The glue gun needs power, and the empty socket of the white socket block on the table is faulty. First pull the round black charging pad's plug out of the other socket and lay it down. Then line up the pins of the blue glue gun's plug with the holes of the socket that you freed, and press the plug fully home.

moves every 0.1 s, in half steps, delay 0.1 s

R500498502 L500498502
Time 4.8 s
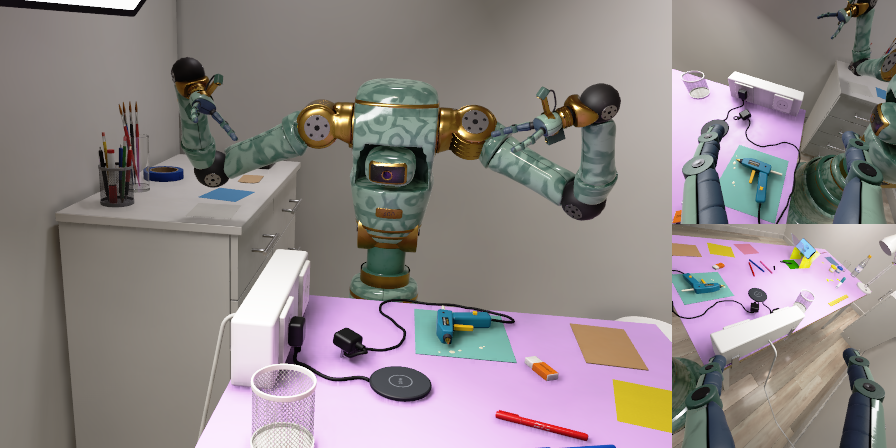C516 R441544548545552427438459433083t500451596i500549597e428576610 L572540525409541494488488599083t500550596i500451597e625573562

L500500502
Re498500498 L500506502e498508498
Re493502497 L500512502e497516497
R501496504e491502494 L500518502e499522496
Re488502492 L502524502e499526496
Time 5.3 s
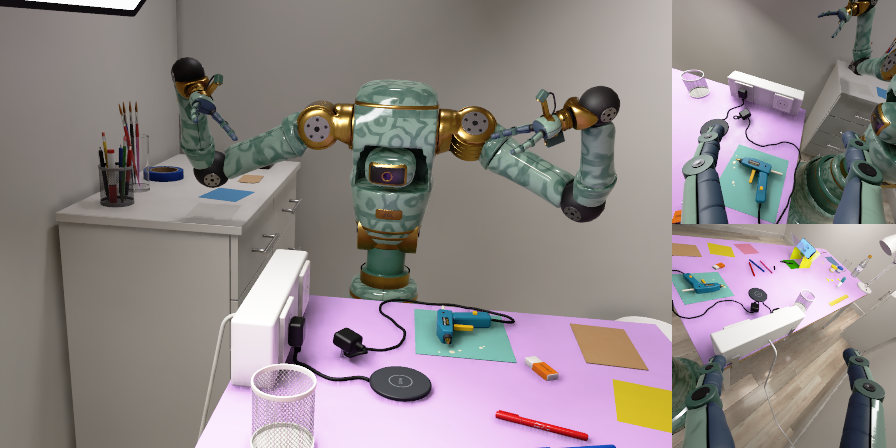C516 R441544548545552428438460433083t500450596i500549597e427576609 L572542524409541494488488598083t500550596i500451597e625576562

Re488502492 L502528502e499532496
Re486502493 L500532502e499536494
Re486502493 L500536502e499540494
Re488502492 L500538502e499542494
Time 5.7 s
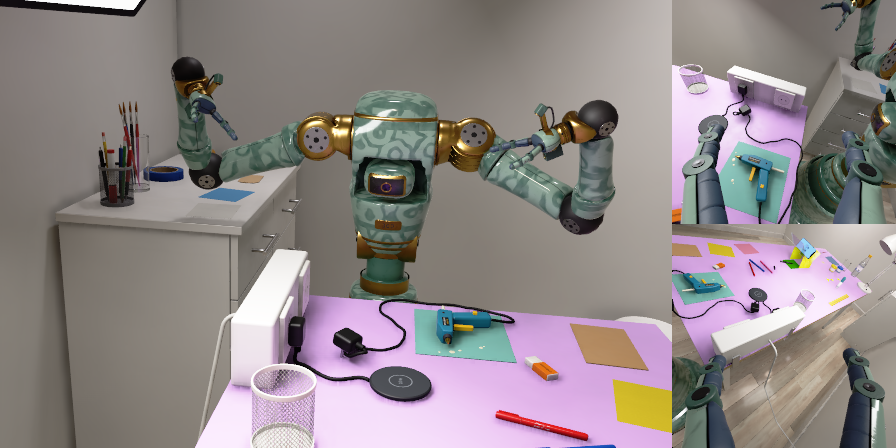C516 R441544548545552428438460433083t500450596i500549597e424577607 L572549524409541494488488598083t500550596i500451597e625584561

Re488502492 L501540504e499544496
Re490502492 L501542504e499544496
Re490502492 L500540502e499544496
Re492502493 L500538502e499542494
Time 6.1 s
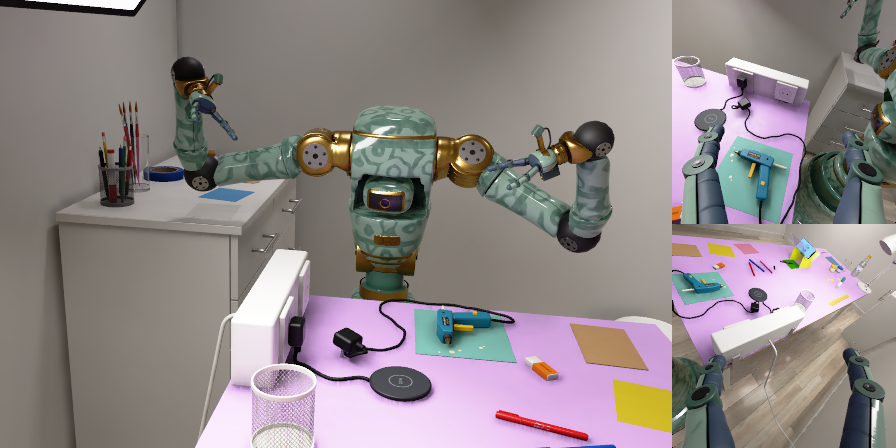C516 R441544548545552428438460433083t500450596i500549597e422578606 L572559524409541494488488598083t500550596i500451597e625594560

Re494504493 L501536504e499542494
Re494504493 L501534504e500538492
R502500502e497502495 L500530502e500534492
Re497502495 L502524502e499528494
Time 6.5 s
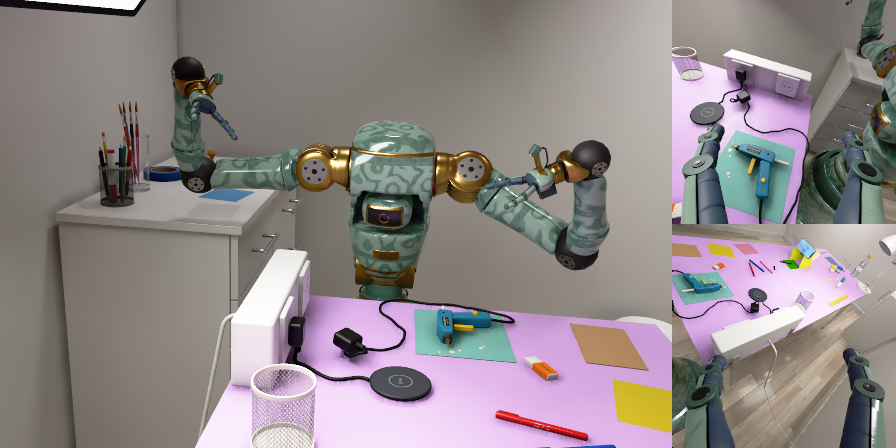C516 R441544548545552428438460433083t500450596i500549597e421579604 L572567524409541494488488599083t500550596i500451597e625602559

R500500502e499502496 L503518503e497522497
L501512504e497516497
L500506502e497510497
hold
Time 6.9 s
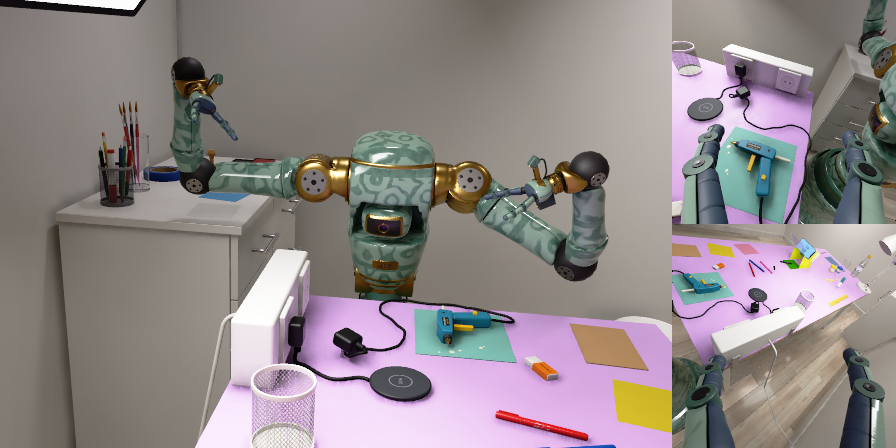C516 R441544548545552427438460433083t500450596i500549597e420579604 L572570525409541494488488598083t500550596i500451597e624605558

hold
E500523
hold
hold
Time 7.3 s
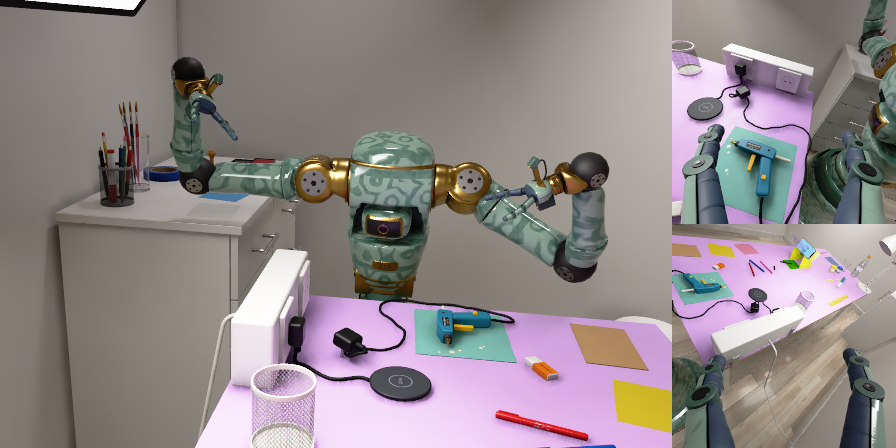C516 R441544548545552427438460433083t500450596i500549597e421579604 L572570524409541494488488598083t500550596i500451597e624606558

hold
hold
hold
L484504491500502498500t500496500i500506500
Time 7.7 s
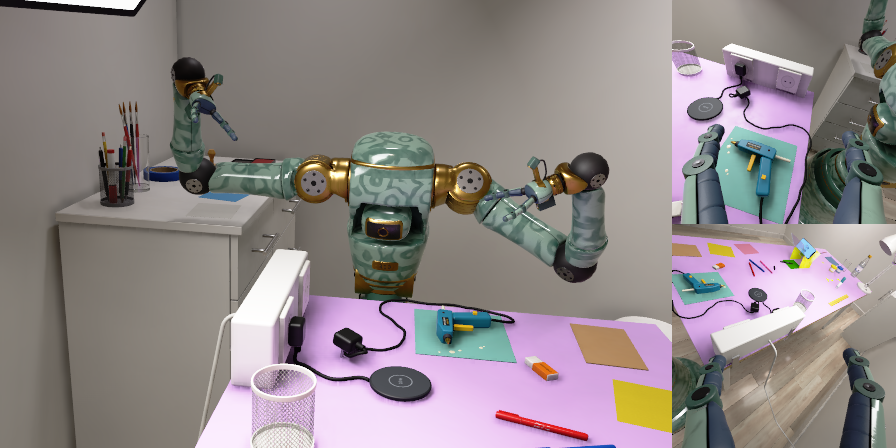C516 R441544548545552427438460433083t500450596i500549597e421579604 L572570524409541494488488598083t500550596i500451597e624606558

L462508475499504494500t500488500i500512500
L440514459496506491500t500488500i500512500
L425518446496506489500t500490500i500511500
L413520439495508487500t500493500i500504500
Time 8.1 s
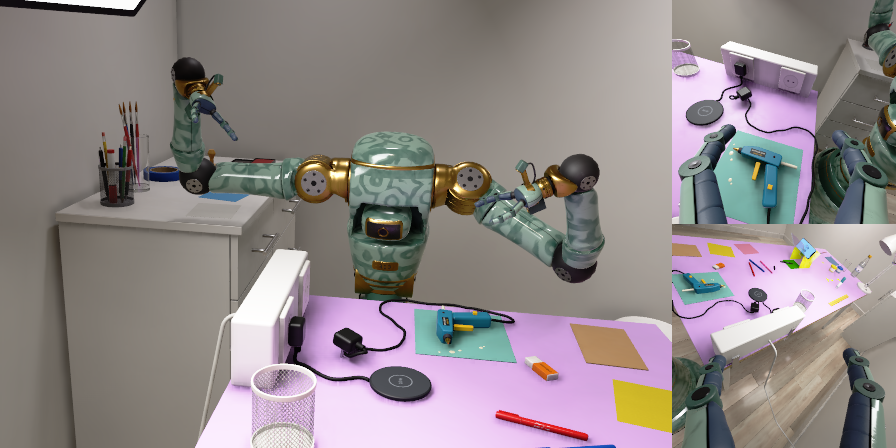C516 R441544548545552427438460433083t500450596i500549597e421579604 L562573518411546496491490599065t500538597i500462597e619603549

L406520434495508485500t500494500i500504500
L404522432495508485500t500497500i500506500
L404522432495508485500t500488500i500528495
L404522434495508485500t500501500i500502500
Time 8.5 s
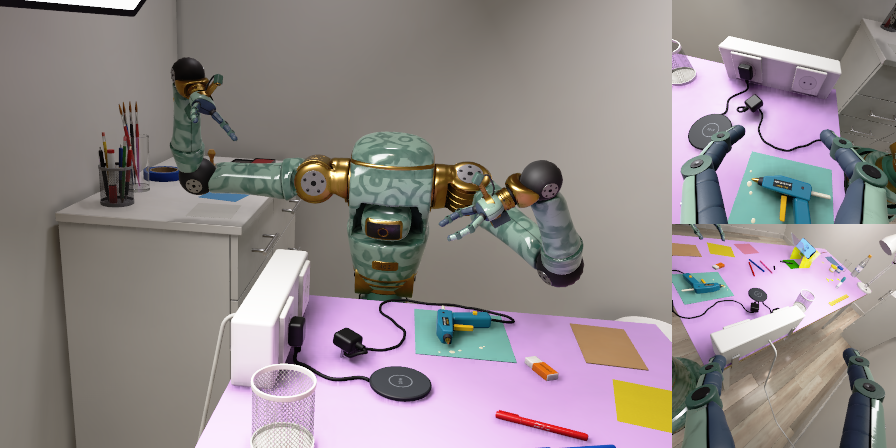C516 R440544548545552427438460433083t500450596i500549597e421579604 L539578501418557500497494600046t500530597i500473597e603599535

L406522434495508485500t500497499i500505499
L406522434495508487500t500505499i500488501
L406524434495508487500i500492500
L410530441495508487500
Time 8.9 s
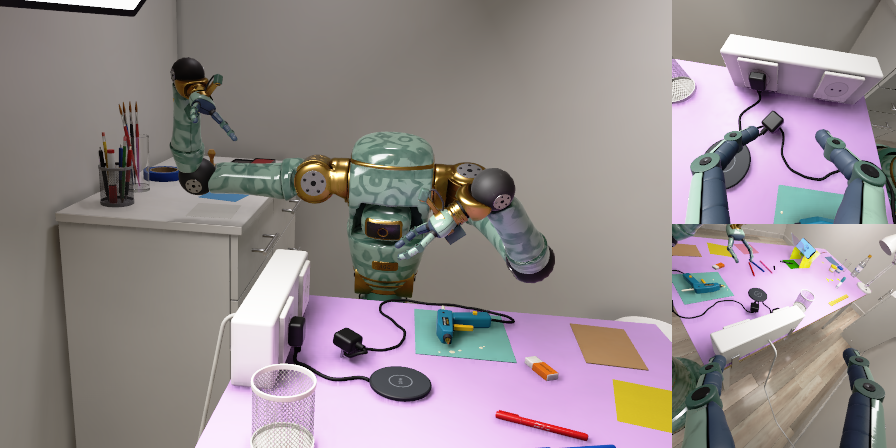C516 R440544548545552427438460433083t500450596i500549597e421579604 L518584486424565504503498600047t500531596i500472597e583592525

L416538450496506489500
L427548464496504493500
L436556479497502497500
L447560493500500498500
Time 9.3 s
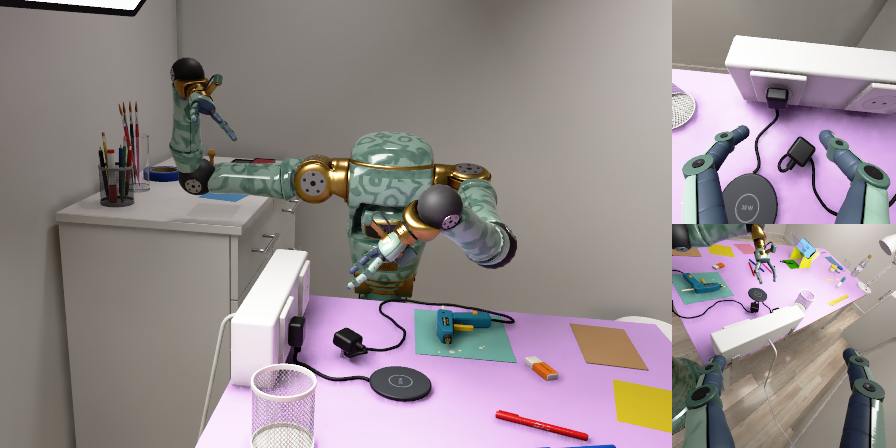C516 R440544548545552427438460433083t500450596i500549597e421579604 L501594478429570505507500600052t500532596i500469597e567587524

L457558501
L470548502
L480534502
L491516504
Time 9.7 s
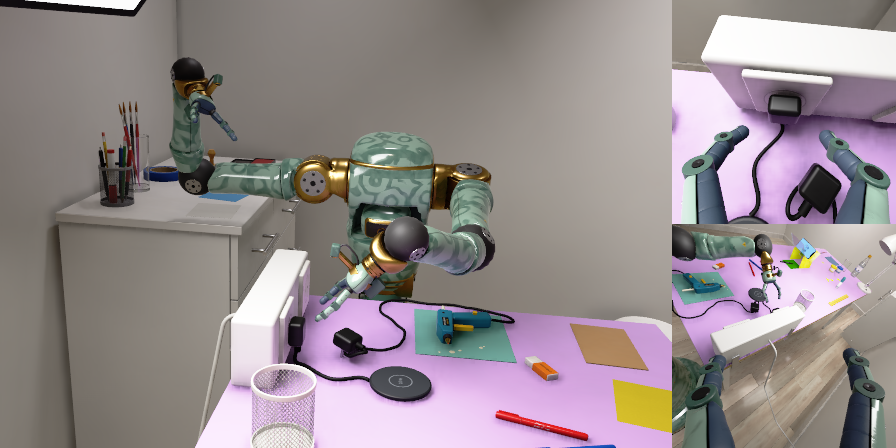C516 R440544548545552427438460433083t500450596i500549597e421579604 L494604477430571505507500600052t500532596i500469597e561590525

hold
hold
hold
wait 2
L503496505
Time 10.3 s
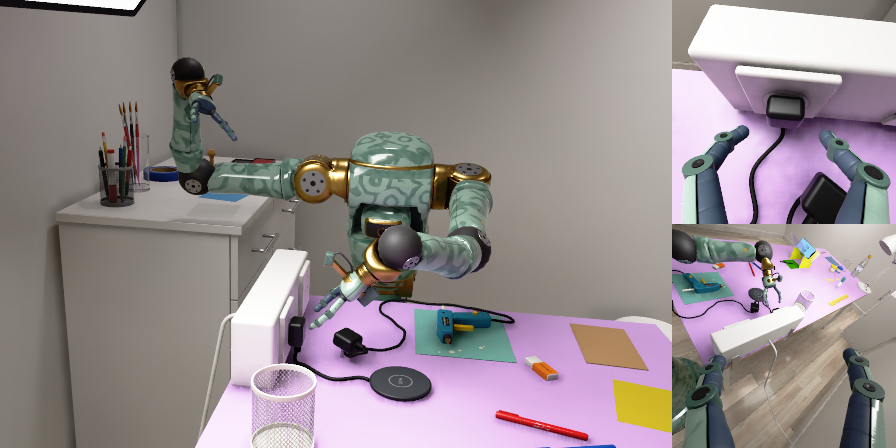C516 R440544548545552427438460433083t500450596i500549597e421579604 L493606477429571505507500600052t500532596i500469597e560591525

L505496505
hold
hold
hold
L493508504
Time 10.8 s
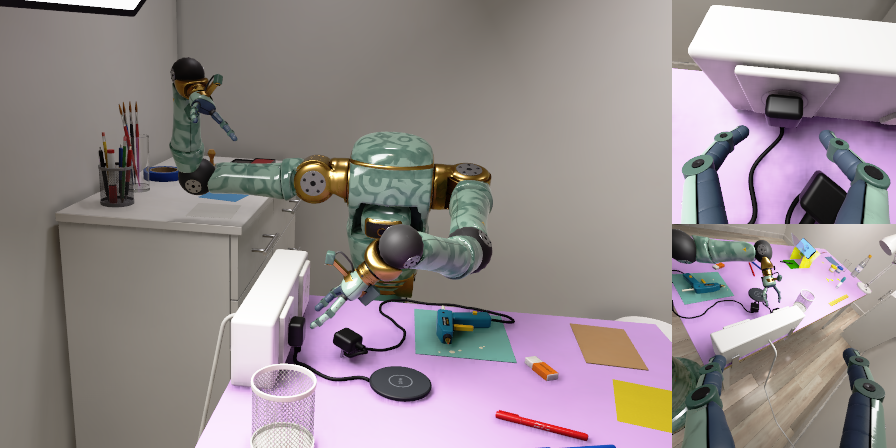C516 R440544548545552427438460433083t500450596i500549597e421579604 L494606478429571505507500600052t500532596i500469597e561591525

L482518504
L478524505498502500500
L478524505
L480520504
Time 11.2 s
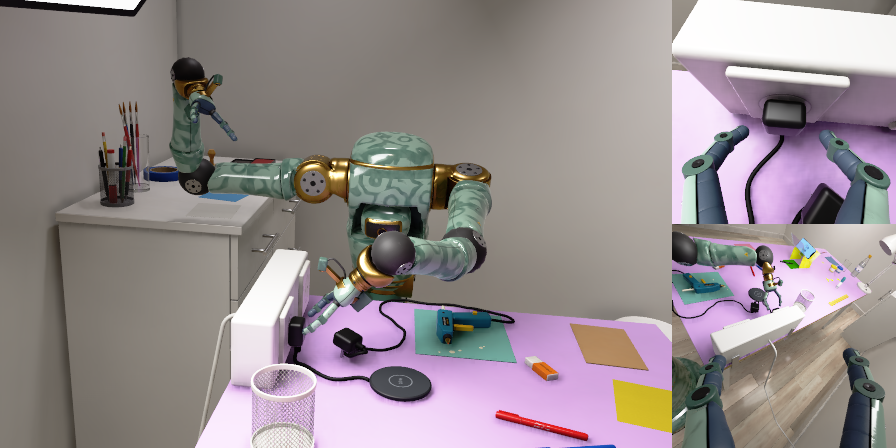C516 R440544548545552427438460433083t500450596i500549597e421579604 L490610478429571505507500600052t500532596i500469597e557592526

L484516503
hold
hold
L503498503
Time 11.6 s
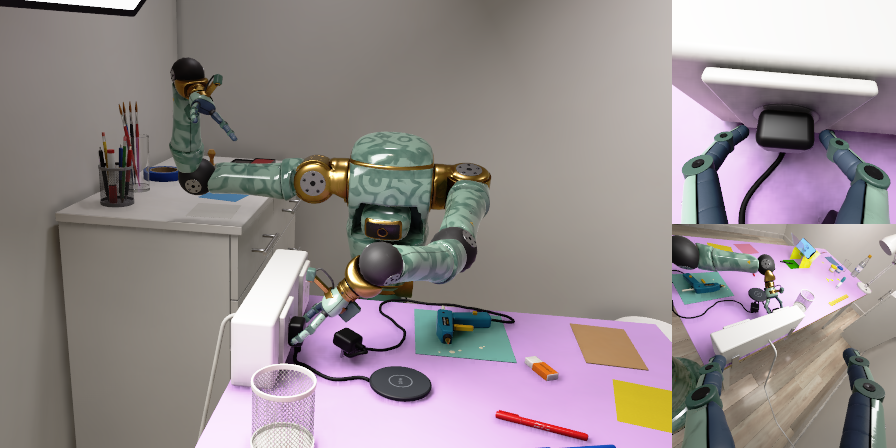C516 R440544548545552427438460433083t500450596i500549597e421579604 L487613478429571505507501600052t500532596i500469597e554592527

Lt500487500i500512500
hold
Lt500489500i500512500
Lt500496499i500507498
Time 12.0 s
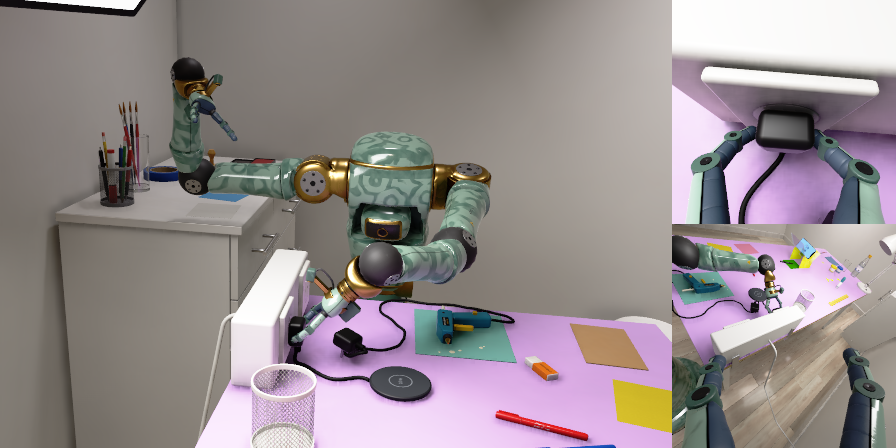C516 R440544548545552427438460433083t500450596i500549597e421579604 L486613478429571505507500600033t500522596i500478597e554592527

Lt500483494i500525490
Lt500469483i500540472
Lt500464475i500544460
Li500543461
Lt500464475i500544459
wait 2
L513496501500502500500
L522496499
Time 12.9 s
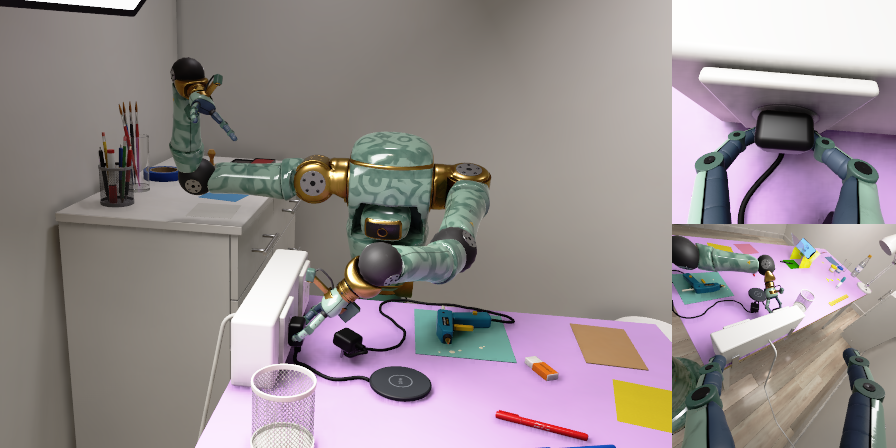C516 R440544548545552427438460433083t500450596i500549597e420579604 L487613478429570506509501600029t500520595i500480596e555592527

L528496498
L535496499
R507496503 L538496498
L533496499502500500500
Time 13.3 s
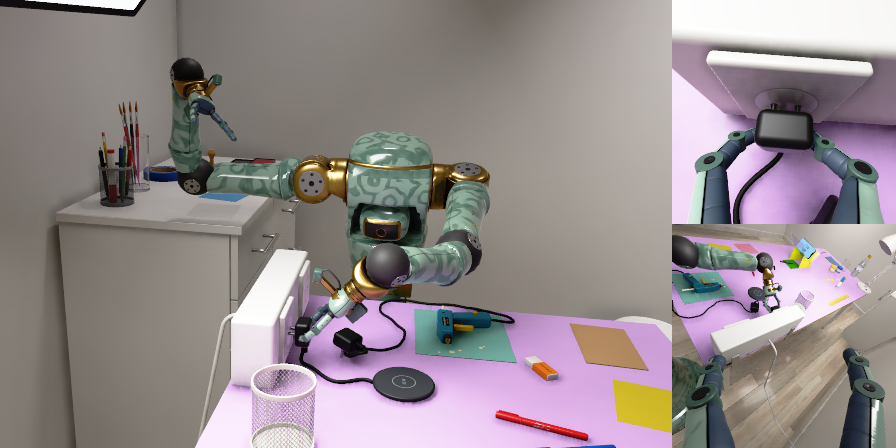C516 R441544547545552428438459432083t500450596i500549597e420579604 L493613477429571505508500600029t500520595i500480596e559593526

hold
R498500502 L503498504
hold
hold
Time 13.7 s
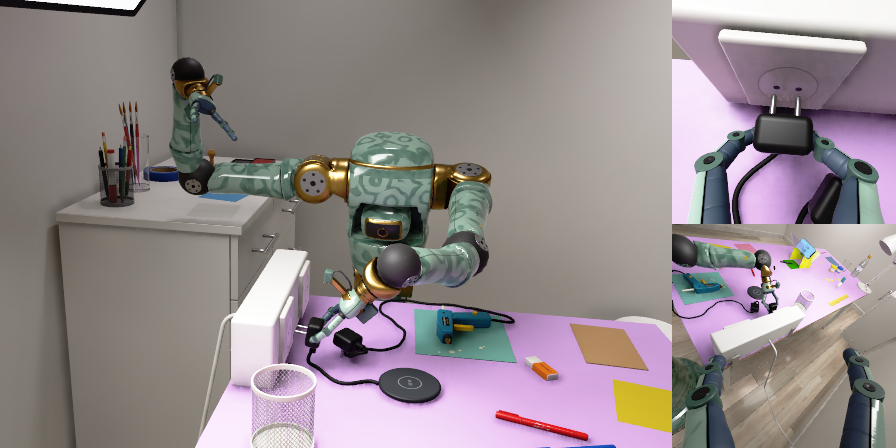C516 R440544548545552427438460433083t500450596i500549597e421579604 L493613477430571506509500600029t500520595i500480596e560593526

L502498498502492502500
L500500492507482503500
L501502485511472504500
L500502480513462505500
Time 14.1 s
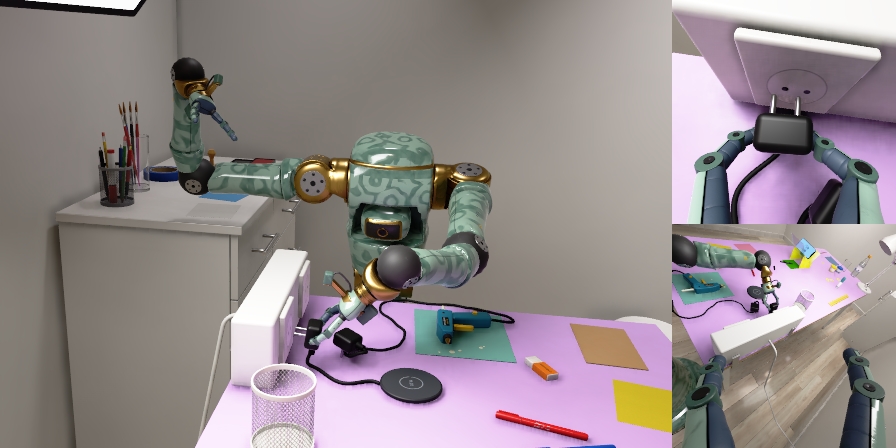C516 R440544548545552427438460433083t500450596i500549597e421579604 L493613475428569501497495600029t500520595i500480596e560594526

L499504476514458507500e493512504
L499504474516456507500e491512504
L497506474518454506500e490506502
L499508474518454506500
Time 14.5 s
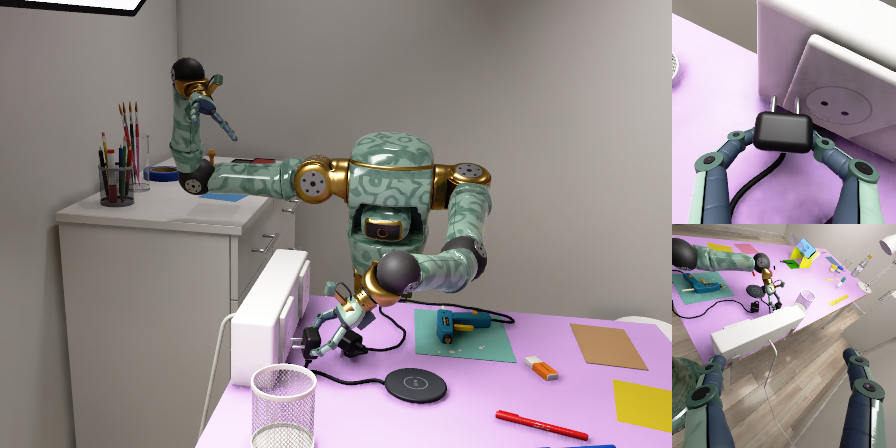C516 R440544547545552428438460433083t500450596i500549597e420579604 L492614469427567485465482592029t500520595i500480596e559596526

L499510474516454507500
L497514474516454507500
L497516474516456507500
L499518476514460507500
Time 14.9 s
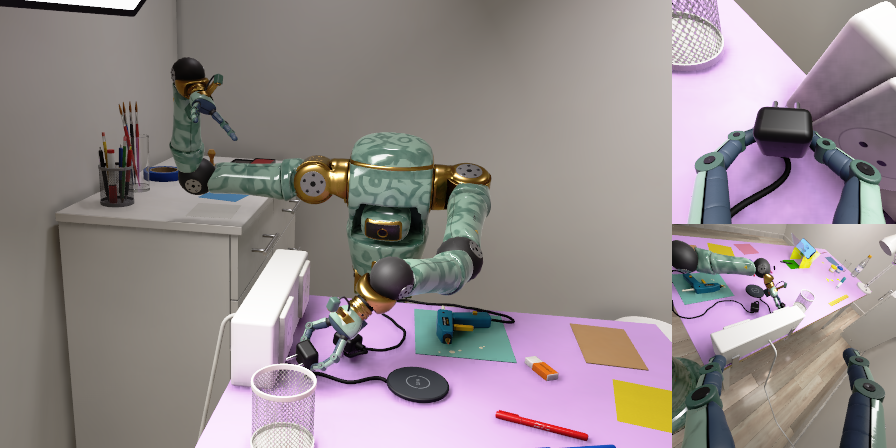C516 R440544548545552427438460433083t500450596i500549597e420579604 L491618462431565468436467569029t500520594i500480596e557596527

L500516482511468506500
L500512490507478503500
L503506495
hold
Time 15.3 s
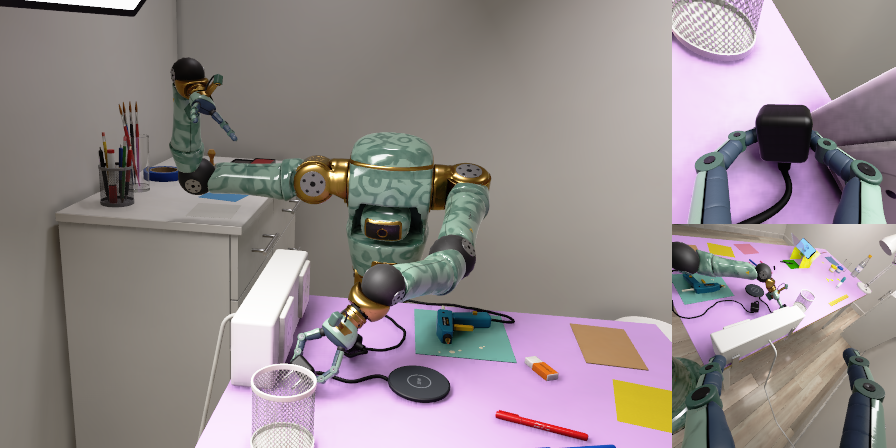C516 R440544548545552427438460433083t500450596i500549597e420579604 L490619459435566462428462558029t500521594i500481596e554596527

hold
hold
L502508498
L503514493
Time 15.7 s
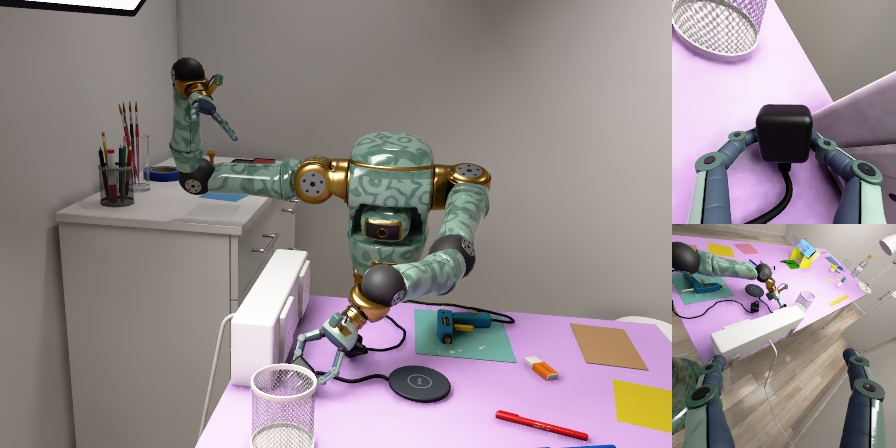C516 R441544548545552427438460433083t500450596i500549597e420579604 L490620458435566462428462558029t500521594i500481595e554595528

L503516493
L505514493t500469485i500538474
L503510497t500488497i500516495
L505506503t500499500i500498501
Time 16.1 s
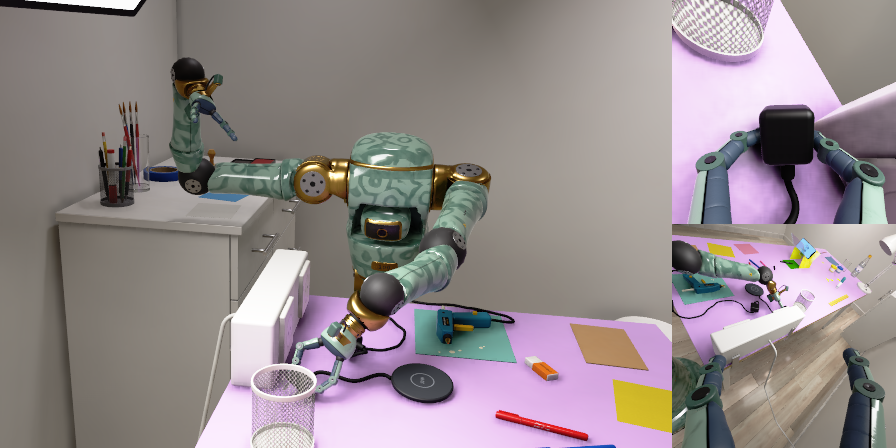C516 R441544548545552427438460433083t500450596i500549597e420579604 L490622457435565462428462558030t500524595i500482595e549592528

Lt500501500i500496501
Lt500502500i500494501
Lt500501500
hold
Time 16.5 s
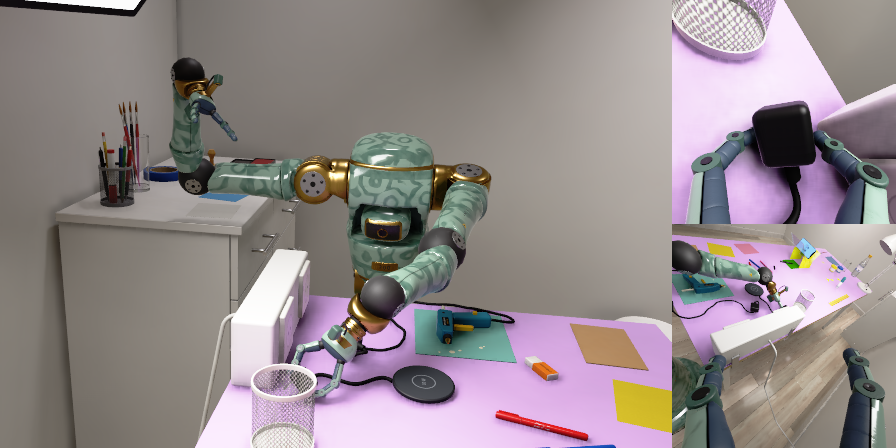C516 R441544547545552428438460433083t500450596i500549597e420579604 L490623456435566462428463559038t500527595i500477596e550593528

L503496505500500500500
hold
hold
L503498505
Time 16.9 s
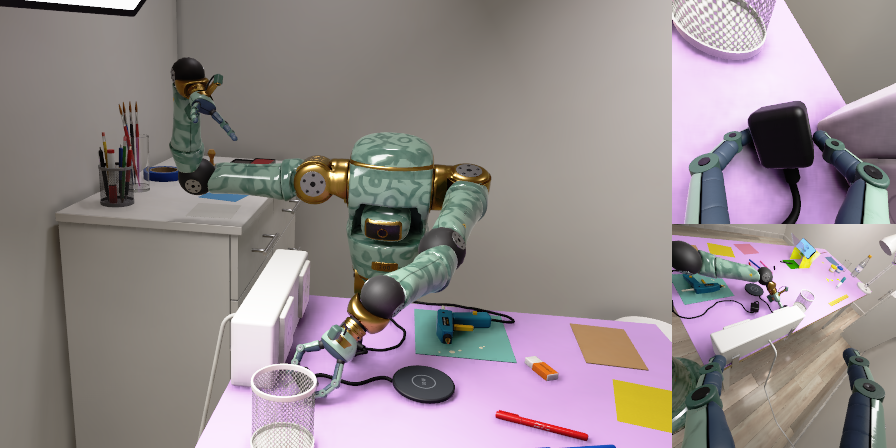C516 R440544548545552427438460433083t500450596i500549597e420579604 L490623456435566462428463559039t500527595i500477596e550593528

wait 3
Lt500499500
hold
L504498507
hold
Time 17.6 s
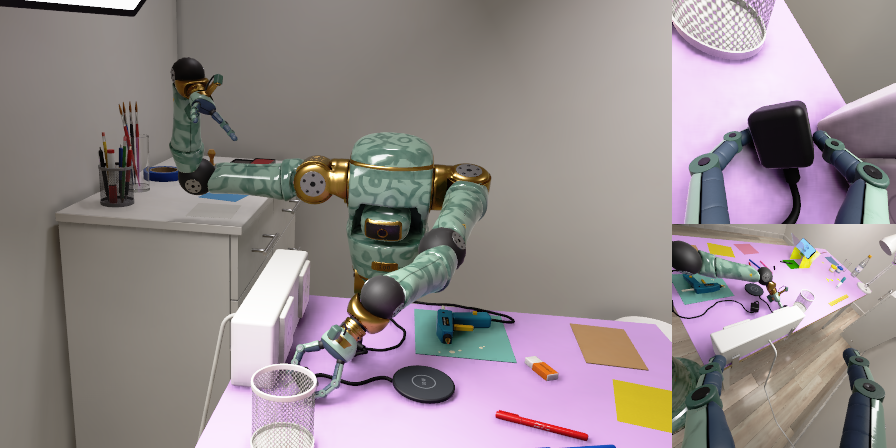C516 R440544548545552427438460433083t500450596i500549597e420579604 L490623457435566462428463559039t500526595i500477596e550593528

hold
hold
L514478509t500505500i500494500
L526458519500502500500t500507501i500493500
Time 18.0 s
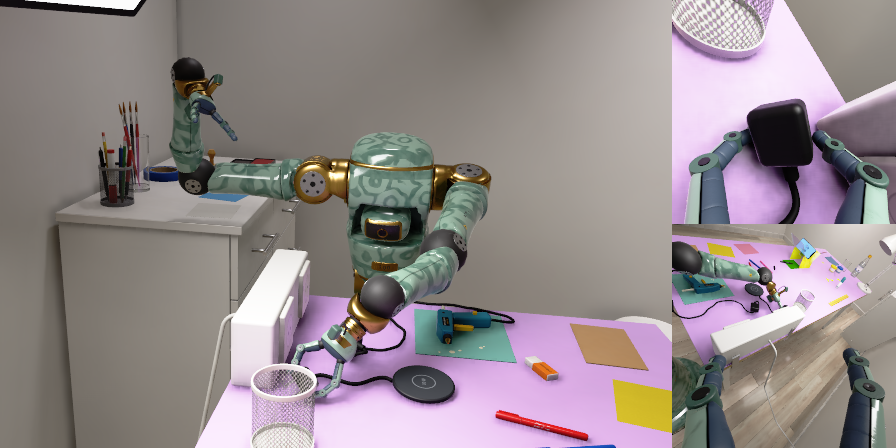C516 R440544547545552427438460433083t500450596i500549597e420579604 L492620458435566462428463559043t500528595i500474596e553594528

L537442531498510492500t500505501
L541432540497520484500t500502501
L534440544495534475500i500498501
L522458544491544467500
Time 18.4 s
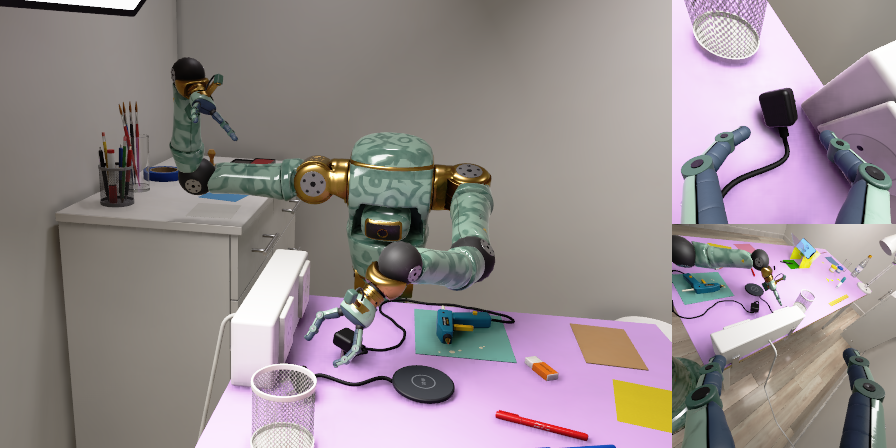C516 R441544548545552427438460433083t500450596i500549597e420579604 L499609465438572470434472570051t500532596i500470596e564594525

R500498502 L513472540490548463500
L508482537492548463500
L504486538492548463500
L504486538492548463500
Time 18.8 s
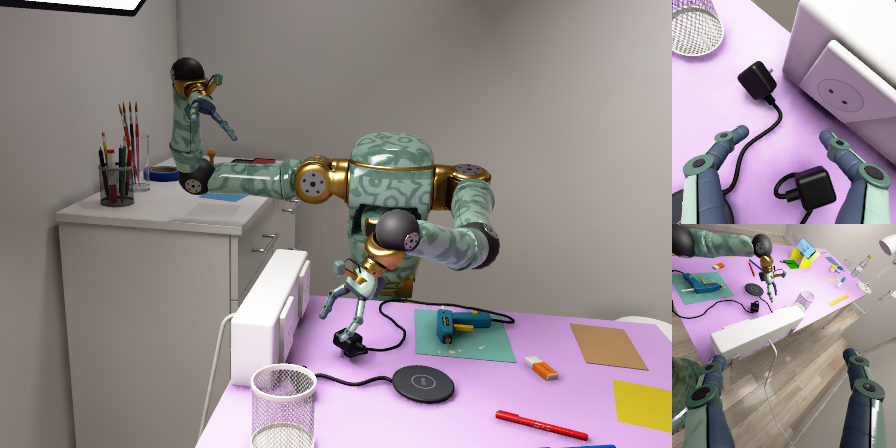C516 R440544547545552427438460433083t500450596i500549597e420579604 L500605474455588486462495592052t500532596i500469597e563586524

L504486536492548461500
L504486536492550461500
L504486536492548463500
L504488538492548463500e469482507
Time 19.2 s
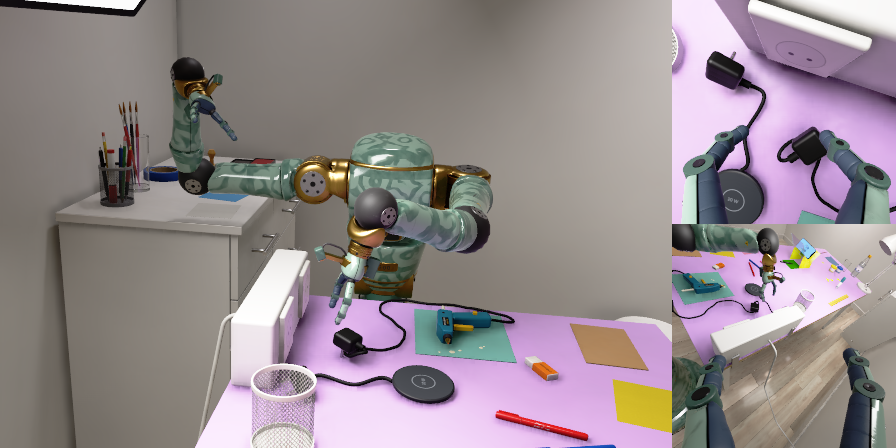C516 R440544548545552427438460433083t500450596i500549597e420579604 L501603481478597493498507600052t500532596i500469597e557579524

L504490538492548463500
L504490536492548463500
L505496534490548463500e482472504
L507502531490548463500e491466504
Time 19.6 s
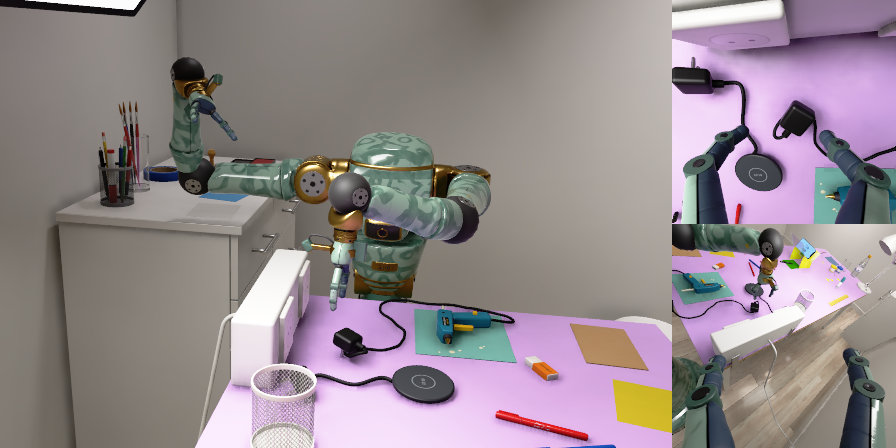C516 R440544548545552427438460433083t500450596i500549597e420579604 L502602488500600491532509594052t500532596i500469597e553575525

L510516527492546463500e491468504
L510530520493544467500e493474504
L512536510495534475500
L511534502497520484500
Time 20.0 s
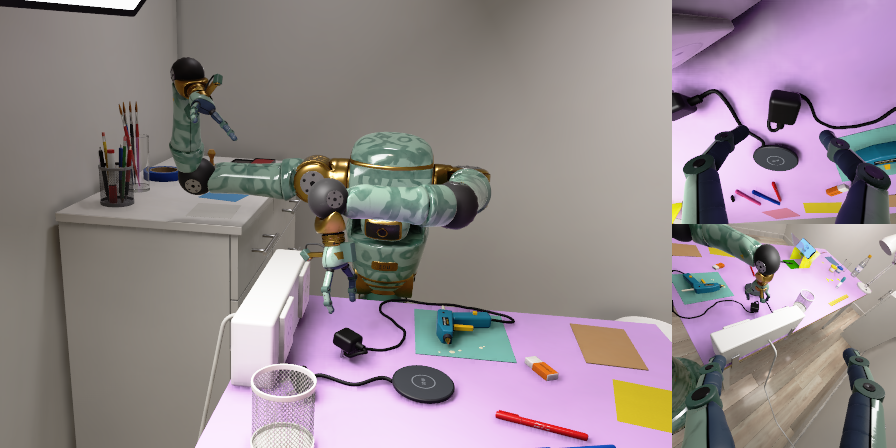C516 R440544548545552427438460433083t500450596i500549597e420579604 L504607491520596482561502579052t500532596i500469597e553570526

L506522501498510492500
L502506502
hold
L502498502
hold
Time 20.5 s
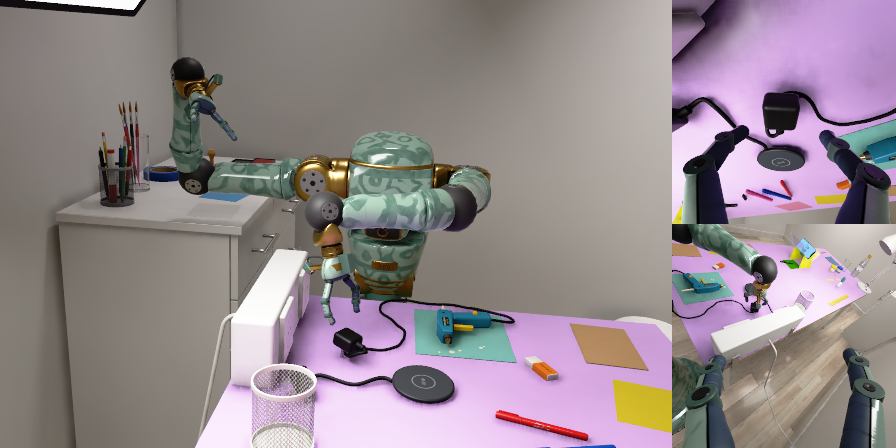C516 R440544548545552427438460433083t500450596i500549597e421579604 L504610491523595481564500577052t500532596i500469597e552571526

hold
L502498502
L502500500
hold
L502498502
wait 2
L506512499
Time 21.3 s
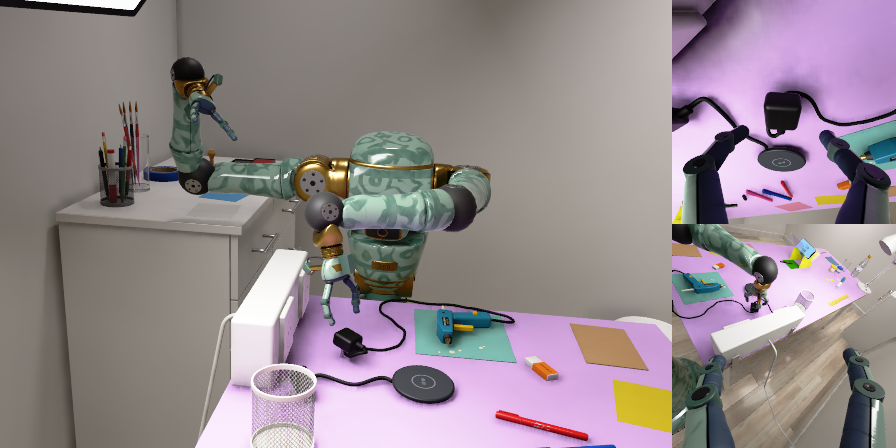C516 R440544548545552427438460433083t500450596i500549597e420579604 L504610491523595481564500577052t500532596i500469597e552571526

L507524496
L509530496
L511532496
L511528496
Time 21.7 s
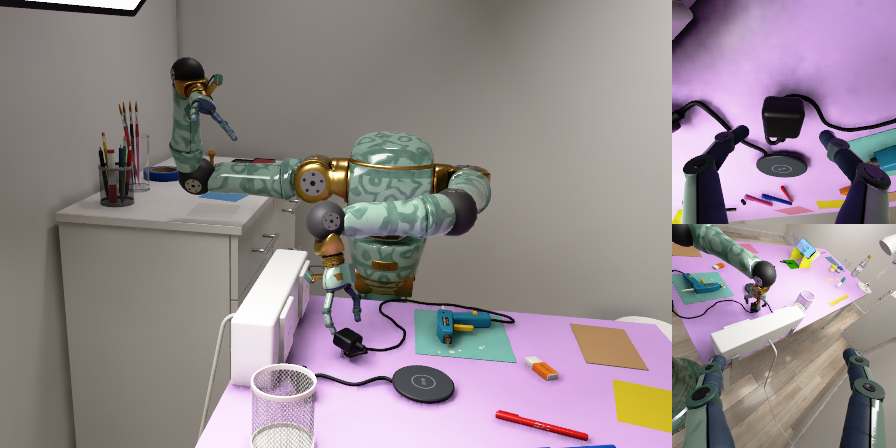C516 R440544548545552427438460433083t500450596i500549597e420579604 L506617489523595480564500577052t500532596i500469597e553575525

L507522496
L504512499
hold
hold
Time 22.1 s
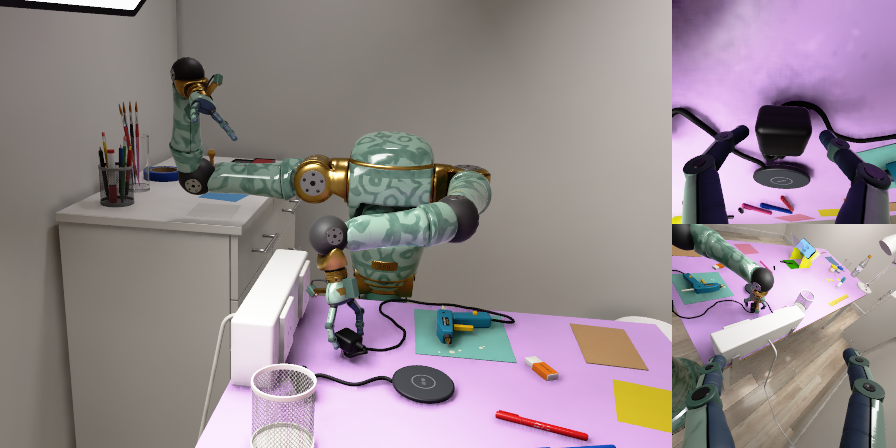C516 R440544548545552427438460433083t500450596i500549597e420579604 L506620488523595480564500577052t500532596i500469597e554576525

Lt500494501i500505500
Lt500488501i500511500
Lt500489500i500512500
Lt500490500i500511500
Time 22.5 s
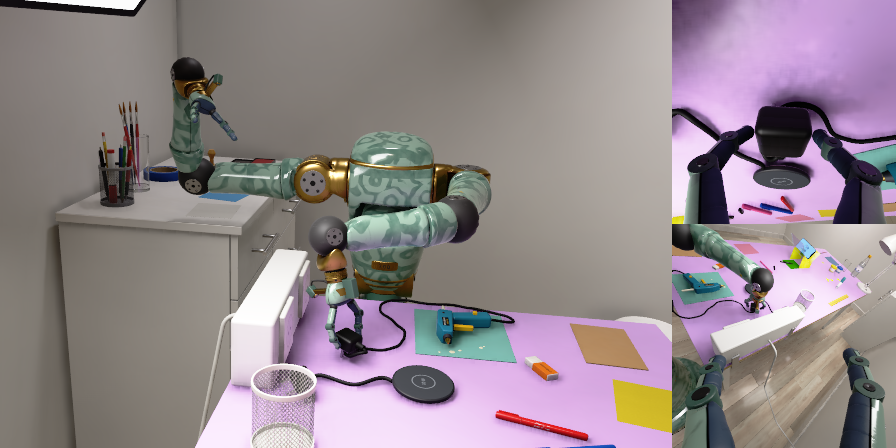C516 R440544548545552427438460433083t500450596i500549597e420579604 L506620488523595480564500577034t500522597i500477597e554576525

Lt500489497i500516496
Lt500475489i500535481
Lt500465476i500545460
Lt500464474i500545457
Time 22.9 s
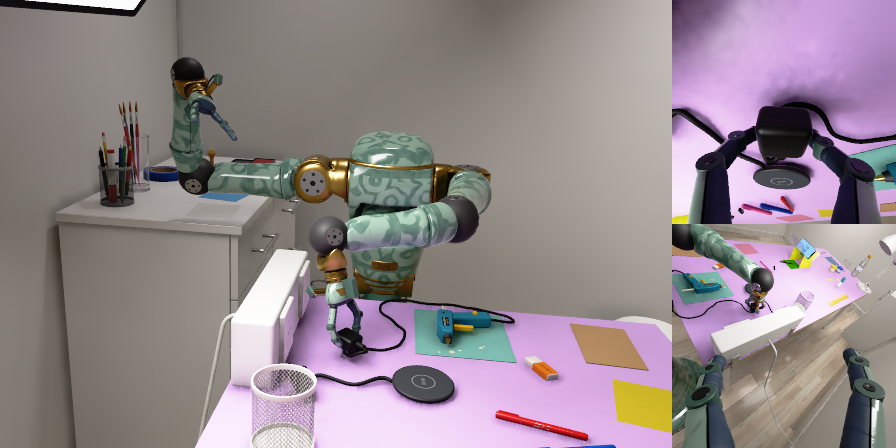C516 R440544548545552427438460433083t500450596i500549597e420579604 L506620488523595481564500577029t500519596i500479597e554576525

Lt500464474i500545457
Lt500465476
Lt500465475i500546455
Li500546455
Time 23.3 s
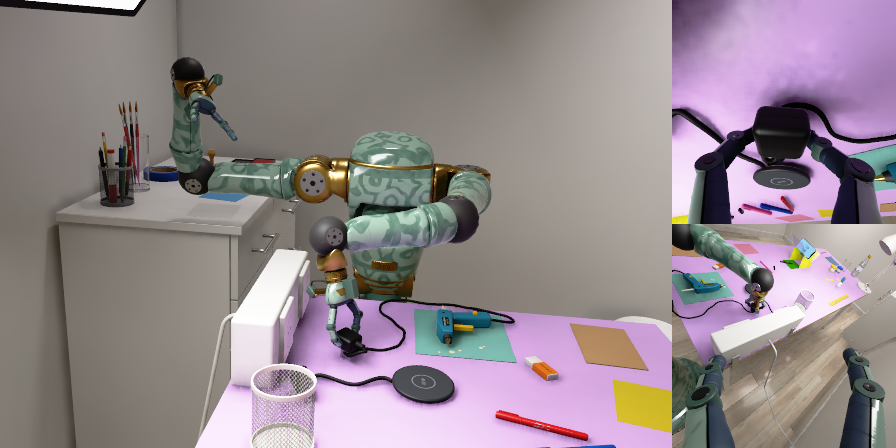C516 R440544548545552427438460433083t500450596i500549597e420579604 L506620488523595481564500577029t500518595i500478597e554576525

hold
L502496502
L502482500501498504500
L502462498504496507500
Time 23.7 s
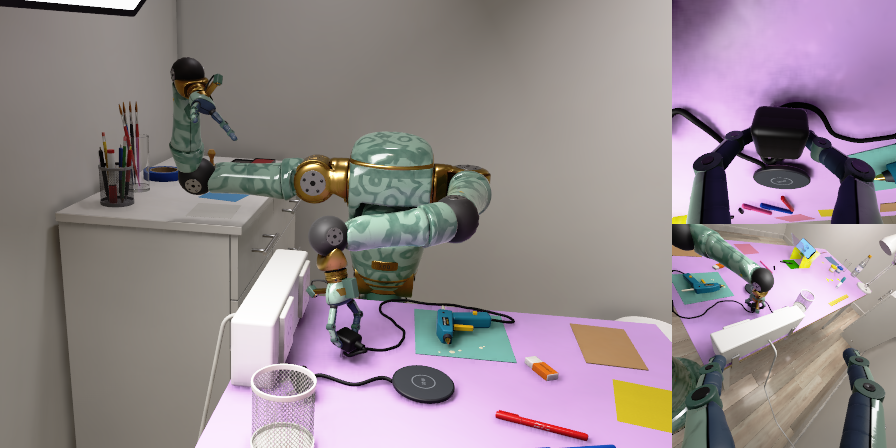C516 R440544547545552427438460433083t500450596i500549597e420579604 L506619488522596481564501577029t500517595i500477597e554576525

L499446496504496511500t500467477i500547454
L497440495505496513500
L499450496504496511500
L502464498502496508500
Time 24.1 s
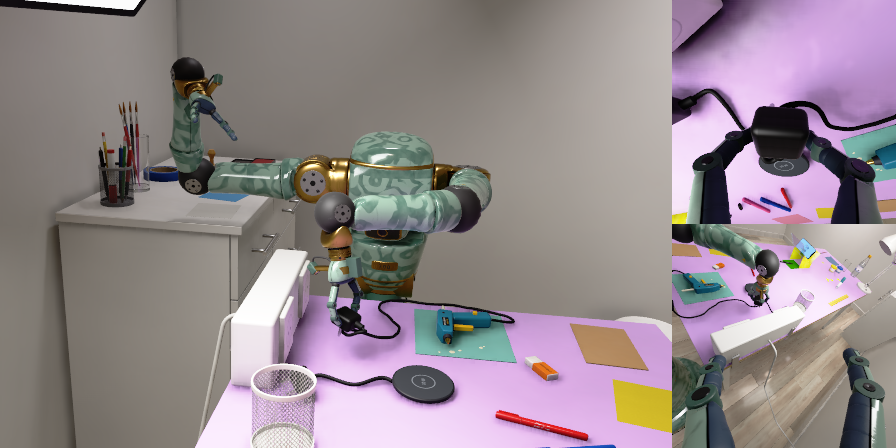C516 R440544548545552427438460433083t500450596i500549597e420579604 L505608487515598485561503579029t500517595i500477596e554571525

L502480500501498504500
hold
hold
hold
R509510484499500506500t500508500i500488500
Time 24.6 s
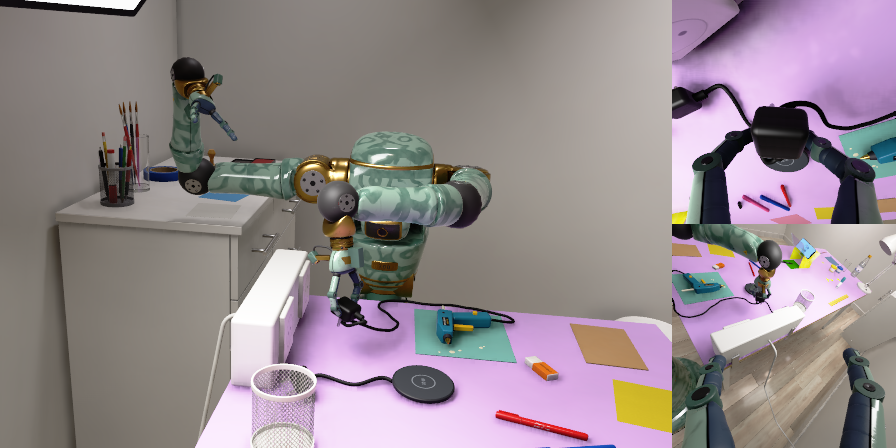C516 R440544548545552427438460433083t500450596i500549597e420579604 L505605486513598486561504580029t500517595i500477596e554570525

R517522464499498513500t500512500
R526534439498496519500t500511500i500489500
R535546423497496525500t500509499i500490499
R543556415498496529500t500507500i500489500
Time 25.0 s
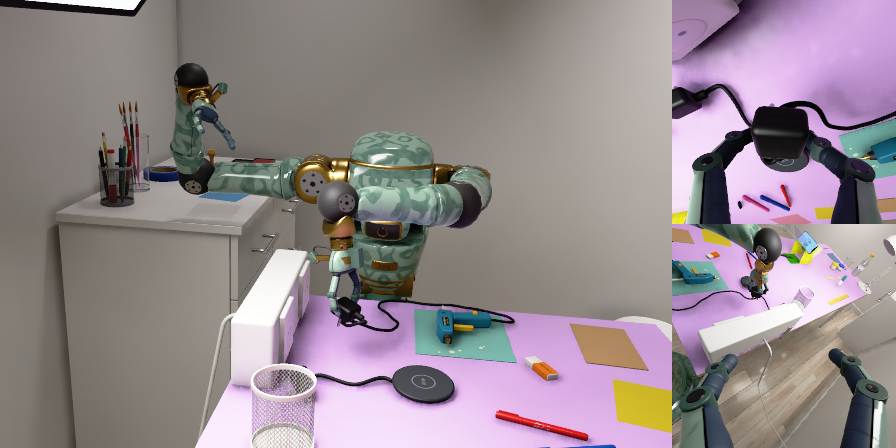C516 R444550537540556428444453432064t500462597i500537597e420577603 L505605486513598486561504579029t500517595i500477596e554570525

R552562415496494531500t500506500i500489500
R564566425495494536500t500505500i500488500
R577570437496494538500t500506500i500488500
R587570455498494537500t500507500i500495500
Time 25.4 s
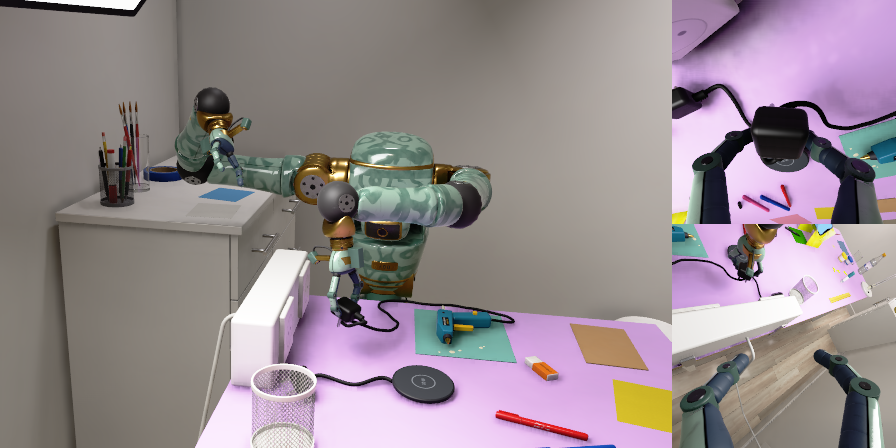C516 R458566518526564428463437431041t500470597i500522597e421567599 L505605486513598486561504579029t500517595i500477596e554570525

R594570472498494537500t500508500i500494500e517428455
R600568491496494538500t500508500e527424443
R603566503496494538500t500505499i500490497e540414430
R596558508497494533500t500518494i500473487e554414419
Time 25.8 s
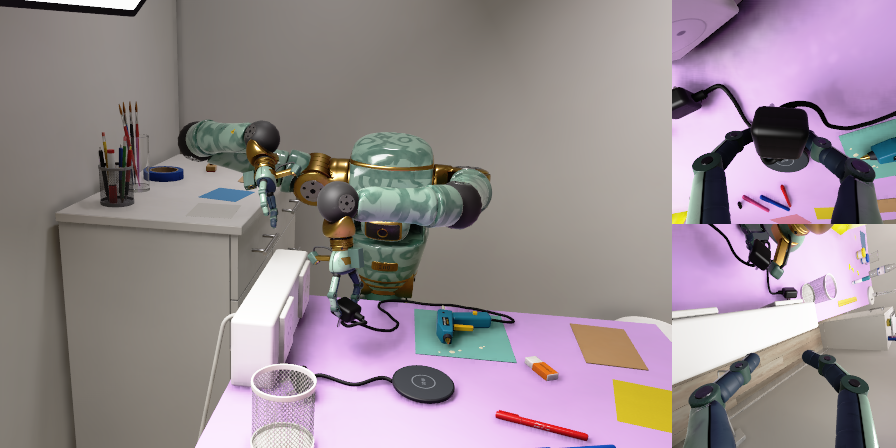C516 R476580514513568427483429431027t500479597i500517597e427550588 L505605486513598486561504579029t500517595i500477596e554570525

R584550509498496527500t500506499i500493498
R563536507498498519500t500515495i500485493
R542524505499498513500t500494503i500515506
R521510504497498507500
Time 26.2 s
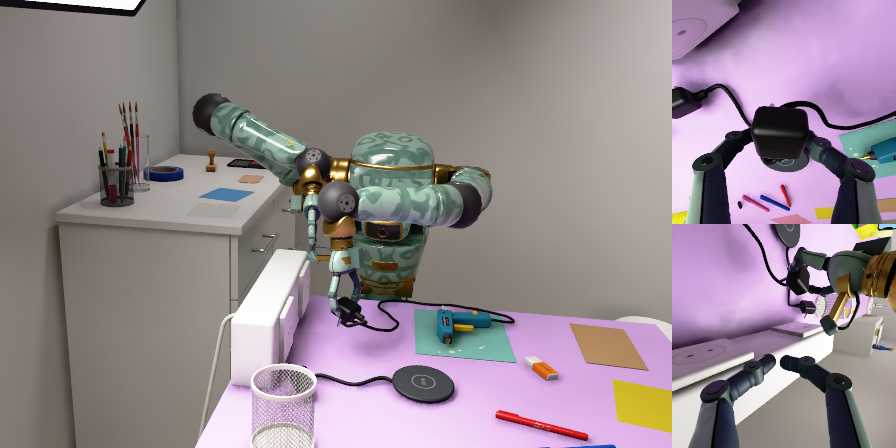C516 R492591516502568427499427432000t500492593i500502592e439539573 L505605486513598486561504579029t500517595i500477596e554570525

R507500503498500502500
hold
R502498502
hold
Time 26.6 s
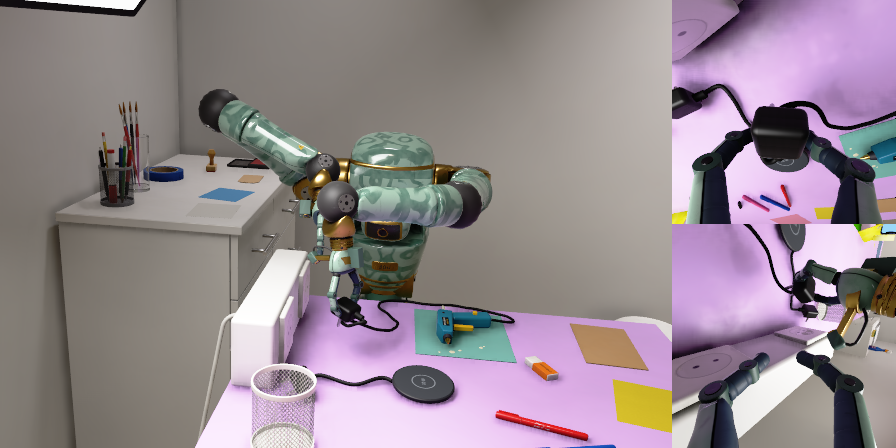C516 R493591516501567426500426433021t500483596i500515597e440538572 L505605487513598486561504579029t500517595i500477596e554570525

hold
R500498502
hold
R508506498500494500500 L501496504500496500500
R520518490498486502500 L500496502500490500500
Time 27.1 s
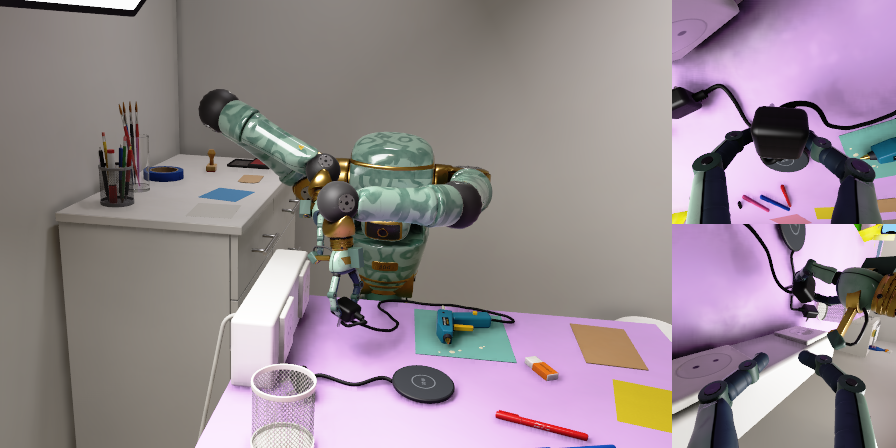C516 R493592516503568426501426432022t500483597i500516597e440538572 L505605487513598486560504580029t500517595i500477596e554570525

R532534479497476503500 L498496500500480500500
R547548470494468501500 L494496501500470500500
R549554463494466501500e509556437 L492494502500464500500
R546554458494470501500e510560439 L492492502500460500500t500467478i500546453
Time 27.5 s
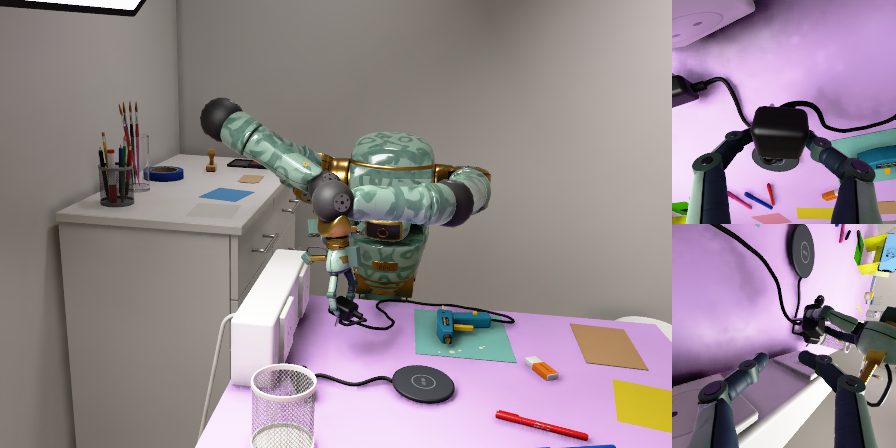C516 R503603508519565426517424437022t500483597i500516597e442545561 L504605486517598490539503592029t500517595i500477596e549569527

R533544460496480501500e518546451 L493492504498462502500
R522530469498490500500 L495494503498468502500
R512516481 L497496503500476500500
R505506493 L499496504500484500500
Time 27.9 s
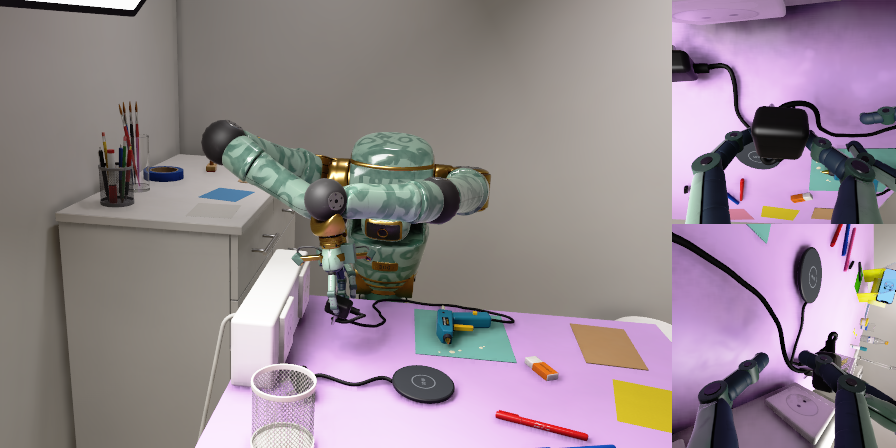C516 R507609502524564427522423440022t500483597i500516597e445551553 L502604486518598493519504598029t500517595i500478596e543569529

hold
L503498503500498500500
hold
R500498502
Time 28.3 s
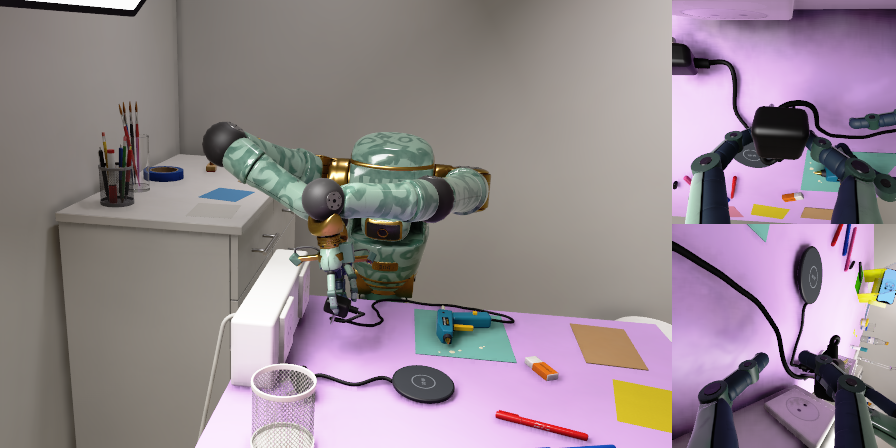C516 R507609501524564427522423440022t500483597i500516597e445552553 L501604486518598493516504599029t500517595i500478596e542569530

hold
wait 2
R503496503 L505498505
L506498507
hold
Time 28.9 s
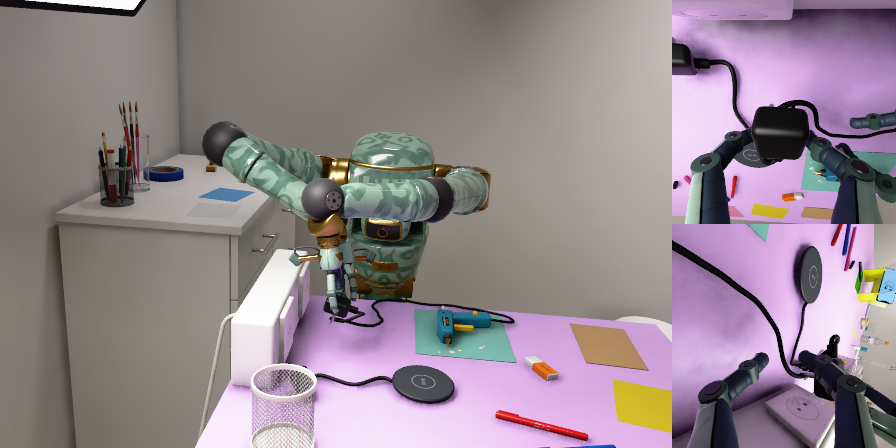C516 R507609502524564427522423440022t500483597i500516597e445551553 L502604487518598493516504599029t500517595i500478596e543569530

hold
R502498502
hold
R503508493498500500500
R503518485496500501500
R504522481
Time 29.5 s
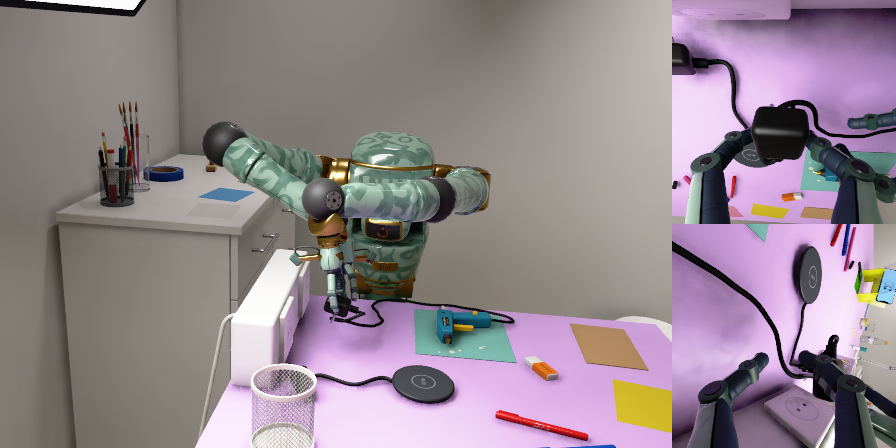C516 R507610500524563427522423440022t500483597i500516597e446553552 L502604487518598493516504599029t500517595i500478596e543569530

R504522481498500498500
R505520483496500499500 L503498503
R503516487
R503510493
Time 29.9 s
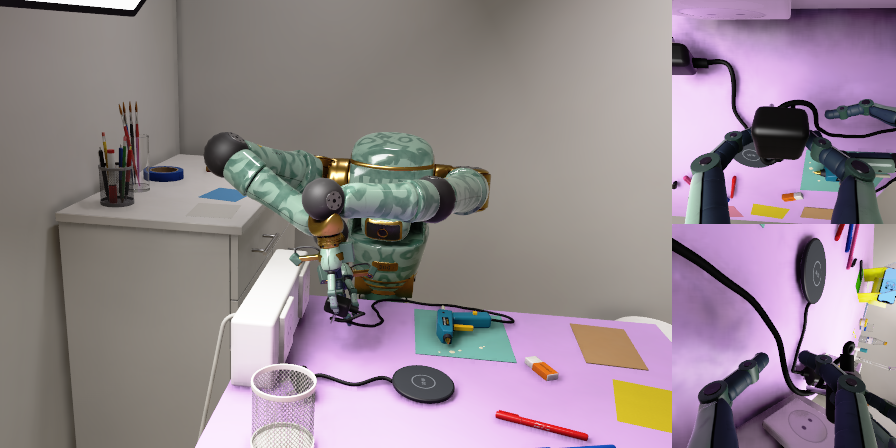C516 R508615496524561425521421442022t500483597i500516597e447557549 L502604486518598493516504599029t500517595i500478596e543569530

hold
hold
Rt500505500i500495500
hold
Rt500506500i500495500
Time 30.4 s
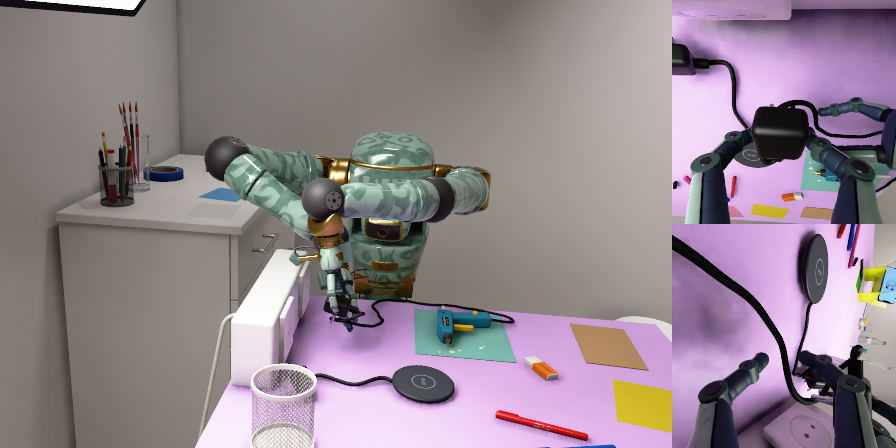C516 R508616495524561425521421442016t500487597i500513597e447558549 L502604486518598493516504599029t500517595i500478596e543569530

Rt500506500i500495500
Rt500505500i500495500
Rt500506500i500495500
Rt500506500i500495500
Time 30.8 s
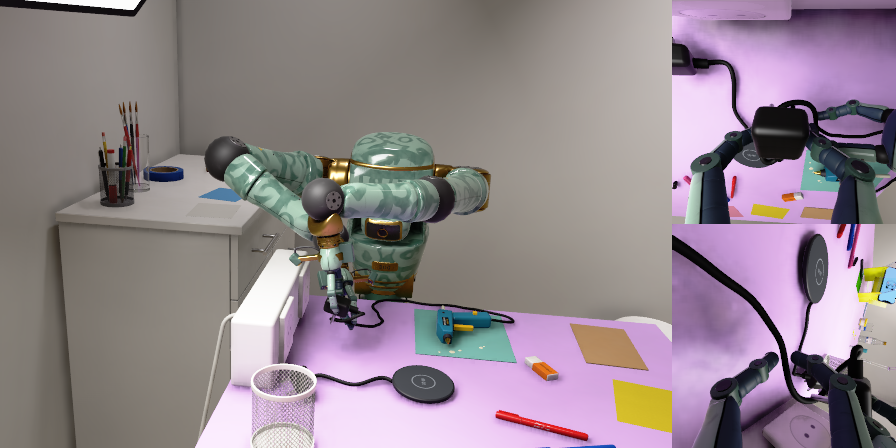C516 R508616495524561425521421442005t500492597i500508597e447558549 L502604486518598493516504599029t500517595i500478596e543569530

Rt500506500i500494500
Rt500507499i500493499
Rt500508499i500492499
Rt500505498i500494498
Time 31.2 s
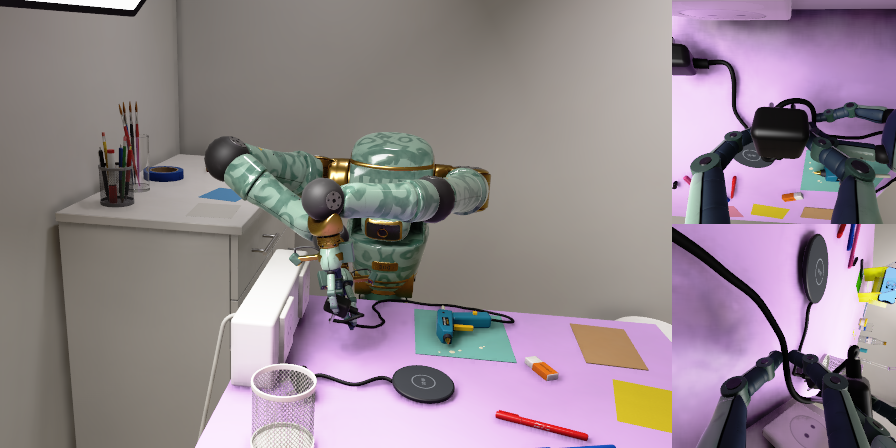C516 R508616495524562425521421442003t500494599i500508599e447558549 L502604486518598493516504599029t500517595i500477596e543569530

Rt500520487i500472482
Rt500532472i500460458
Rt500537459i500460439
hold
Rt500536460i500460440
Rt500536461i500460441
Rt500536462i500459442
Rt500536463i500459443
Ri500459444
R502504502500498502500
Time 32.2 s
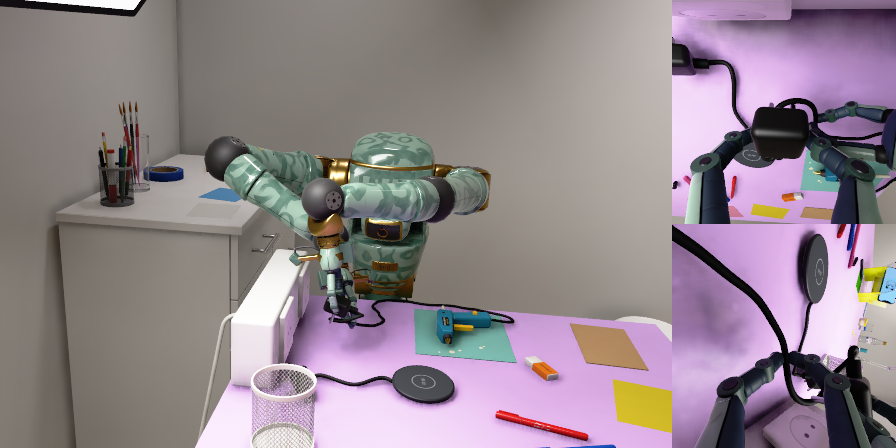C516 R508616495524561425521421442002t500495596i500508597e447558549 L502604486518598493516504599029t500517595i500477596e543569530

R500512502503498505500 L505498505500500502500
R498518502504496509500 L504500501500500510500
R494520501506496511500 L503502495503498522500
R491520498507496513500 L502504489505498534500
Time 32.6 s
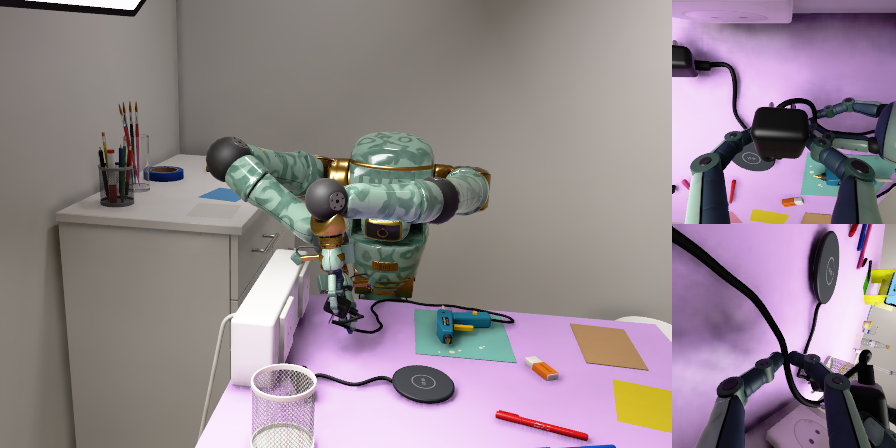C516 R507620495522565428527424440002t500495596i500508597e448558548 L501604486510599494515504599029t500517595i500478596e546569528

R491514496507494513500 L501504487505498542500
R491510498506494511500e505498497 L502506489505498542500
R496506501506496509500e500504498 L500504490504498538500
R498504502 L499502496503500524500
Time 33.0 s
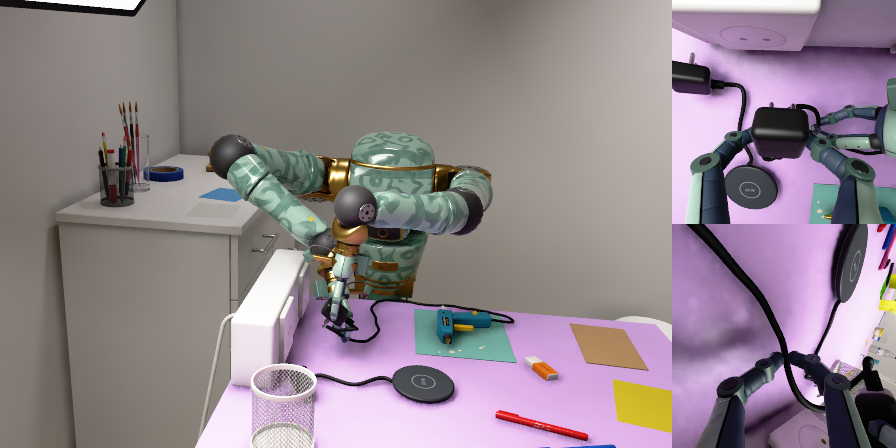C516 R505622495520570432536430438002t500495596i500508597e449557547 L501606483481598498512504599029t500517595i500478596e557573524

L502500502500500508500
hold
hold
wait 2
L500498502
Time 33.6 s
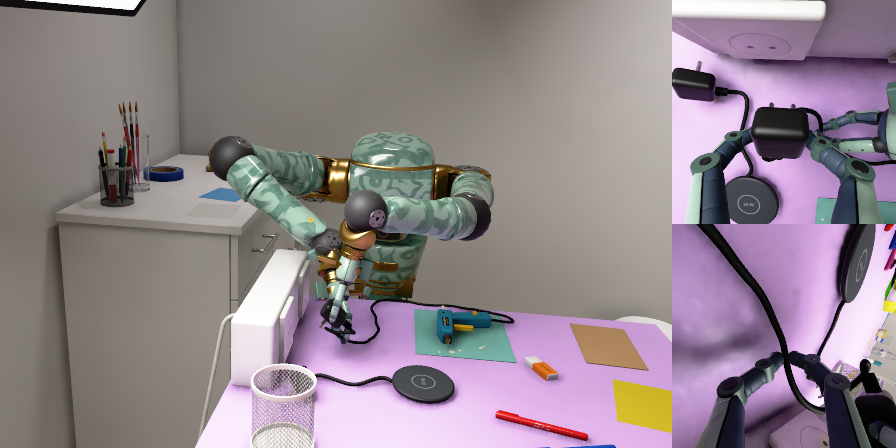C516 R505623495519571432536430438002t500495596i500508597e449557547 L500606482477597498512505599029t500517595i500478596e558574524

hold
hold
hold
R498500502501498504500 L500498500501500506500t500467479i500545454
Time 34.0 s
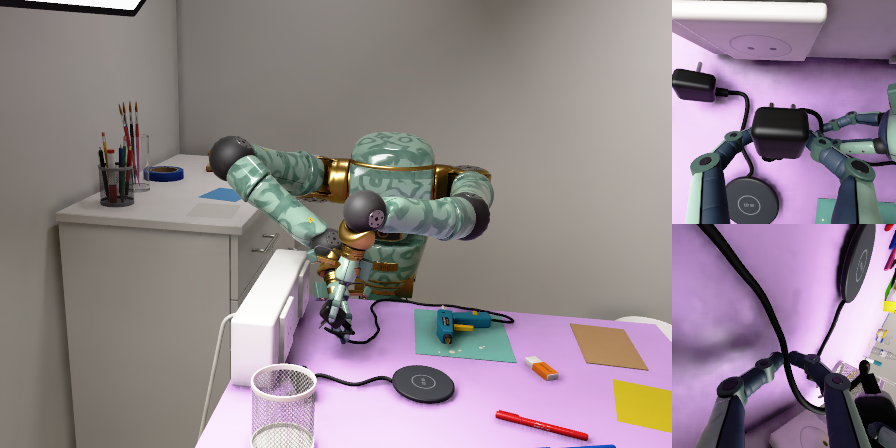C516 R505623495519571432536430438002t500495596i500508597e449557547 L500606482477597498512505599029t500517595i500478596e558574524

R495500503504498507500 L499500496505498513500
R491498504506498511500e500492502 L498504492505498525500
R491494504506496511500e500496502 L498508492506498540500
R495494503507494513500e500500500 L496510493506498548500
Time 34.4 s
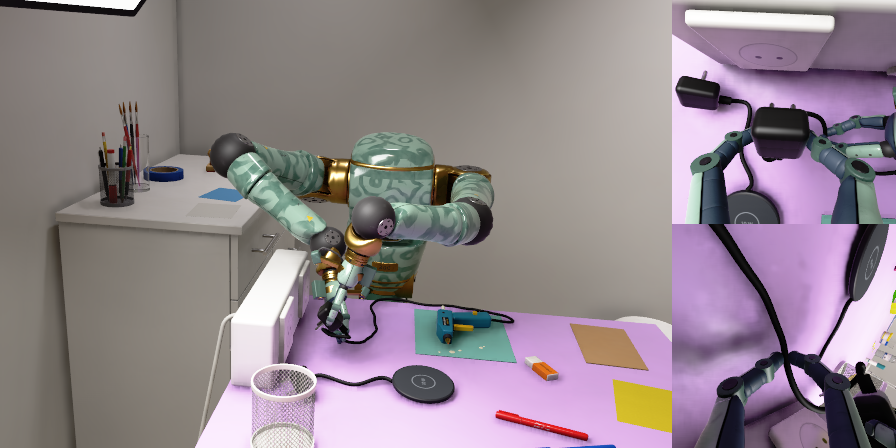C516 R503623495516575435542436436002t500495596i500508597e450556548 L499607480460591502510503599029t500518595i500478596e562579523

R497494505507494513500e505500497 L496512493504498550500
R499500506507496513500e503504495 L495514495504498550500
R499502506507496513500e505512493 L495512497506498550500
R497506507506496509500 L493512497506498550500
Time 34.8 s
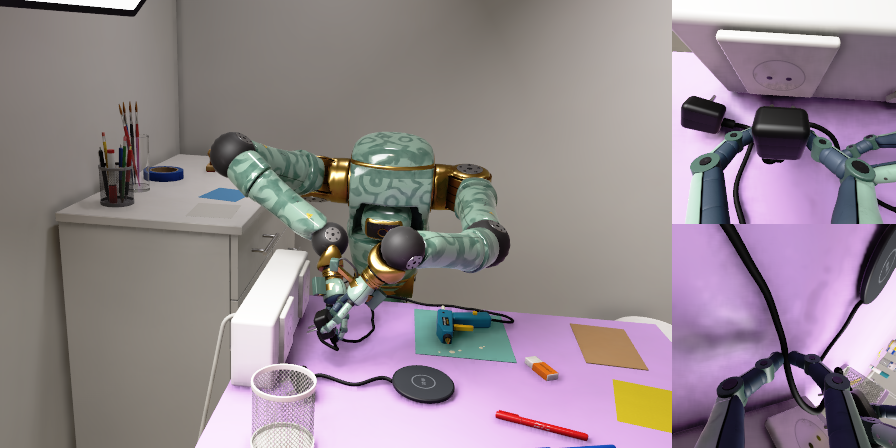C516 R502623496511579440550443435002t500495596i500508597e450556547 L497610479429570504508502600029t500518595i500478596e569590524

R495506507 L494514499506496546500
R499504504 L494512501504498536500
R501504504 L494510501501498526500
R503502503 L493506504501500514500t500465478i500544456
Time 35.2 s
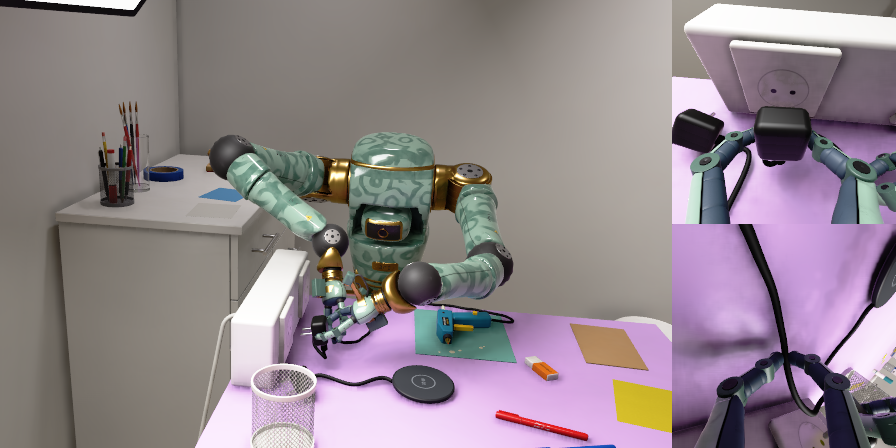C516 R502624496510580441552445434002t500495596i500508597e449557547 L495613478412547505506501600029t500519595i500479595e571599526

R505500505 L495504503
hold
hold
Li500544458
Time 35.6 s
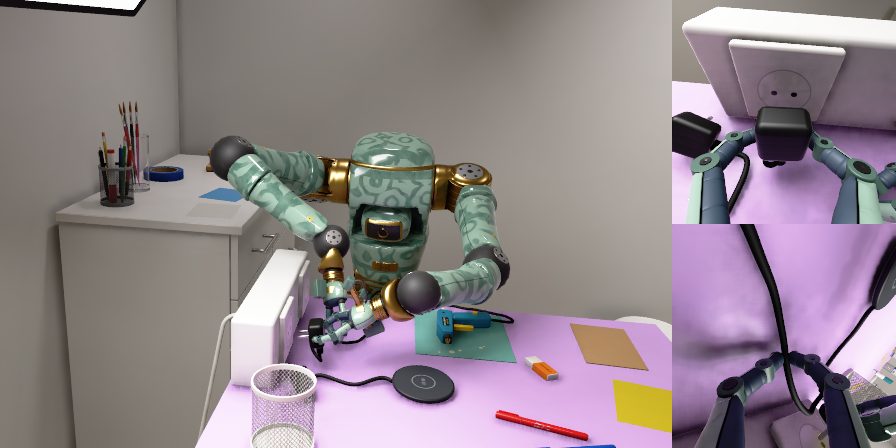C516 R502624497510580441552445434002t500495596i500508597e450557547 L494613478412546505506501600029t500519595i500479595e570600527

hold
L501498504500500502500
R498498502 L498498502501502506500
R497498503 L497498503500502510500
R495498503 L494498501501504516500
R495498503 L494498501502506518500
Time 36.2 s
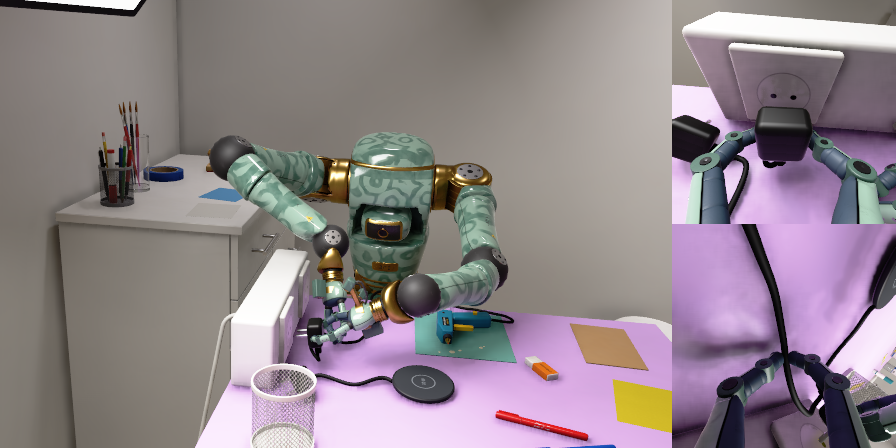C516 R501624497510580441552445434002t500495596i500508597e449557547 L493613478408540508508500600029t500519595i500479595e569601527

L496498501503506514500
R498498502 L498498502502504508500
hold
L501498504
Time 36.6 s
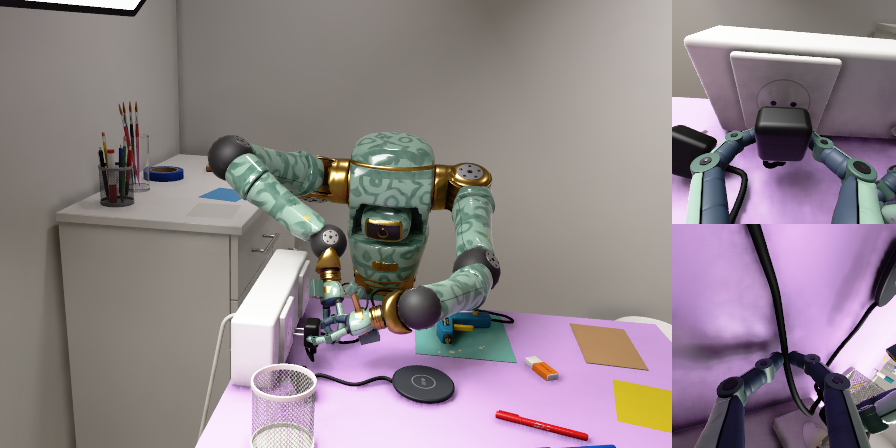C516 R501624497510580441552445434002t500495596i500508597e449557548 L492613478406533511511499599029t500519595i500479595e566602527

hold
hold
R498498502 L498498502499498506500
R497498503 L495498503500498508500
R495498503 L491498504499498506500
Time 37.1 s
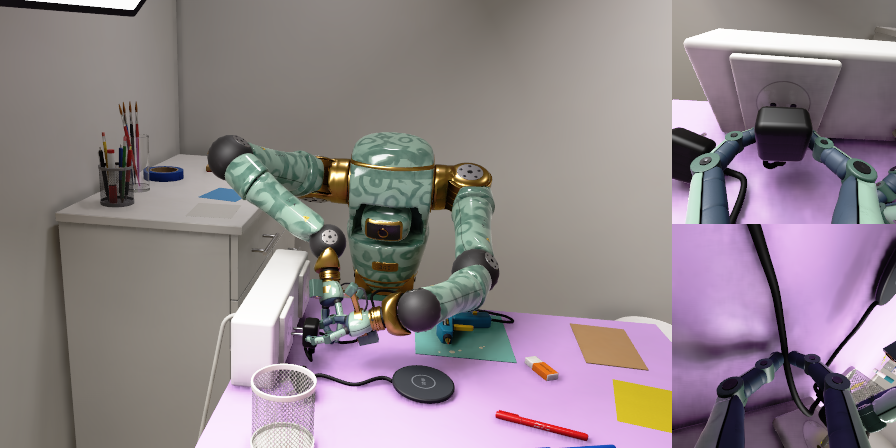C516 R500624497510580441552445434002t500495596i500508597e448557548 L491613478405530510511500599029t500519595i500479595e565602528

R495498503 L489496504
L493498506
hold
hold
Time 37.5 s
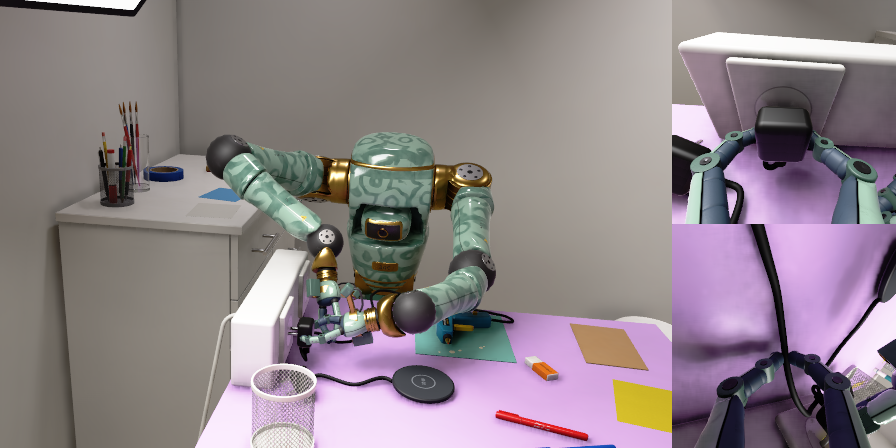C516 R499624497510580441552445434002t500495596i500508597e448557548 L490613478405529510510500599029t500519595i500479595e564603528

L501496504
L499496504
L491496504
L480496504
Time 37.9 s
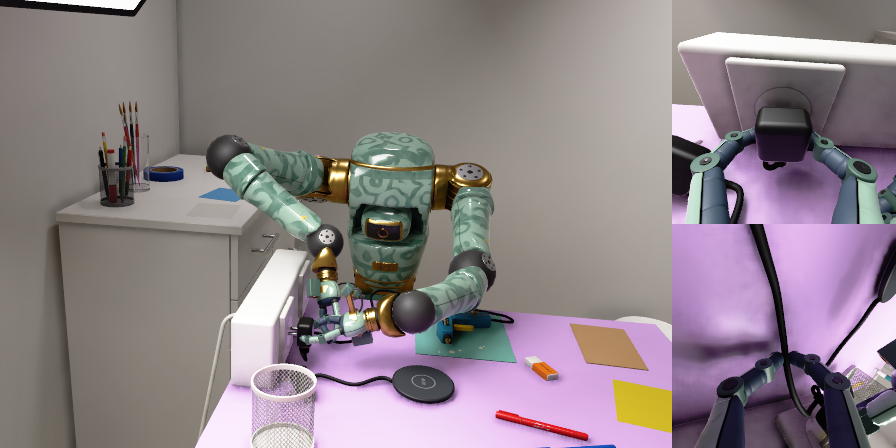C516 R499624497510580441552445434002t500495596i500508597e448557548 L489613478405529510510500599029t500519595i500479594e564602528

L475496505
L471498508500502500500t500463476i500543461
L469498509
L465496509t500462475i500542465
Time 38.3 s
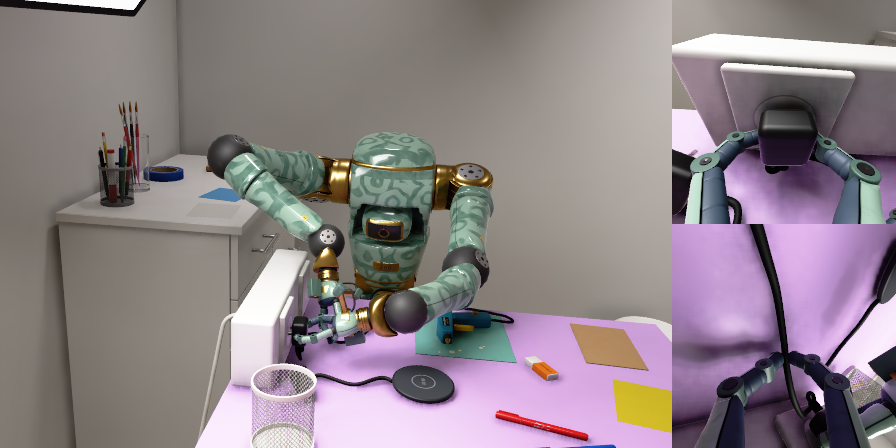C516 R500624497510580441552445434002t500495596i500508597e448557548 L486613478405529510511499599029t500522595i500482592e560600528

L468496511
L478496511i500542467
L490494512
L500496510
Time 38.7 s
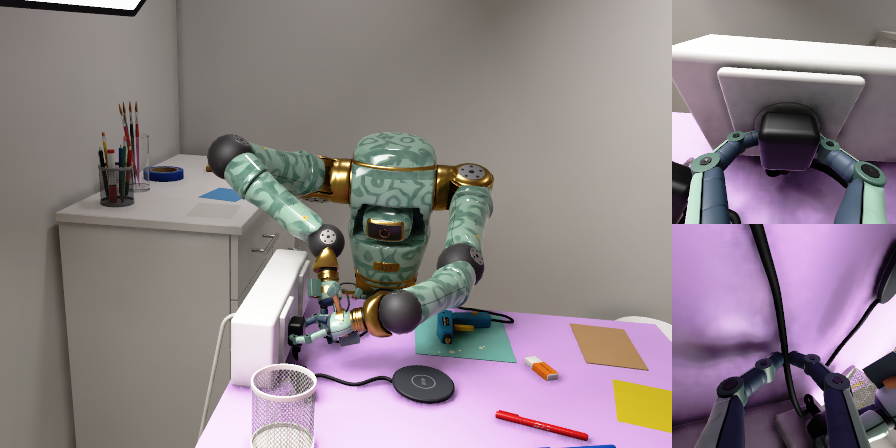C516 R499624497510580441552445434002t500495596i500508597e447557549 L485613478405529510511500599029t500522593i500482592e559600528

L508496509
L514496507500500500500i500543465
hold
L509496506t500464477i500544461
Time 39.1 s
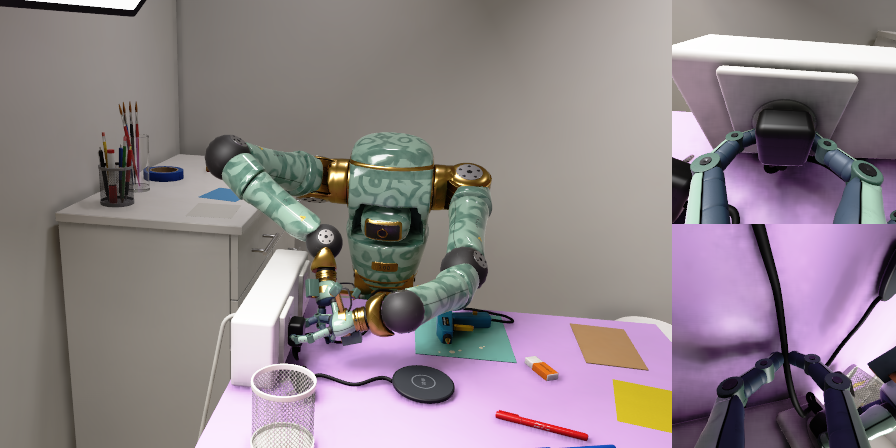C516 R499624497510580441552445434002t500495596i500508597e447557549 L486613478405530510511500599029t500520594i500480594e561601528

hold
L509496504
hold
hold
L503496505500500500500
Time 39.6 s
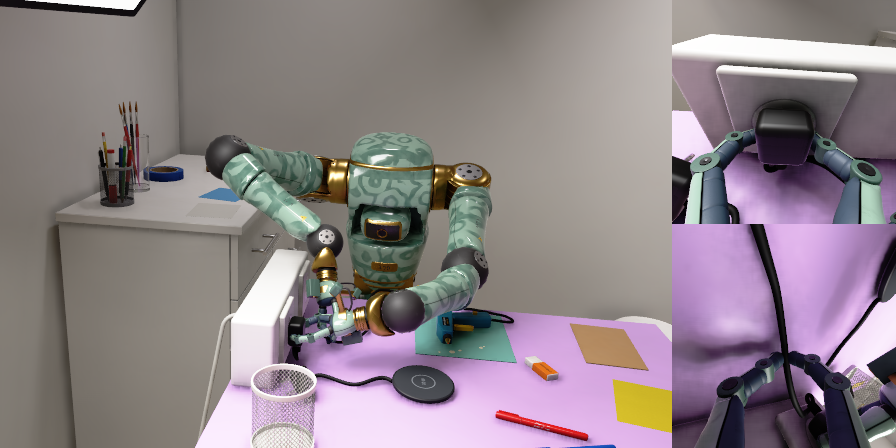C516 R499624497510580441552445434002t500495596i500508597e448557548 L486613478405530510510500599029t500520594i500480594e561601528

R500498502
hold
hold
L503496505500500500500
hold
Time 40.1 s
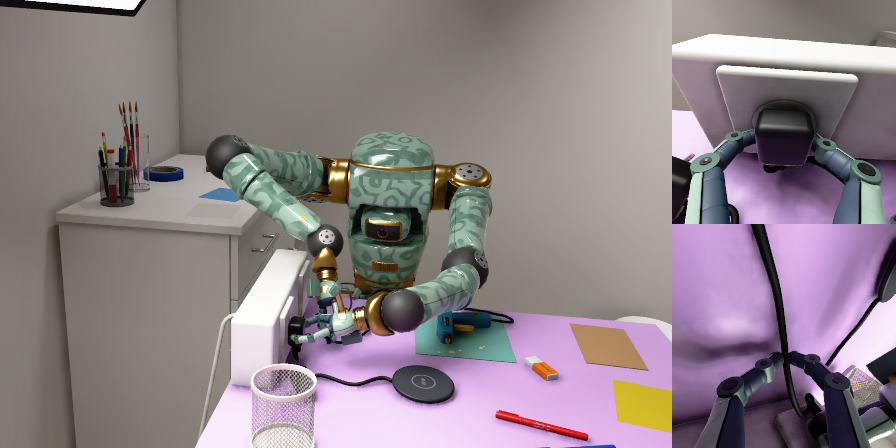C516 R499624497510580441552445434002t500495596i500508597e448557548 L485613478405530509510500600029t500520594i500480594e561601528

hold
hold
R503500504 Lt500466480i500543463
Lt500481494i500529487
R503498503 L503498505t500501500i500501500
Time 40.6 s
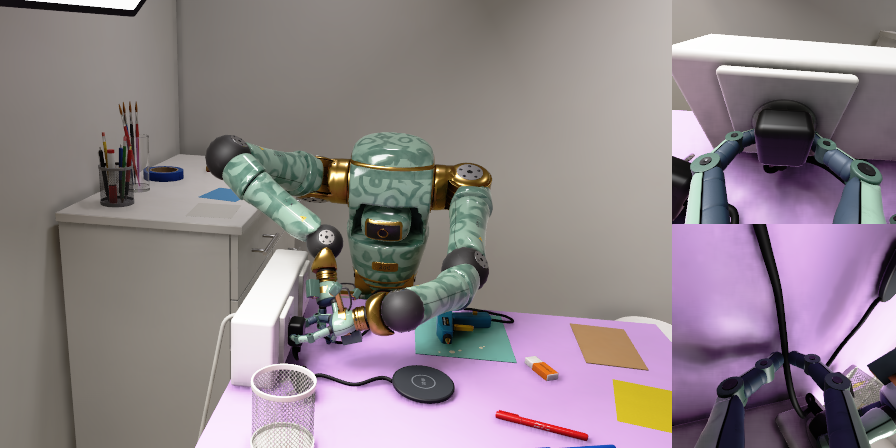C516 R499625497510580441552445434002t500495596i500508597e448557548 L486613478405530509510500600029t500520594i500480594e561601528

Lt500502500i500498501
Lt500504499i500497500
Lt500505500i500495501
Lt500506501i500495501
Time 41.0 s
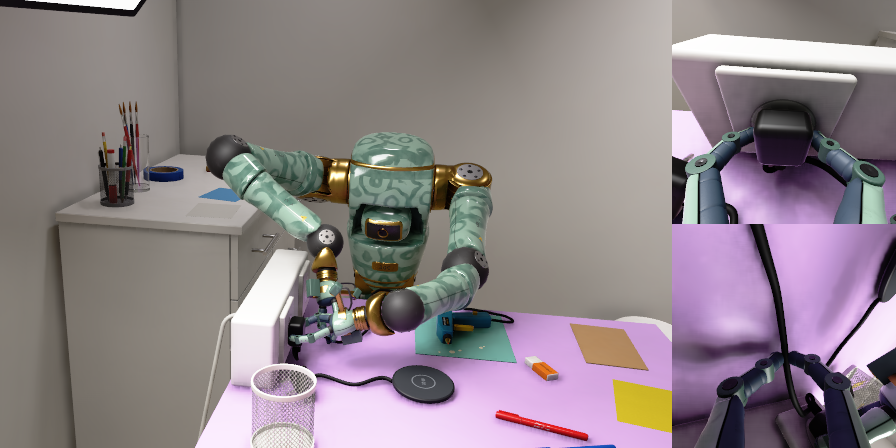C516 R499624497510580441552445434002t500495596i500508597e448557549 L485613479405530510510500600038t500524594i500476595e561601528

Lt500504502i500495502
hold
L503496503t500501501i500499501
hold
R499496496 L515492503500502500500t500505500i500496500
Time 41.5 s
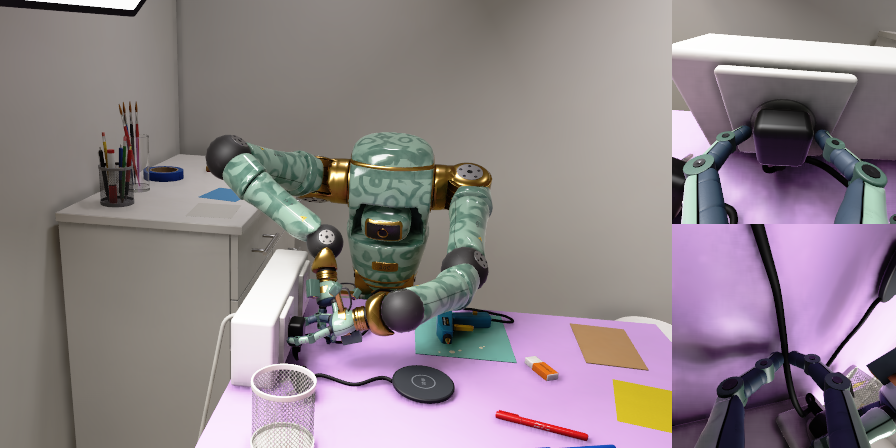C516 R499624497510580441552445434002t500495596i500508597e448557548 L485613478405530510510500599047t500529596i500471597e561601528

R498494488 L533484501
R498492482 L549470500500500498500t500504500
R498492482t500535465i500459445 L560458504498500492500
R499494488t500533469i500460452 L562448513498500482500
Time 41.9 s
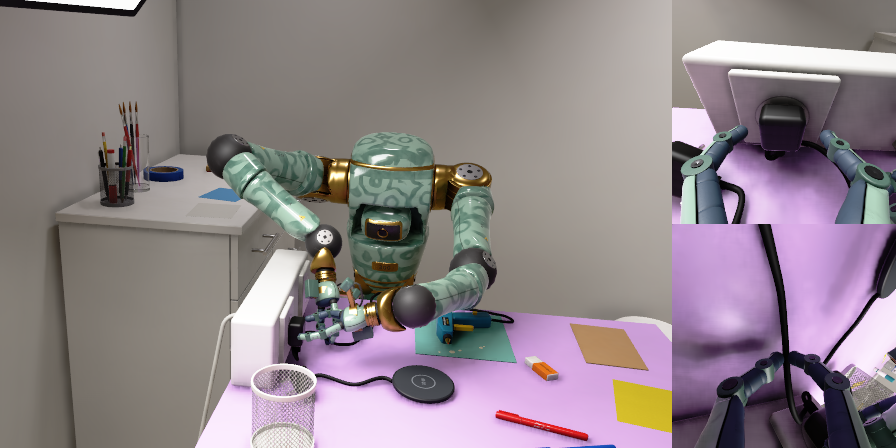C516 R499623494510580441552445434002t500495596i500508597e448556548 L493609478406531510511500599055t500533596i500467597e570601527

Rt500519487i500470477 L556438523498498470500
Rt500498499i500493496 L549436528497498466500
Rt500492500i500505500 L543442528497498466500
R502490508t500486500i500513500 L533454522496498472500
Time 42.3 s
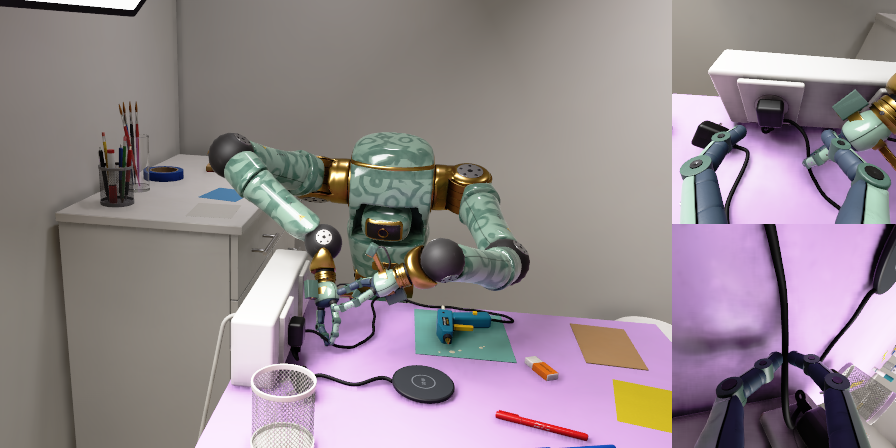C516 R499623492510580441552445434004t500492596i500507596e449556548 L506595483416553508509499600055t500533596i500467597e582592525

R504476520t500484500i500518500 L524466515498500480500
R508460529t500491500i500511500 L513480512499500488500
R514448536t500497500e492476518 L506492507
R515440540t500501500e486484521
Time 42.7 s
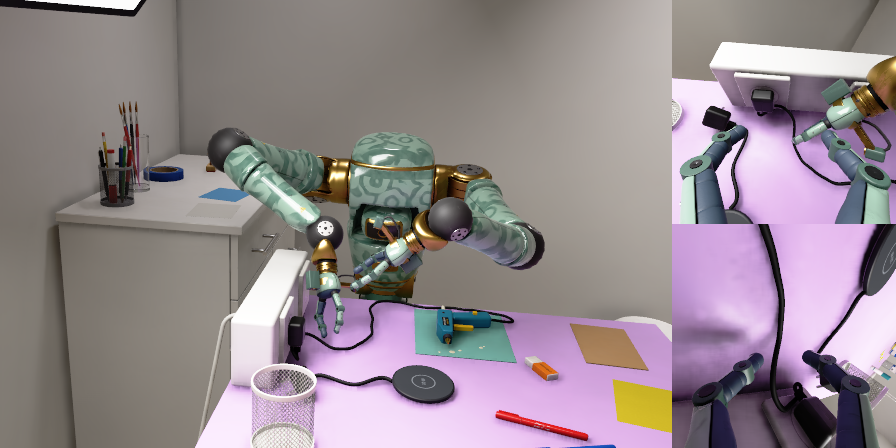C516 R500617497510580441552445434032t500478596i500521597e447552551 L509591485422562507508499600055t500533596i500467597e584587524

R513432544i500499500e487478525
R515430544e493468526
R515434540
R511448532
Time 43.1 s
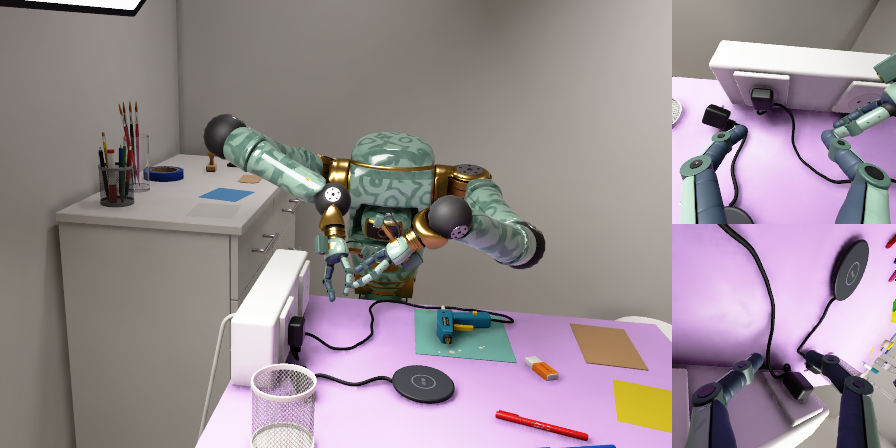C516 R503601506510580441552445435030t500479596i500520597e445545557 L509591485422562507508499600055t500533596i500467597e584587524

R509462523
R505478513
hold
R501498504
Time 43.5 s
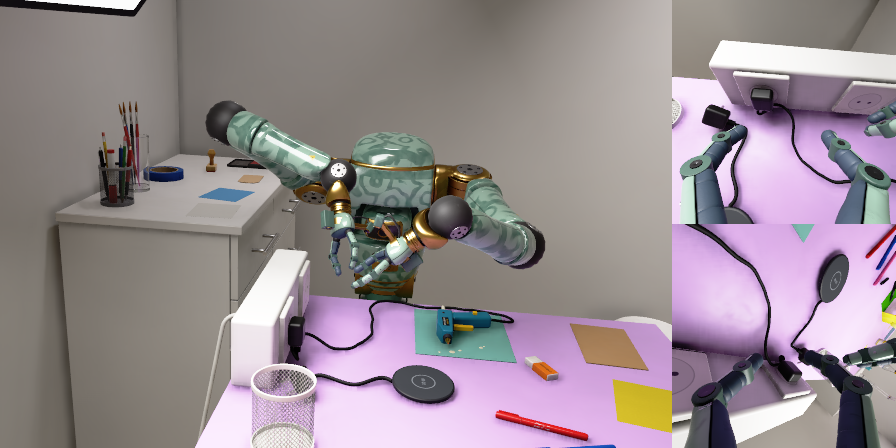C516 R504596509510580441552445434030t500479596i500520597e445542560 L509591485422562507508499600055t500533596i500467597e584587524

hold
hold
hold
hold
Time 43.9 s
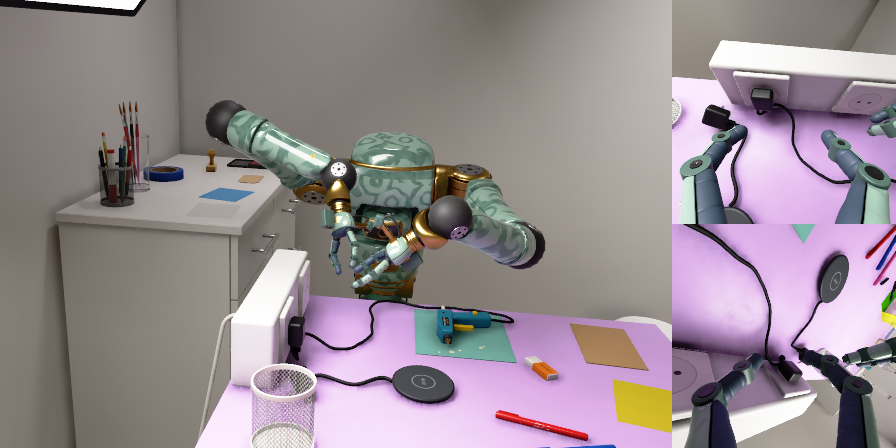C516 R504596510510580441552445434030t500479596i500520597e445542560 L509591485422562507508499600055t500533596i500467597e584587524

hold
hold
R500498502
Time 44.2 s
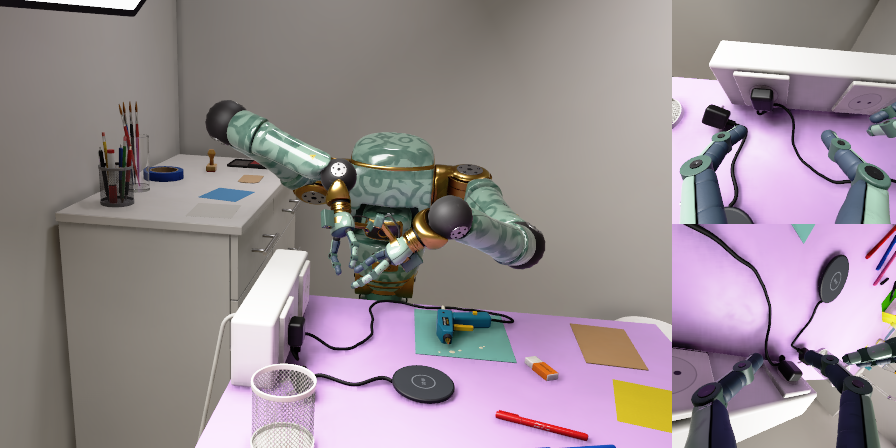C516 R504596510510580441552445434030t500479596i500520597e445542560 L509591485422562507508499600055t500533596i500467597e584587524

done
